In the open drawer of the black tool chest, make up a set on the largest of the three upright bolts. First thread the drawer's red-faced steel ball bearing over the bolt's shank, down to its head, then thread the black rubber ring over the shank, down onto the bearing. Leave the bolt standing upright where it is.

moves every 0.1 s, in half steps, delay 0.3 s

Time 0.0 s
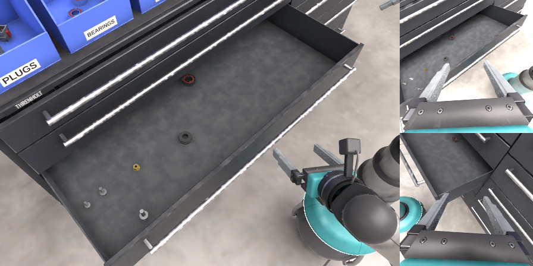C558 R648671487423564502493488599080e723651428 L547648328484557580599508514080e605660276

hold
R500504500 L500504500
R500514500e500514500 L500514500e500514500
R500530500e500530500 L500528500e498530500
R500542500e500542500 L500542500e500542500
R500550500e500546498 L500552500e506546502
R500550500e500546498 L500552500e506546502
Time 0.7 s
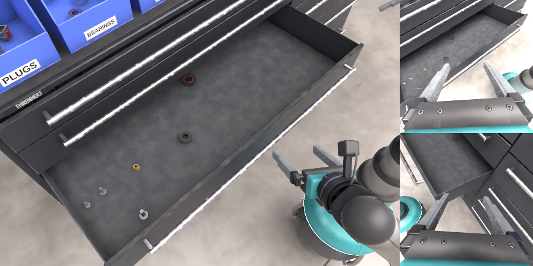C558 R648675487423564502493488599080e723654428 L547651328484557580599508514080e605663276

R500548500e500544498 L500548500e502544502
R500544500e500542500 L500542500e500542500
R500542500e500542500 L500540500e500542500
R500540500e500542500 L500540500e498540500
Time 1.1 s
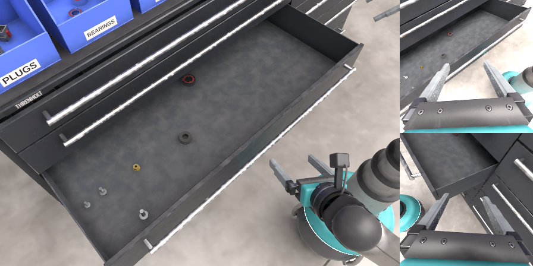C558 R648685487423564502493488599080e723664428 L547662328484557580599508514080e606673277

R500540500e500542500 L500542500e500542500
R500540500e500542500 L500542500e500542500
R500540500e500542500 L500540500e500540500
R500538500e500540500 L500538500e498540498
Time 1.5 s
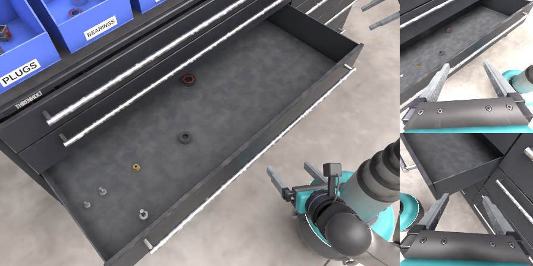C558 R648694487423564502493488599080e723673428 L547671328484557580599508514080e606682277

R500534500e502538502 L500532500e494538496
R500524500e502530504 L500522500e492530496
L500510500
hold
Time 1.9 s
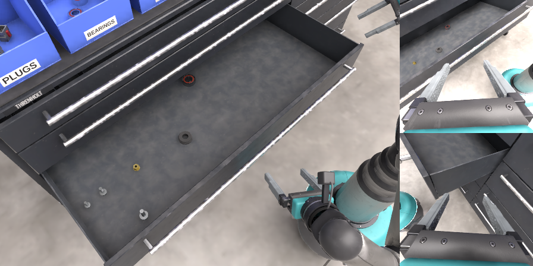C558 R648702487423564502493488599080e723681428 L547679328484557580599508514080e606690277

hold
hold
hold
hold
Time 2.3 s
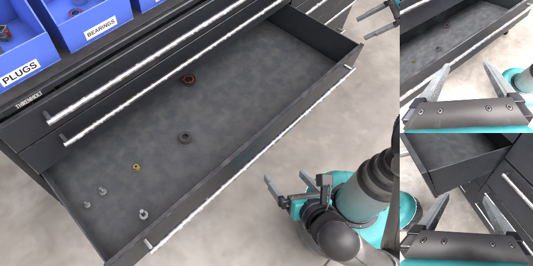C558 R648703487423564502493488599080e723683428 L547680328484557580599508514080e605692276

L500502502
L498502506500502502500
L495502510502506504500
L495502516502508508500
L493504522501510510500
L490504528503514512500
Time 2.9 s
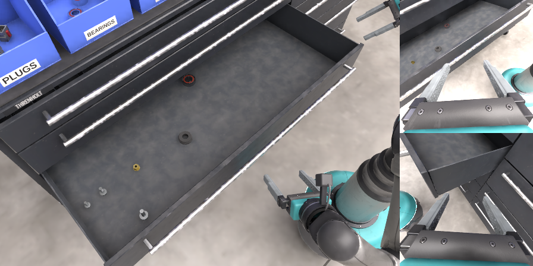C558 R648704487423564502493488599080e723683428 L546680329484557581599509513080e604692277

L488504533505516514500
L490504537505518516500e477514519
L490504543503520518500e473516522
L487504551505522522500e471514524
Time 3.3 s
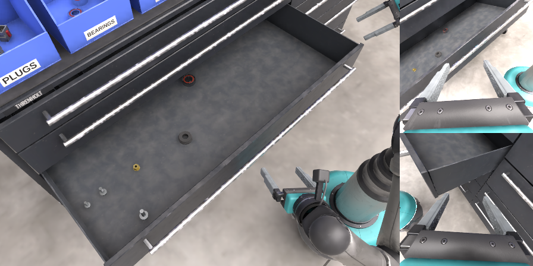C558 R648704487423564502493488599080e723683428 L545681334487554583598517504080e601694279

L489502557507524526500e470514526
L490500562506526528500e468514528
L490500566506528530500e464510532
L492498572506530534500e462510534
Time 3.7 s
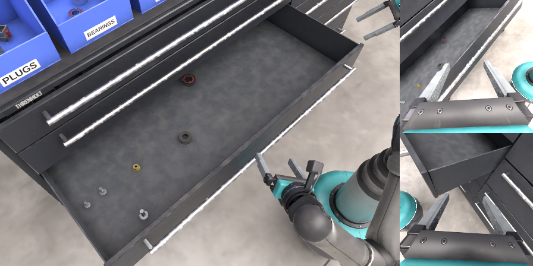C558 R648704487423564502493488599080e723683428 L542682344493550587594531490080e595697284

L496496578506532538500e460508536
L497492582508534541500e458506538
L501490584508534542500e458504542
L505490586507534546500e455502544
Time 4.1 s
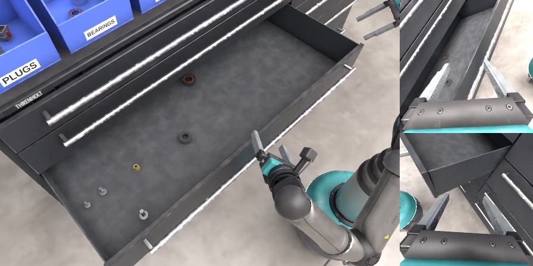C558 R648704487423564502493488599080e723683428 L541682359501545589580553472080e587700291

L511488591507536550500e455498544
L513486591509538555500
L517484591509540557500
L523486589509540559500
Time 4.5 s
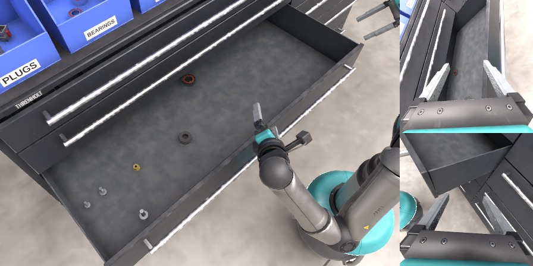C558 R648704487423564502493488599080e723683428 L541680377511542590549577459080e577700300

L527486588509538561500
L529486586510540565500
L531488582510542567500e455474544
L534492578508542569500e456468538
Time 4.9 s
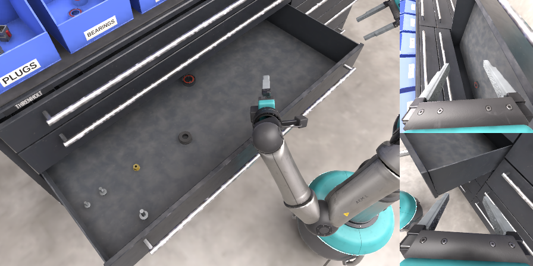C558 R648704487423564502493488599080e723683428 L546677397520543588499590457080e567697310

L534496574508542571500e458466538
L534500568508542573500e462464538
L533504562508542573500e464462534
L531506558508542573500e466458532
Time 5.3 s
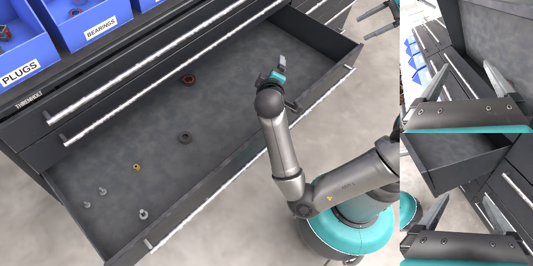C558 R648704487423564502493488599080e723683428 L553675414525548584444578472080e558690320

L525512552506544574500e468456530
L519516545504544576500e468454526
L514520539504544574500e471452522
L506524532502544574500e475452519
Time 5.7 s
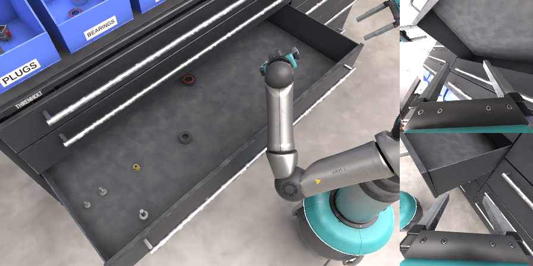C558 R648704487423564502493488599080e723683428 L560676428523556579407537500080e550681327

L499526526500542574500e477450515
L493528522498542572500e479450513
L485528515496542570500e481450511
L477528511494542570500e482450503
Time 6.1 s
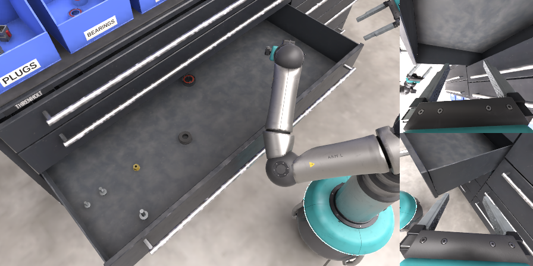C558 R648704487423564502493488599080e723683428 L562681435514566574407483533080e545671332

L470528504494542568500e486452503
L464528500490540566500e488454499
L460526496488538563500e490454499
L454522493489536561500e492454500
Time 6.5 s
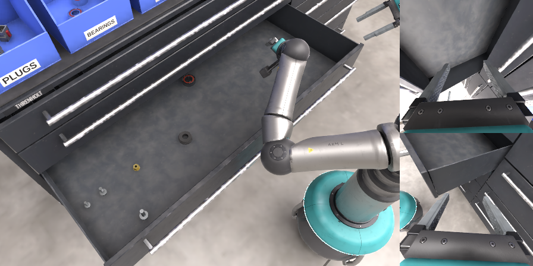C558 R648704487423564502493488599080e723683428 L558687438501572570442444559080e541660333

L453522487487534557500e492456492
L449520485485534555500e494458492
L447516481483532551500e496464492
L449514479481530549500e497466490
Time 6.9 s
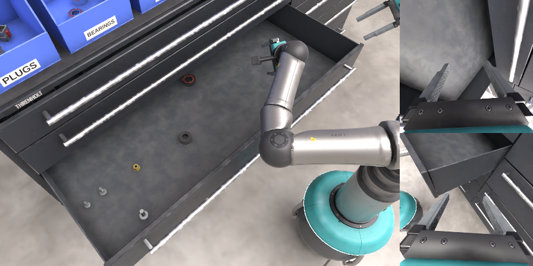C558 R648704487423564502493488599080e723683428 L549693437486574566491433574080e539651332

L449512477481528545500e498468492
L449510477484524541500e499470490
Re500494498 L449508477484522539500e501472490
L453508475482522535500e501474488
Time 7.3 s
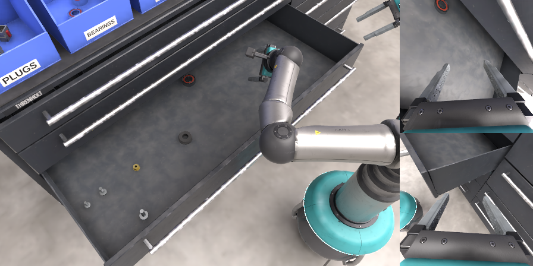C558 R648704487423564502493488599080e723684429 L538696433473575561532448579080e539643330

L457506476482520531500e501480488
L461504476484518527500e501482486
L463502478487516525500e502480492
L467502480487512523500e502480494
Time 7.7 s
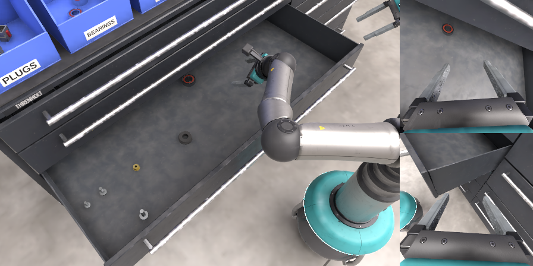C558 R648704487423564502493489599080e724683428 L527698428463573557558470576080e539638328

L473500482487510519500e500488492
L477500485489510515500e500490492
L481502485491508512500e500492492
L487502489494506508500e500494492
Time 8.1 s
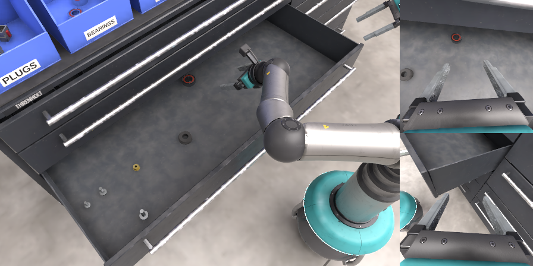C558 R648704487423564502493489599080e724683429 L519698423456571554570489571080e539634326

L490500493496504506500e500496496
L494502496e502494500
L498500498500500502500e502496502
hold
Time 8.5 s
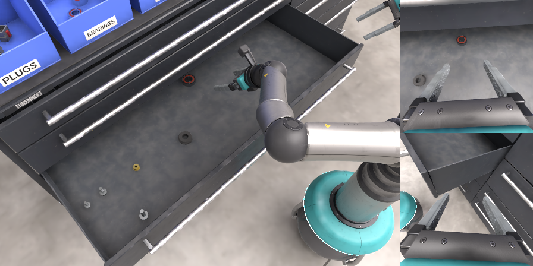C558 R648704487423564502493488599080e723683428 L516698420454571553574499567080e539633325

L500498500
hold
L498502504
L489512513502500502500
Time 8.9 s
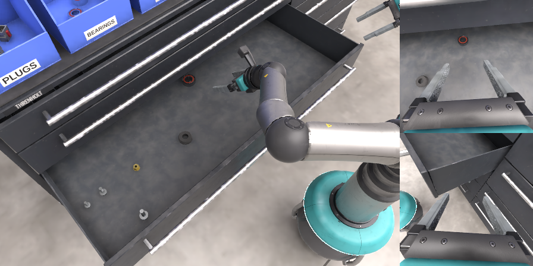C558 R648704487423564502493488599080e724684429 L515699420453571553574500567080e539632325

L476526527504500504491
L459540544506500506500
L449548553508500506490
L443554559510500507500
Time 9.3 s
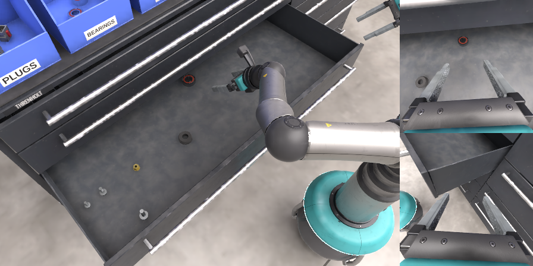C558 R648704487423564502493488599080e724684429 L514700422452570553574500567080e539634328

L441556559512500509500
L443554559513500513500
L451550553515498513500
L466540542513498511500
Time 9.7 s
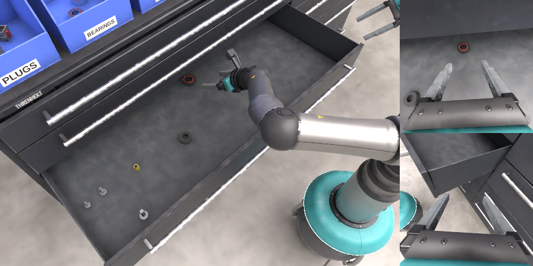C558 R648704487423564502493488599080e724684429 L502711433449564557574500567069e539643340

L480526529510500509500
L491512516
hold
hold
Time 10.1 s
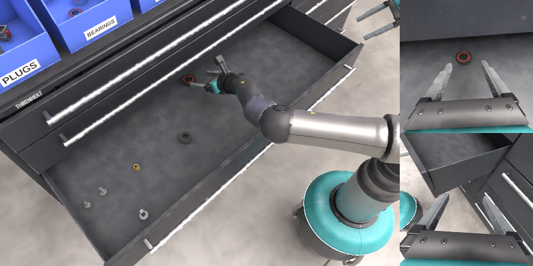C558 R648704487423564502493488599080e724684429 L494720444444555562574500567069e543656350

L496502500
L484510503
L473518509
L467524516
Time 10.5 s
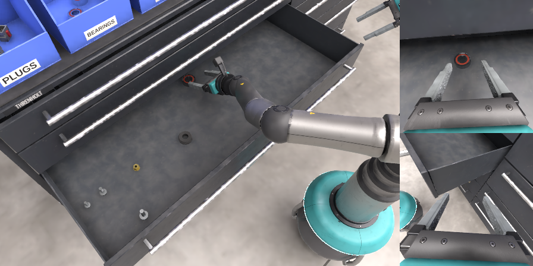C558 R648704487423564502493488599080e724684429 L493721445443553563574500567069e543657350

L465528522
L471528522
L479520521
L487510513
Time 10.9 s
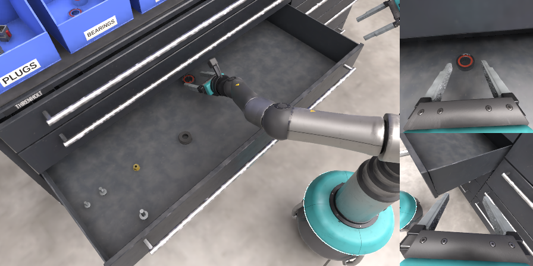C558 R648704487423564502493488599080e724684429 L487725448443553563574500567069e547661358

hold
hold
hold
L500500500500500500476
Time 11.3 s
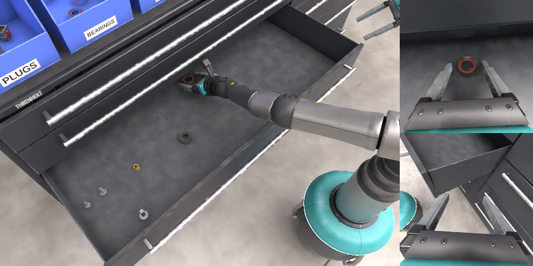C558 R648704487423564502493488599080e724684429 L483729451443553563575500567069e553664366

hold
hold
hold
hold
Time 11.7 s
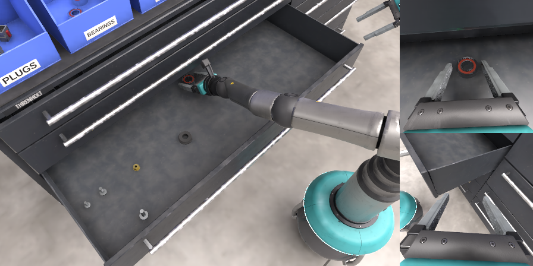C558 R648704487423564502493488599080e724684429 L483729451443553563575500567062e553664366

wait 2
L500500500500498500490
hold
L500500502500500500500
hold
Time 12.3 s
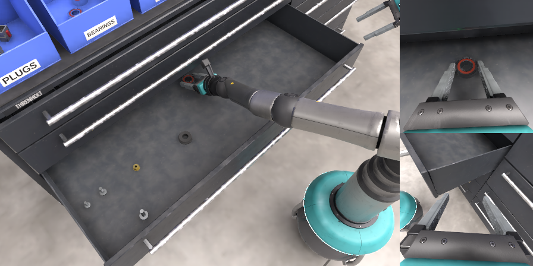C558 R648704487423564502493488599080e724684429 L483729451443553563574500567052e553664366

hold
hold
L507494480498496498500
L510482461500490500500
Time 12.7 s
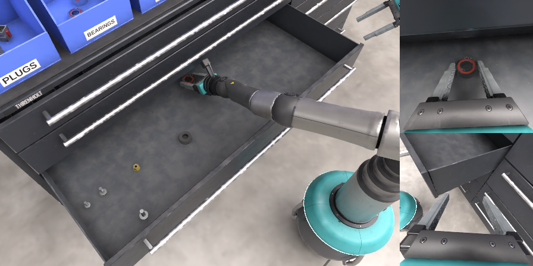C558 R648704487423564502493488599080e724684429 L483729452443553563574500567051e553664366

L499474442502480500500
L490474433502472500500
L482482429500466500500
L476488427500464500500
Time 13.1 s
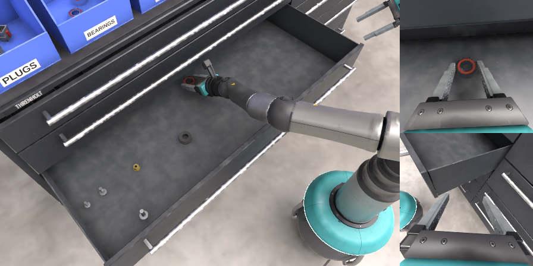C558 R648704487423564502493488599080e724684429 L484727446440553560570500571051e546661356

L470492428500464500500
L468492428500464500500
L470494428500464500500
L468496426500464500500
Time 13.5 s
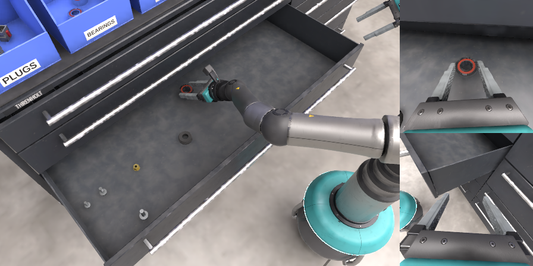C558 R648704487423564502493488599080e724684429 L480723430427553543551500586051e543659348

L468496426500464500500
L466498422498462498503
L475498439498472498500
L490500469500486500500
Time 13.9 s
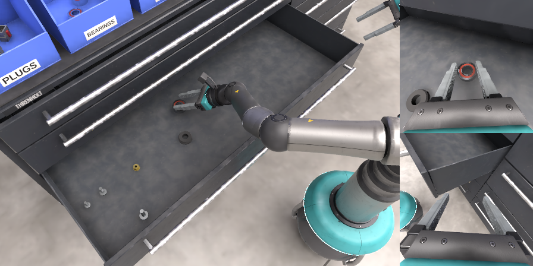C558 R648704487423564502493488599080e724684429 L473722415418553523526499597042e542658344

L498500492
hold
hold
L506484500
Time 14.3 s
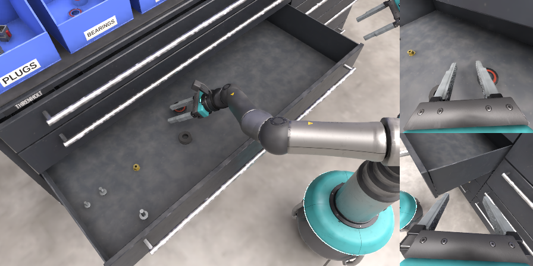C558 R648704487423564502493488599080e724684429 L469721405416553508510500600045e542659343

L516466501500502498518
L526456505498508494500
L535462514497518488519
L537486522495524482500
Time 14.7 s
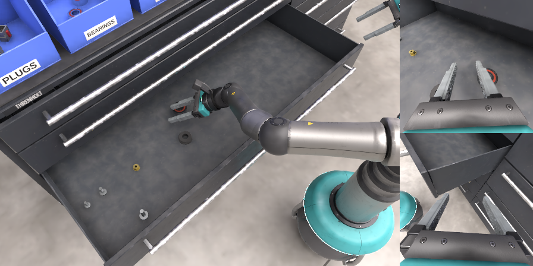C558 R648704487423564502493488599080e724684429 L471718405416553509510499599049e541657341

L532512528493528480500
L528526528493528480500
L527526526495526482500
L521520519497522484500
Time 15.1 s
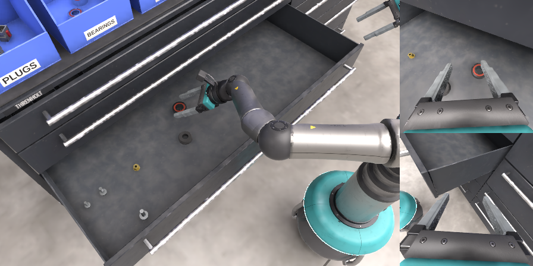C558 R648704487423564502493488599080e724684429 L478715409425563519526501597068e540652336

L515514515497516488500
L508508508498508494500
hold
hold
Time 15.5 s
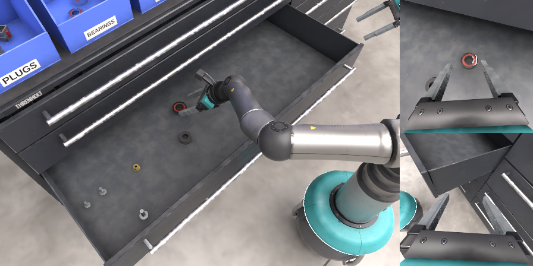C558 R648704487423564502493488599080e724684429 L483719413437572528541500591068e539651336

hold
L490512503
L479524509
L475532513
L473532513
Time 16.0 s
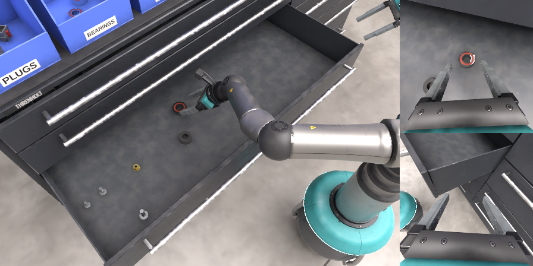C558 R648704487423564502493488599080e724684429 L483720414438573529542500591068e540652337

L473528511
L479524509
L488512507
hold
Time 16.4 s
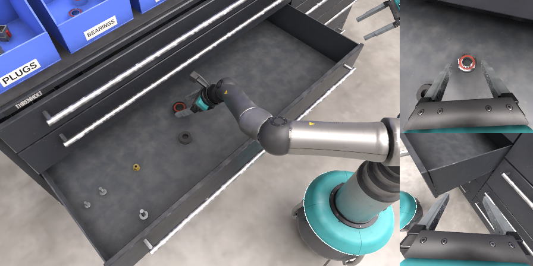C558 R648704487423564502493488599080e724684429 L477727416438573529542500591068e541656343

hold
L500500498
hold
hold
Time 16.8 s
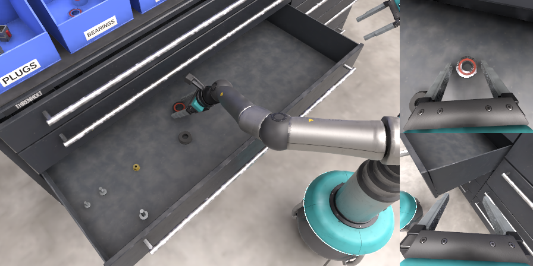C558 R648704487423564502493488599080e724684429 L475729417438573529542500591068e542657346

L500500500500500500476
hold
hold
hold
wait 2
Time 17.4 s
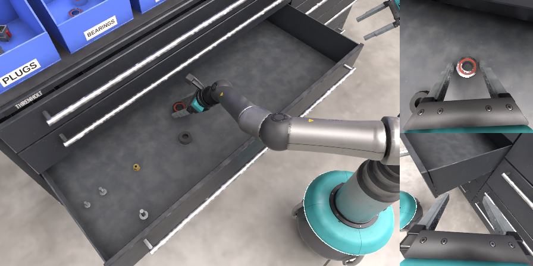C558 R648704487423564502493488599080e724684429 L475729417438573529542500591053e542657345

hold
L500500500500500500490
hold
hold
hold
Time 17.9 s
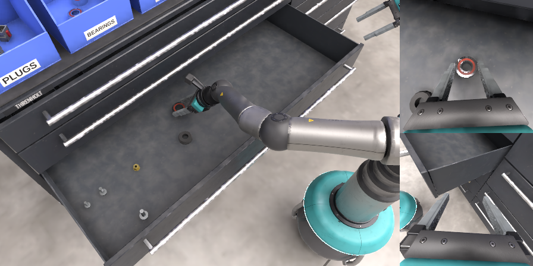C558 R648704487423564502493488599080e724684429 L475729417438573529542500591051e542657345

hold
L509484488500498500500
L514468473500492500500
L505458452500480500500
L494462436500470498500
L484468427500466498500e492476471
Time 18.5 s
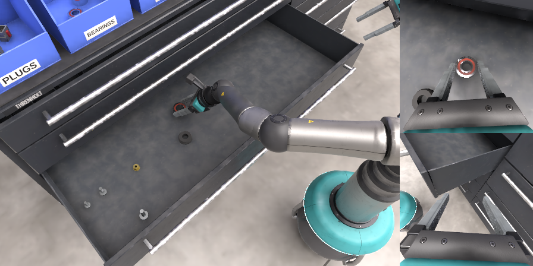C558 R648704487423564502493488599080e724684429 L477726414437573527540500592051e541655341

L476476425500464500500
L472482424500464500500
L468486420500462500500
L467486416500462500500
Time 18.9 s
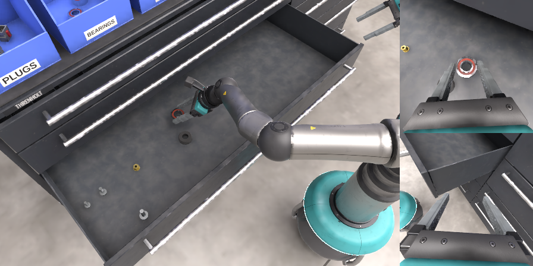C558 R648704487423564502493488599080e724683429 L474719400433573512517500599051e539651335

L467488414500464500500
L467490410500464500500
L467494404498462500500
L470496400498462500500
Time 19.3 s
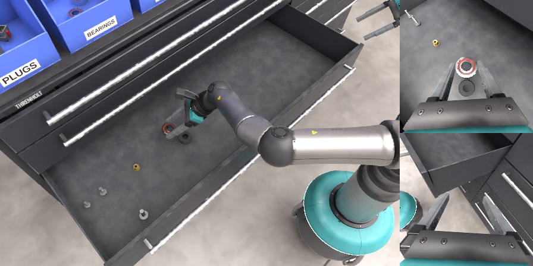C558 R648704487423564502493488599080e724684429 L467716382432573493489499599051e539650330

L470496398500464500500
L474496396500464500500
L478498399500464500500
L483502407500464500500
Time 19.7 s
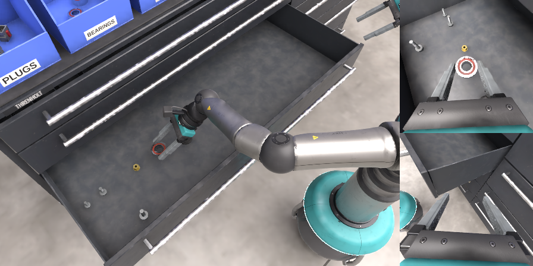C558 R648704487423564502493488599080e724684429 L460715361437573475463500593051e539650326

L485502417500468500500e500498502
L490502437500474500500
L494500458500482500500
L499500480
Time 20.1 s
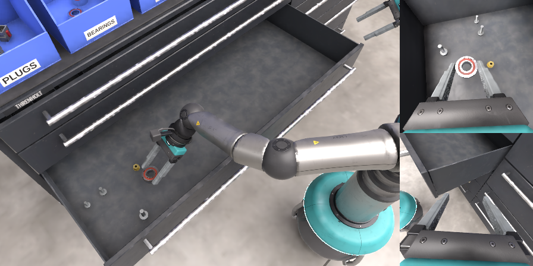C558 R648704487423564502493488599080e724684429 L456715340445573459440500580051e539650325

hold
L500498500
hold
L498500498
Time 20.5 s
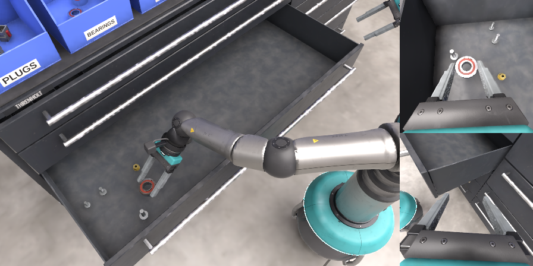C558 R648704487423564502493488599080e724684429 L455715335449573455434500575051e539651325

L495500482
L492498465
L489498449
L487498441
L487504441
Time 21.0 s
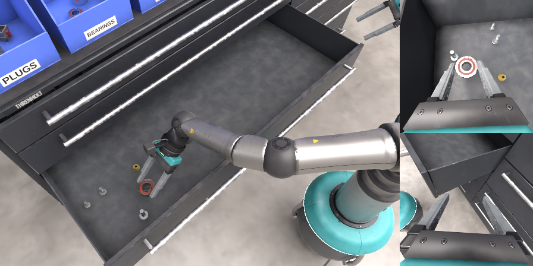C558 R648704487423564502493488599080e724684429 L454715332449573455434500575051e539651323

L489510451
L494522472
L499532490
L500534500
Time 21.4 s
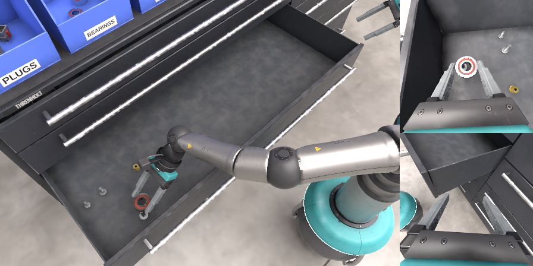C558 R648704487423564502493488599080e724684429 L452715320449573455434500575051e540651317

L500532500
L500524498
L500516500
hold
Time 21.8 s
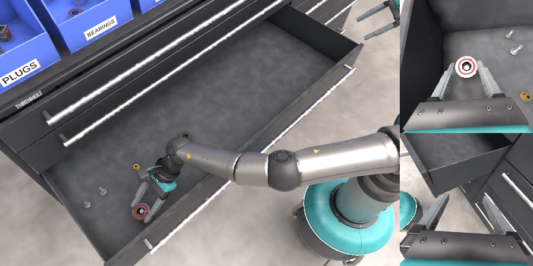C558 R648704487423564502493488599080e724684429 L451722318449573455434500575051e540655320

L500502500
hold
hold
hold
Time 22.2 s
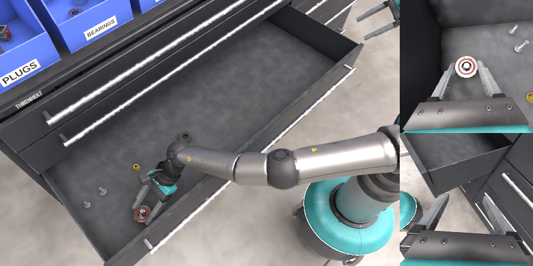C558 R648704487423564502493488599080e724684429 L451725318449573455434500575051e540656321

L502500504
L502502506
L502504504
L500504500
L500504500
L500506502
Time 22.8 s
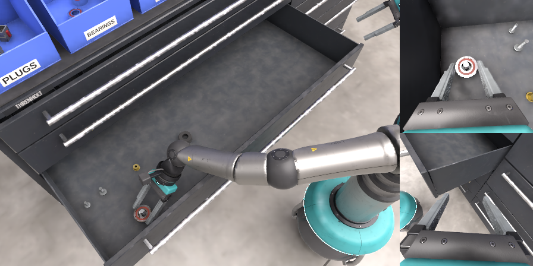C558 R648704487423564502493488599080e724684429 L451725318449573455434500575051e540656321

L500500500
hold
L500500500
hold
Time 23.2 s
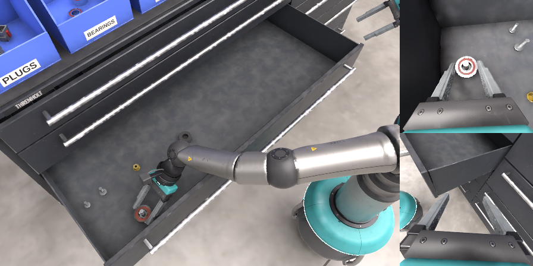C558 R648704487423564502493488599080e724684429 L451726318448573455434500575051e540657322

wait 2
L500500500500500500517
hold
L500500502
hold
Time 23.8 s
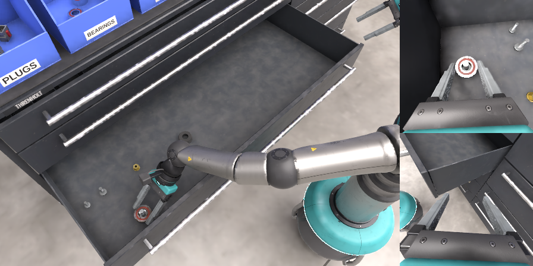C558 R648704487423564502493488599080e724684429 L451726318449573455434500575051e540657321

hold
hold
L502478504
L507458514500504500500
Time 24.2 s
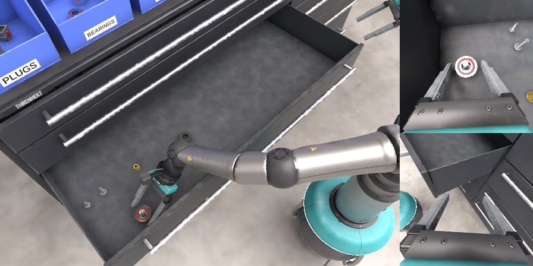C558 R648704487423564502493488599080e724684429 L451726319449573455434500575068e540657322

L518452543500516498500
L528460574500526496500
L537478594502532494500
L542494601502536492500
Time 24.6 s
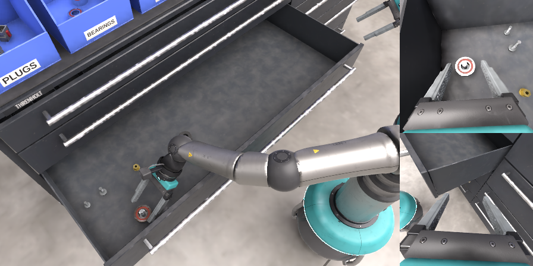C558 R648704487423564502493488599080e724684429 L453719323447574458438500578068e540652316

L546504601500536492500
L548506603502536494500
L552506601502536494500e498492506
L557504597502538494500
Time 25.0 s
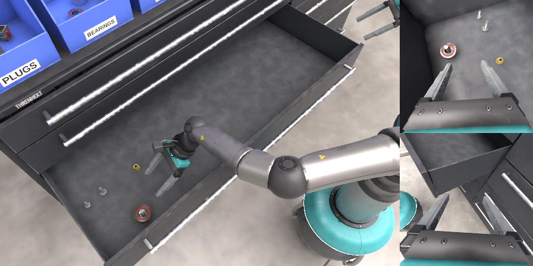C558 R648704487423564502493488599080e724684429 L462717344442577473460502591068e541649313

L561500598502538492500
L563500596502536492500
L563502590502534494500
L559502581502532494500
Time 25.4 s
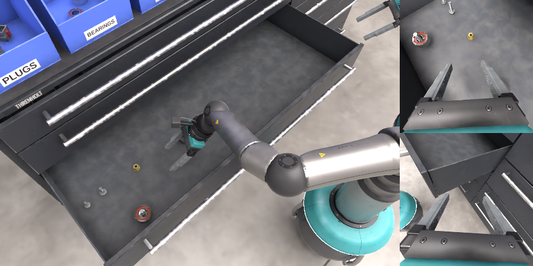C558 R648704487423564502493488599080e724684429 L474717365440580490486501599068e540648314

L547502563500526494500
L534502544500518496500
L517502521
hold
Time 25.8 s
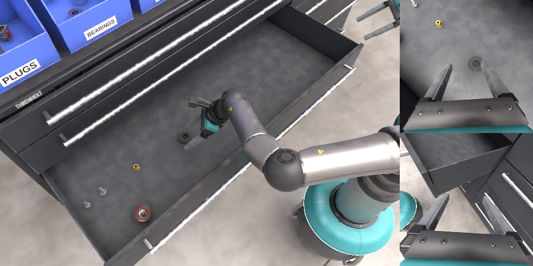C558 R648704487423564502493488599080e724684429 L486718382444582505509501600068e540649317

hold
hold
hold
hold
hold
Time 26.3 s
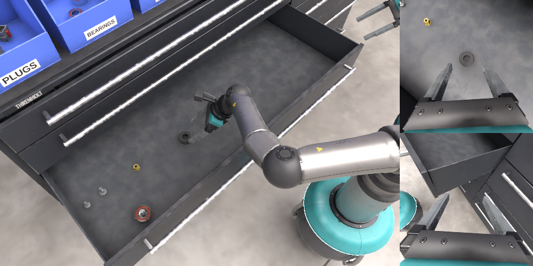C558 R648704487423564502493488599080e724684429 L488718385444583507513500599068e540649318

L500500498500502500500
hold
L500500500
hold
L498502502
L490514501
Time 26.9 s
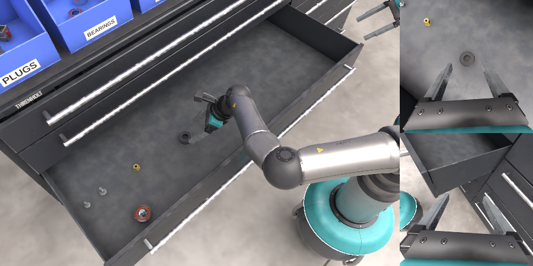C558 R648704487423564502493488599080e724684429 L488718385444583507513500599068e540649318

L482528503
L476536503
L474538503
L476536503
L480530503
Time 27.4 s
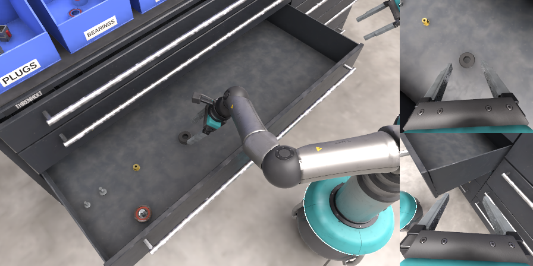C558 R648704487423564502493488599080e724684429 L486722385445583507514500599068e539651320

L488516501
hold
hold
L500500500
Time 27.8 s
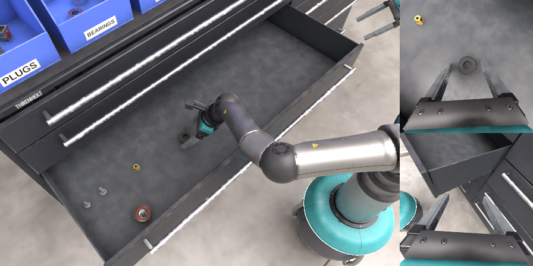C558 R648704487423564502493488599080e724684429 L481729386444583507514500599068e540654324

hold
L500500500500498500472
hold
hold
hold
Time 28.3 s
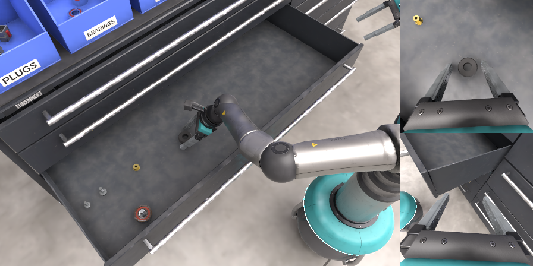C558 R648704487423564502493488599080e724684429 L481729385444583507513500599067e540654324

hold
hold
hold
L500500500500502500495
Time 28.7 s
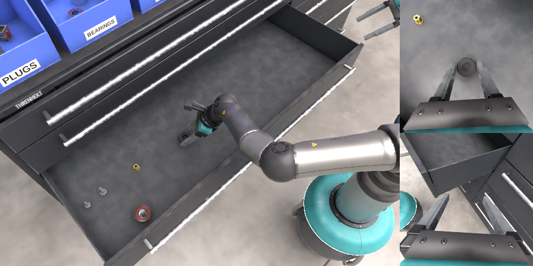C558 R648704487423564502493488599080e724684429 L481729385444583507513500599044e540654324

hold
hold
hold
hold
hold
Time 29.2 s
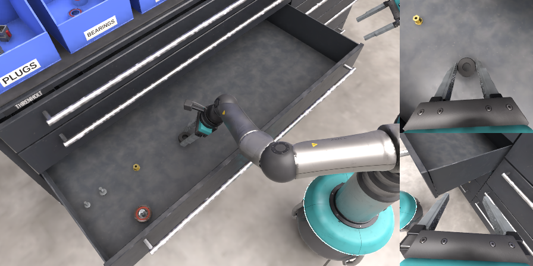C558 R648704487423564502493488599080e724684429 L481729386444583507514500599044e540654324

L504482494500496500500e498484494
L505462484500492500500
L494452460500482500500
L481458439500472498500
L468468426500466498500
L462480422500464500500
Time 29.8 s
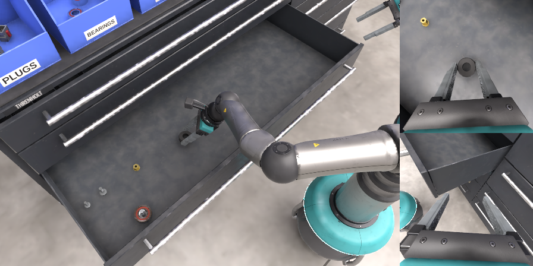C558 R648704487423564502493489599080e724684429 L481723381444583504507500600044e539650320

L460488422500464500500
L458492422500464500500
L458492422500464500500
L458492422498464500500
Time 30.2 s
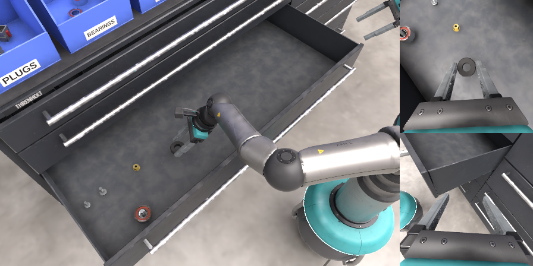C558 R648704487423564502493488599080e724684429 L473717365445583490481500598044e540648316

L460492422500464500500
L462494426500464500500
L462494426500464500500
L466492434500468500500
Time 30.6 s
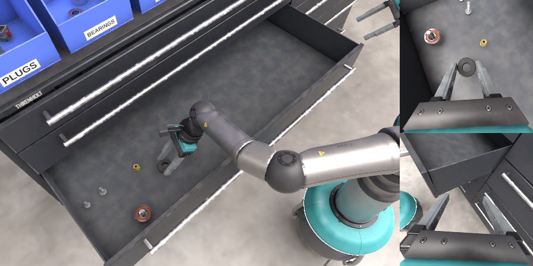C558 R648704487423564502493488599080e724684429 L464716349450583475456500590044e540649316

L473494448500476500500
L482496465498484500500
L491498483498492502500
L496500494
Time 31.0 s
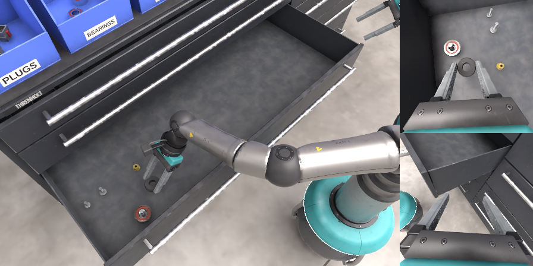C558 R648704487423564502493488599080e724684429 L457714334457583465436500577044e539650321

L500500498500500500500
L500500500
hold
L498500500
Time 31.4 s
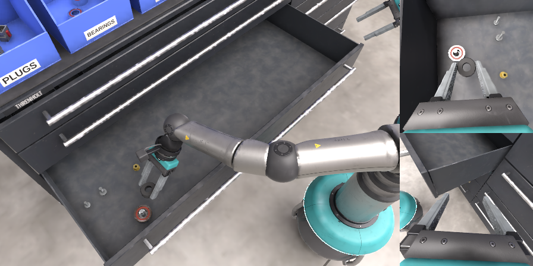C558 R648704487423564502493488599080e724684429 L456714332458583463433500575044e539650322

L493500486
L490500469
L485502453
L483504449
L486516463
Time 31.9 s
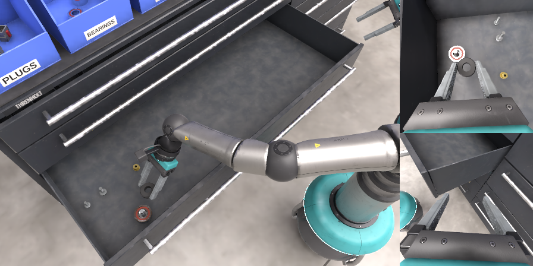C558 R648704487423564502493488599080e724684429 L455714330458583463433500575044e539650322

L493528480
L498532494
L500528498
L500530498500500500504
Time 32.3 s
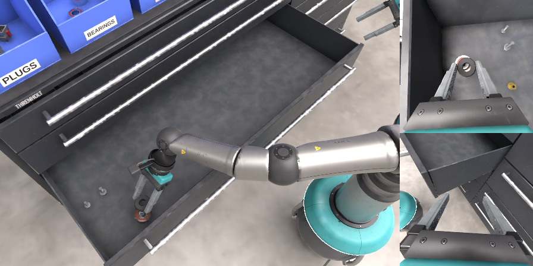C558 R648704487423564502493488599080e724684429 L452716321459583463433500575044e540652322

L500524498
L500524498
hold
hold
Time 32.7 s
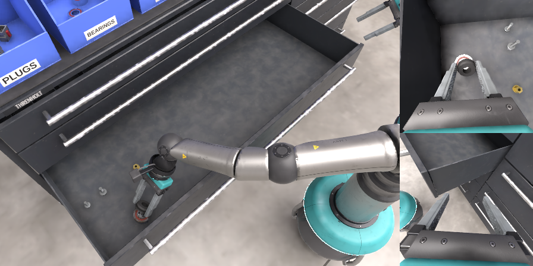C558 R648704487423564502493488599080e724684429 L452719321457582462434500575044e540654323

hold
hold
hold
L498504496e500492498
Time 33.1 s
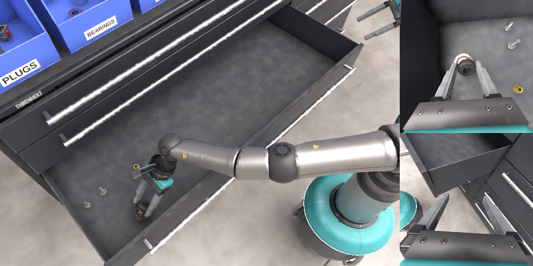C558 R648704487423564502493488599080e724684429 L452720321457582462433500575043e540654323

L500490498
L506478504
L517472517
L530484538
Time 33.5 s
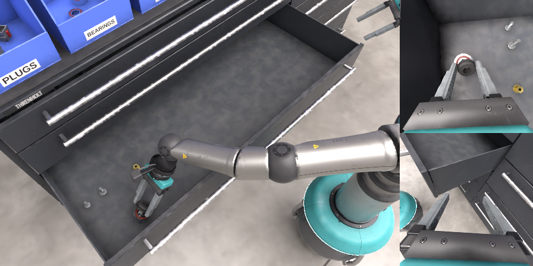C558 R648704487423564502493488599080e724684429 L452720321458583463434500575043e539653323

L541502552
L543514555
L537522546
L528526536
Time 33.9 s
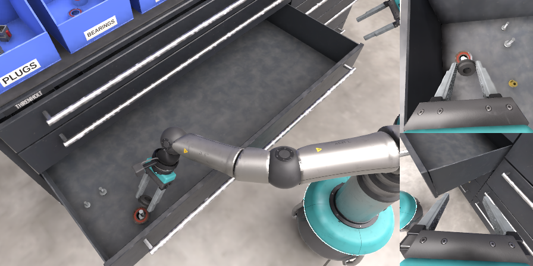C558 R648704487423564502493488599080e724684429 L457716327458583463434500575043e540650317

L522524529
L513514517
L504506506
hold
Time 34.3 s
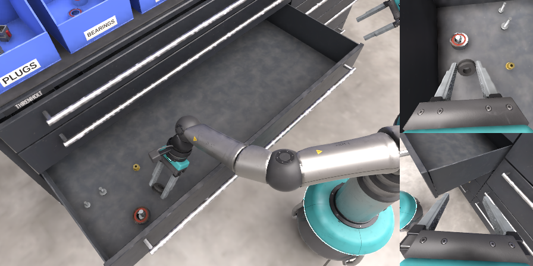C558 R648704487423564502493488599080e724684429 L464721336458583462433500575043e540651318

L500500500
hold
hold
L500504500
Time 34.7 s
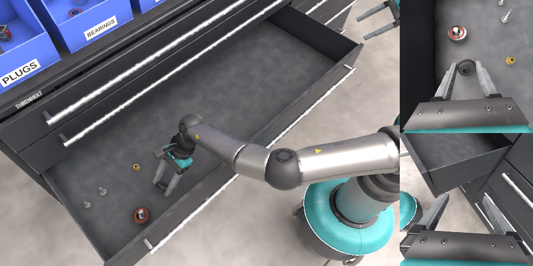C558 R648704487423564502493488599080e724684429 L465722337458583463434500575043e540651318

L500508500
L500510502
L500508500
L500508500
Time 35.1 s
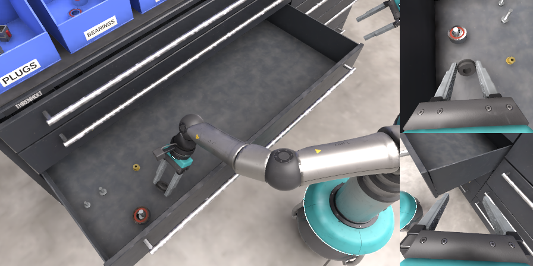C558 R648704487423564502493488599080e724684429 L465722337458583463434500575043e540652318

L500510498
L496510498
L494508496
L500500500
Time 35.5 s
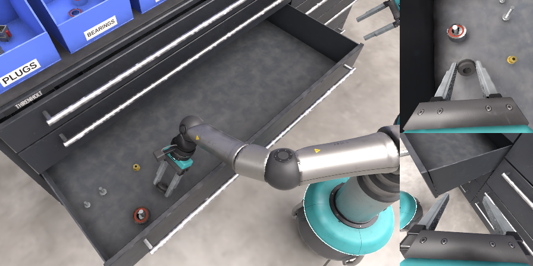C558 R648704487423564502493488599080e724684429 L465724337458583463434500575043e540653319

hold
hold
hold
hold
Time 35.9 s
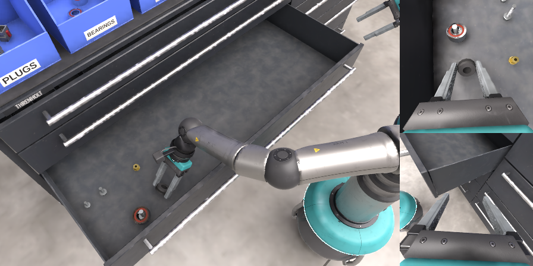C558 R648704487423564502493488599080e724684429 L465725337458583463434500575043e540653319

hold
L496504498
L494508498
L496508498
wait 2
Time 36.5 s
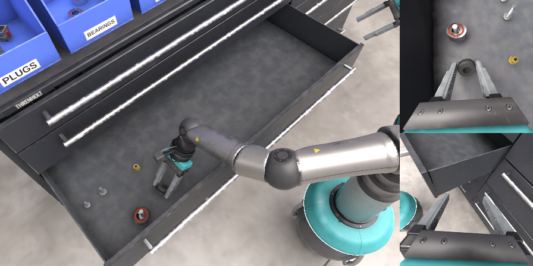C558 R648704487423564502493488599080e724684429 L464725337458583463434500575044e540653320

hold
L498508498
L494514496
L492518494
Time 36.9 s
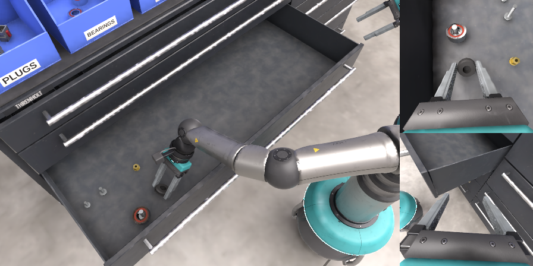C558 R648704487423564502493488599080e724684429 L464726336458583463434500575043e540653320

L494520494
hold
hold
hold
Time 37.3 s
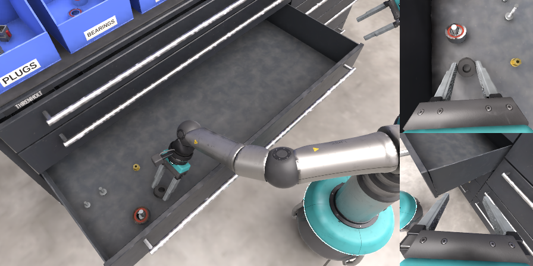C558 R648704487423564502493488599080e724684429 L463728335458583463434500575044e540655321

L500504500500500500525
hold
hold
hold
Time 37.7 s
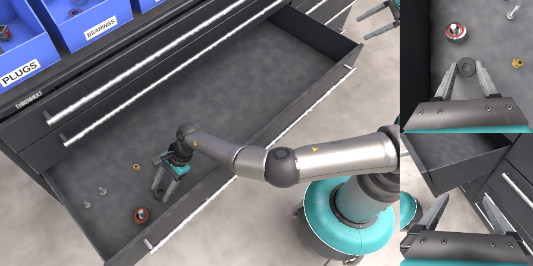C558 R648704487423564502493488599080e724684429 L463729335458583463434500575044e540655321

hold
hold
L498492496
L492474492
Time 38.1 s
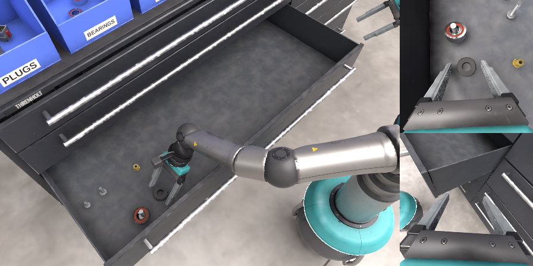C558 R648704487423564502493488599080e724684429 L463729335458583463434500575068e540655321

L483464477498500500500
L474470456496500502500
L467482440494500504500
L464490436494500504500
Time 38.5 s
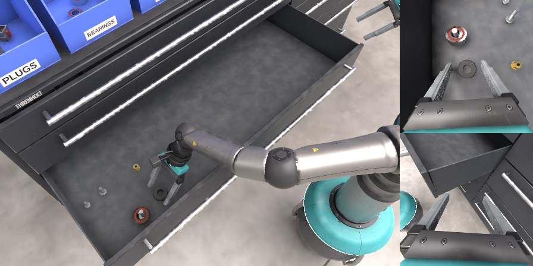C558 R648704487423564502493488599080e724684429 L461725333458583462434500575068e540653320

L467502446494500502500
L472514464
L477520479
L483520485
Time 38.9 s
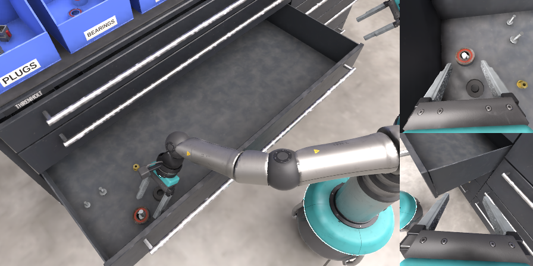C558 R648704487423564502493488599080e724684429 L454722320457580459433502575068e540654321

L489514489500500502500
L496508496
hold
hold
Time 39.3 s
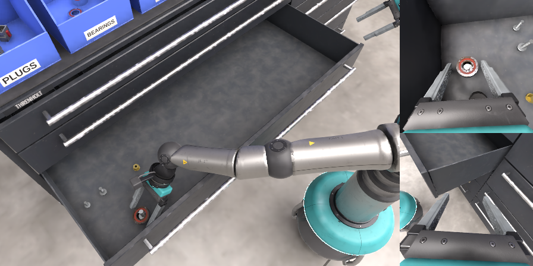C558 R648704487423564502493488599080e724684429 L450726317456580459434502575068e540659330

hold
hold
hold
L500498502
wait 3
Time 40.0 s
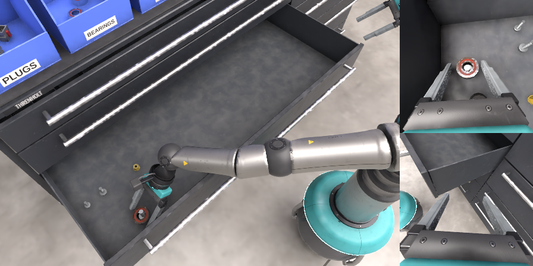C558 R648704487423564502493488599080e724684429 L450726317456580458434502575068e540659330

L500500500500500500476
hold
hold
hold
hold
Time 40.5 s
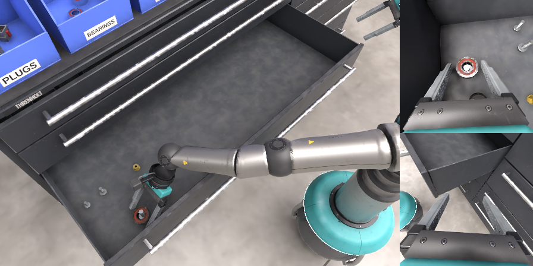C558 R648704487423564502493488599080e724684429 L450726317456580458434502575060e540659330

hold
hold
L500500500500500500490
hold
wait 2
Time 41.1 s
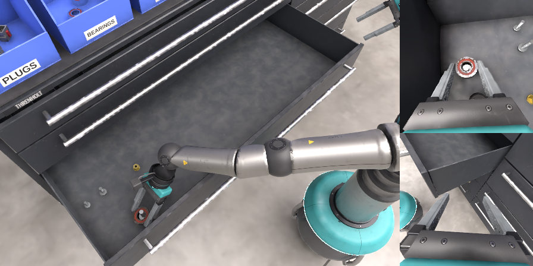C558 R648704487423564502493488599080e724684429 L450726317456580458434502575051e540659330

hold
L500494502498500504500
L500490502494500508500
L502492500491500510500
L502496504491500512500
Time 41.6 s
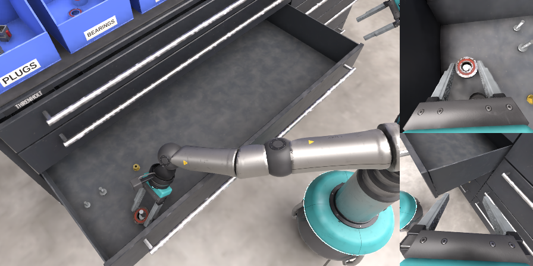C558 R648704487423564502493488599080e724684429 L450726317455579458434502575051e540659328

L502500504491500514500
L502500504491500514500
L502498502493500512500
L502498502493500510500
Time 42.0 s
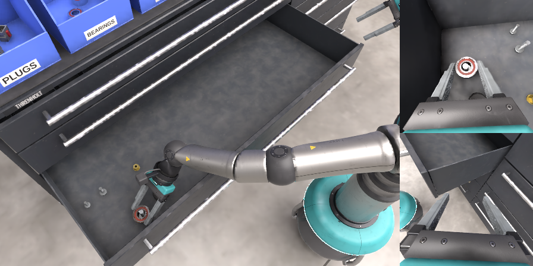C558 R648704487423564502493488599080e724684429 L451725318449572453434501575051e540658323

L502500502496500506500
L500500504
hold
hold
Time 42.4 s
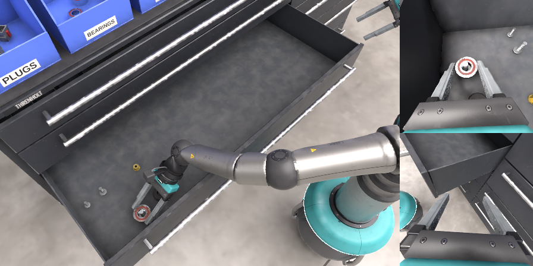C558 R648704487423564502493488599080e724684429 L451725318444566450434500575051e541658321

hold
L500500498
L502502496
L502504496
hold
L500502500
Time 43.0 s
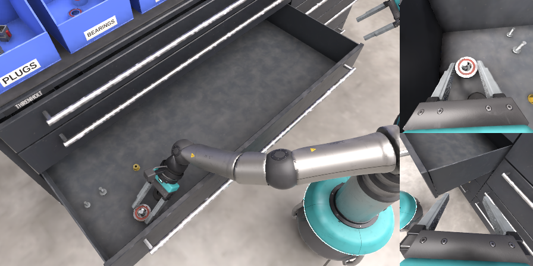C558 R648704487423564502493488599080e724684429 L451725318444566450434500575051e541658321

L500504500
L500506500
L500500500
hold
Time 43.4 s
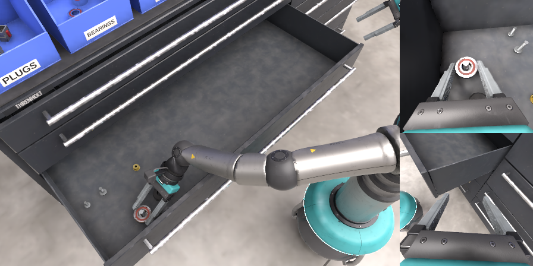C558 R648704487423564502493488599080e724684429 L451726318444566450434500575051e541658321

hold
hold
hold
hold
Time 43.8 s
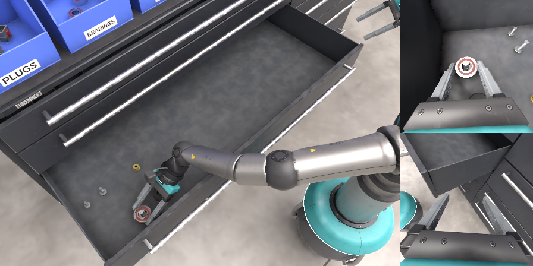C558 R648704487423564502493488599080e724684429 L451726318444566450434500575051e541658321

L500500500500500500517
hold
hold
hold
hold
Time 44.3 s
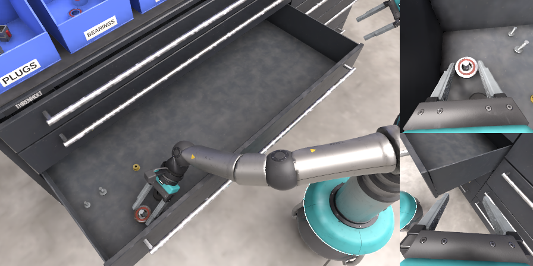C558 R648704487423564502493488599080e724684429 L451726318444566450434500575062e541658321

hold
L511488511
L523478523
L530478534506500494500
L530488542511500487500
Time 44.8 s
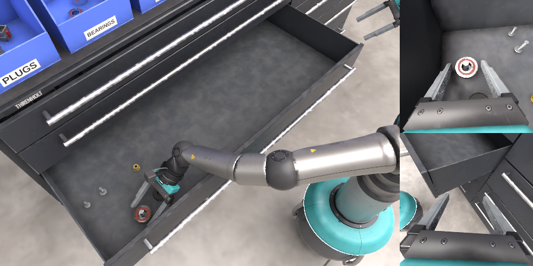C558 R648704487423564502493488599080e724684429 L452725319444566450434500575068e541657320

L529496546515500483500
L527504548517500481500
L524512543515500481500
L522522539513500483500
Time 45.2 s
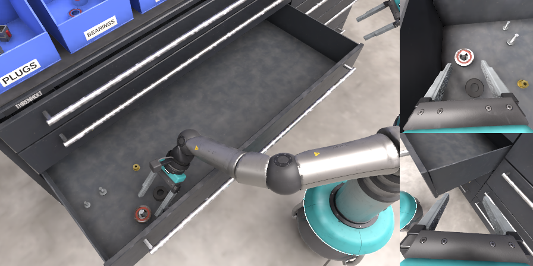C558 R648704487423564502493488599080e724684429 L458722327449573455434500575068e540654317

L517530525509500490500
L508530508
L502520502
hold
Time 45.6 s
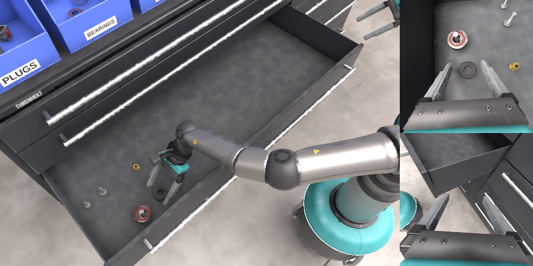C558 R648704487423564502493488599080e724684429 L463726335458582462434500575068e540654320

hold
hold
L500500500500500498472
hold
hold
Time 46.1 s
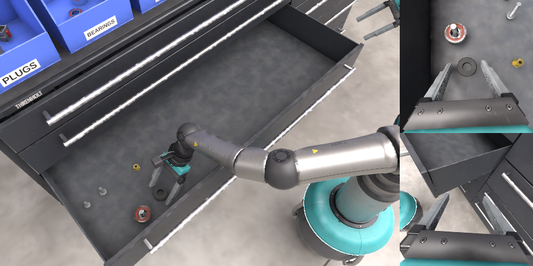C558 R648704487423564502493488599080e724684429 L463729335458583463434500575068e540656320

hold
hold
hold
hold
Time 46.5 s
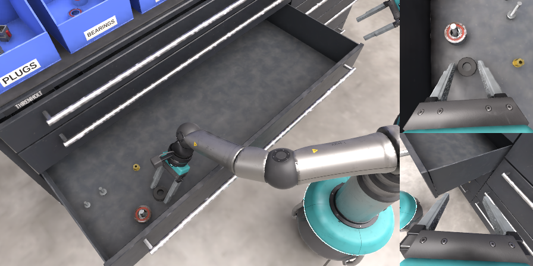C558 R648704487423564502493488599080e724684429 L463729335458583463434500575047e540656321

hold
L498484498500500502495
L496464496
L495448490
L491442483
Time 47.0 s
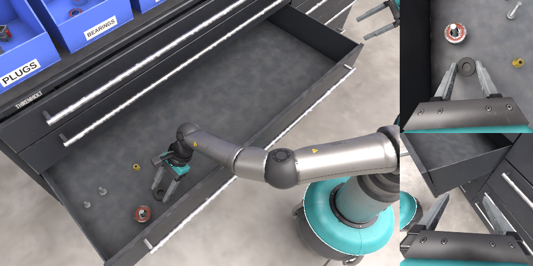C558 R648704487423564502493488599080e724684429 L463728335458583463434500575044e540655320

L480452467
L469470452
L461486444
L463494448
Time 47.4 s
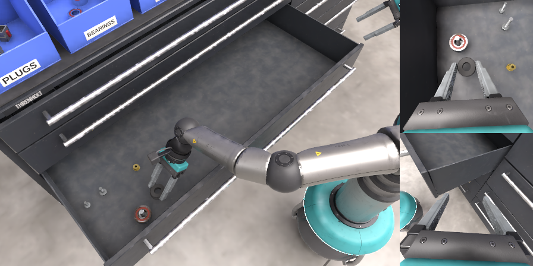C558 R648704487423564502493488599080e724684429 L461717332458583463434500575044e540651316

L470500458
L480504471
L489504485
L496500496
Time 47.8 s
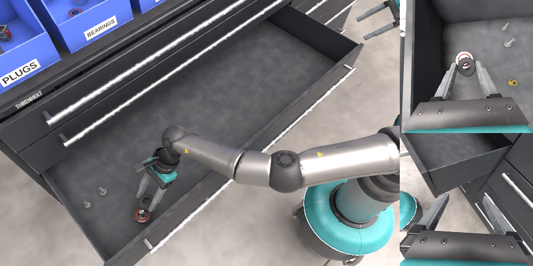C558 R648704487423564502493488599080e724684429 L454714321458583463433500575044e540651318

hold
hold
L498510498
L498520498
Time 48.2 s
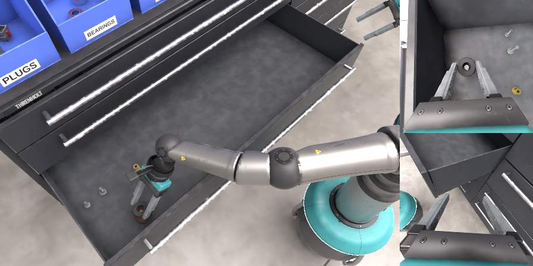C558 R648704487423564502493488599080e724684429 L452715318458583463434500575044e540652319

L500524500
L500524500
L500520500
L500516500
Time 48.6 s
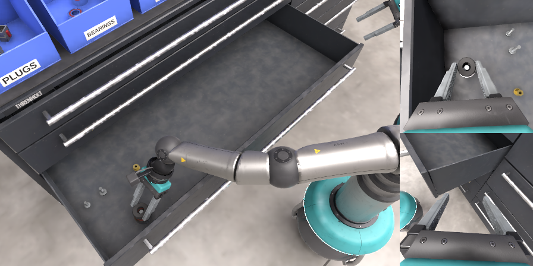C558 R648704487423564502493488599080e724684429 L452718318458583463434500575044e540653321

L500512500500500500504
L500508500
L500502500500500500504
L500500500
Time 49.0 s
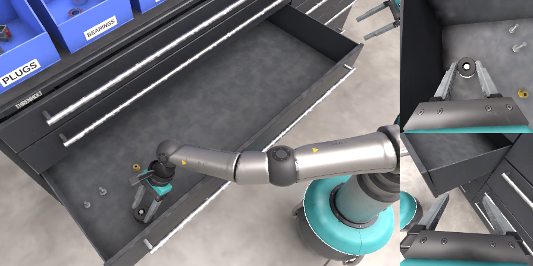C558 R648704487423564502493488599080e724684429 L451722318458583463434500575045e540655323

hold
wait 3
L500500500500500500522
hold
hold
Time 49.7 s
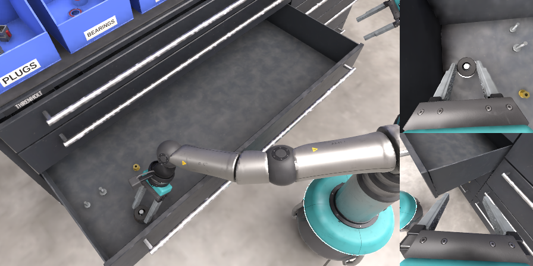C558 R648704487423564502493488599080e724684429 L451722318458583463434500575046e540656323

hold
hold
hold
L502490502
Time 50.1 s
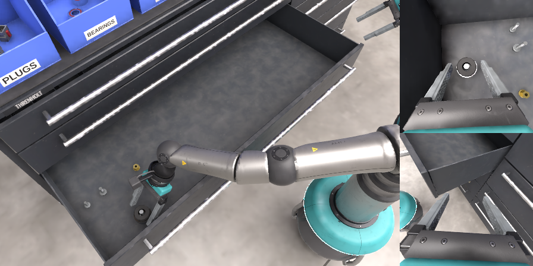C558 R648704487423564502493488599080e724684429 L451722318458583463434500575068e540656323

L508472506
L511446511e498464464
L515424515e500454462
L521414519
L527414522
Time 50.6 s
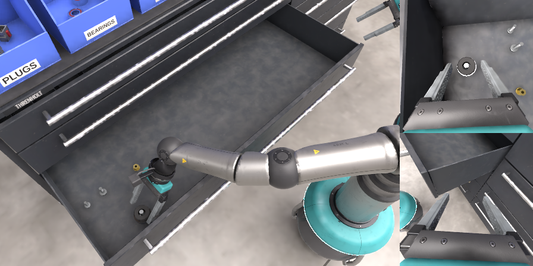C558 R648704487423564502493488599080e724684429 L453716319458582463434500575068e540652318

L525428517
L517446513
L510468507
L504486504
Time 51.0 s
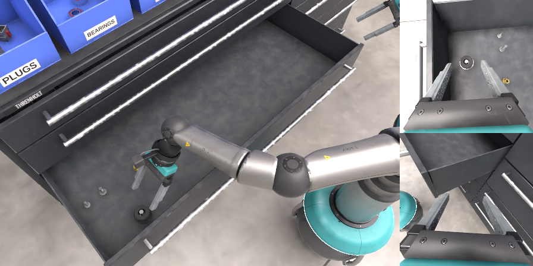C558 R648704487423564502493488599080e724684429 L458699323458583463434500575068e541644311

hold
hold
hold
hold
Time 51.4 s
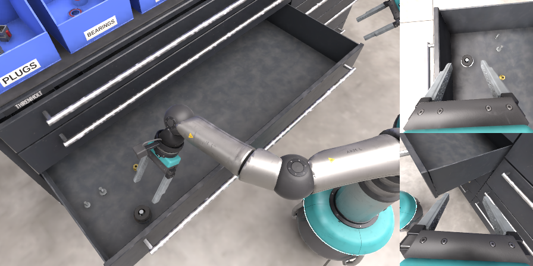C558 R648704487423564502493488599080e724684429 L459694325458583463433500575068e541643310

hold
hold
hold
hold
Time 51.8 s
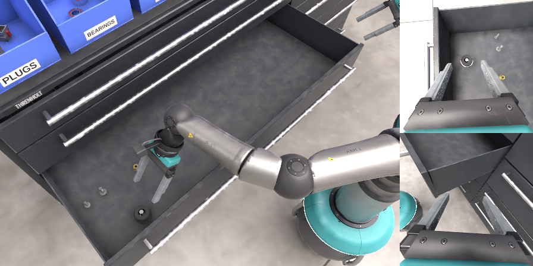C558 R648704487423564502493488599080e724684429 L459694325458583463433500575068e541643310

hold
hold
hold
hold
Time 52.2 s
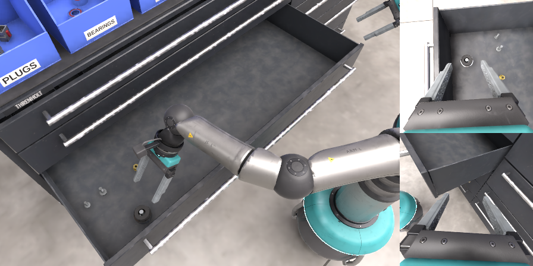C558 R648704487423564502493488599080e724684429 L459694325458583463433500575068e541643310

done
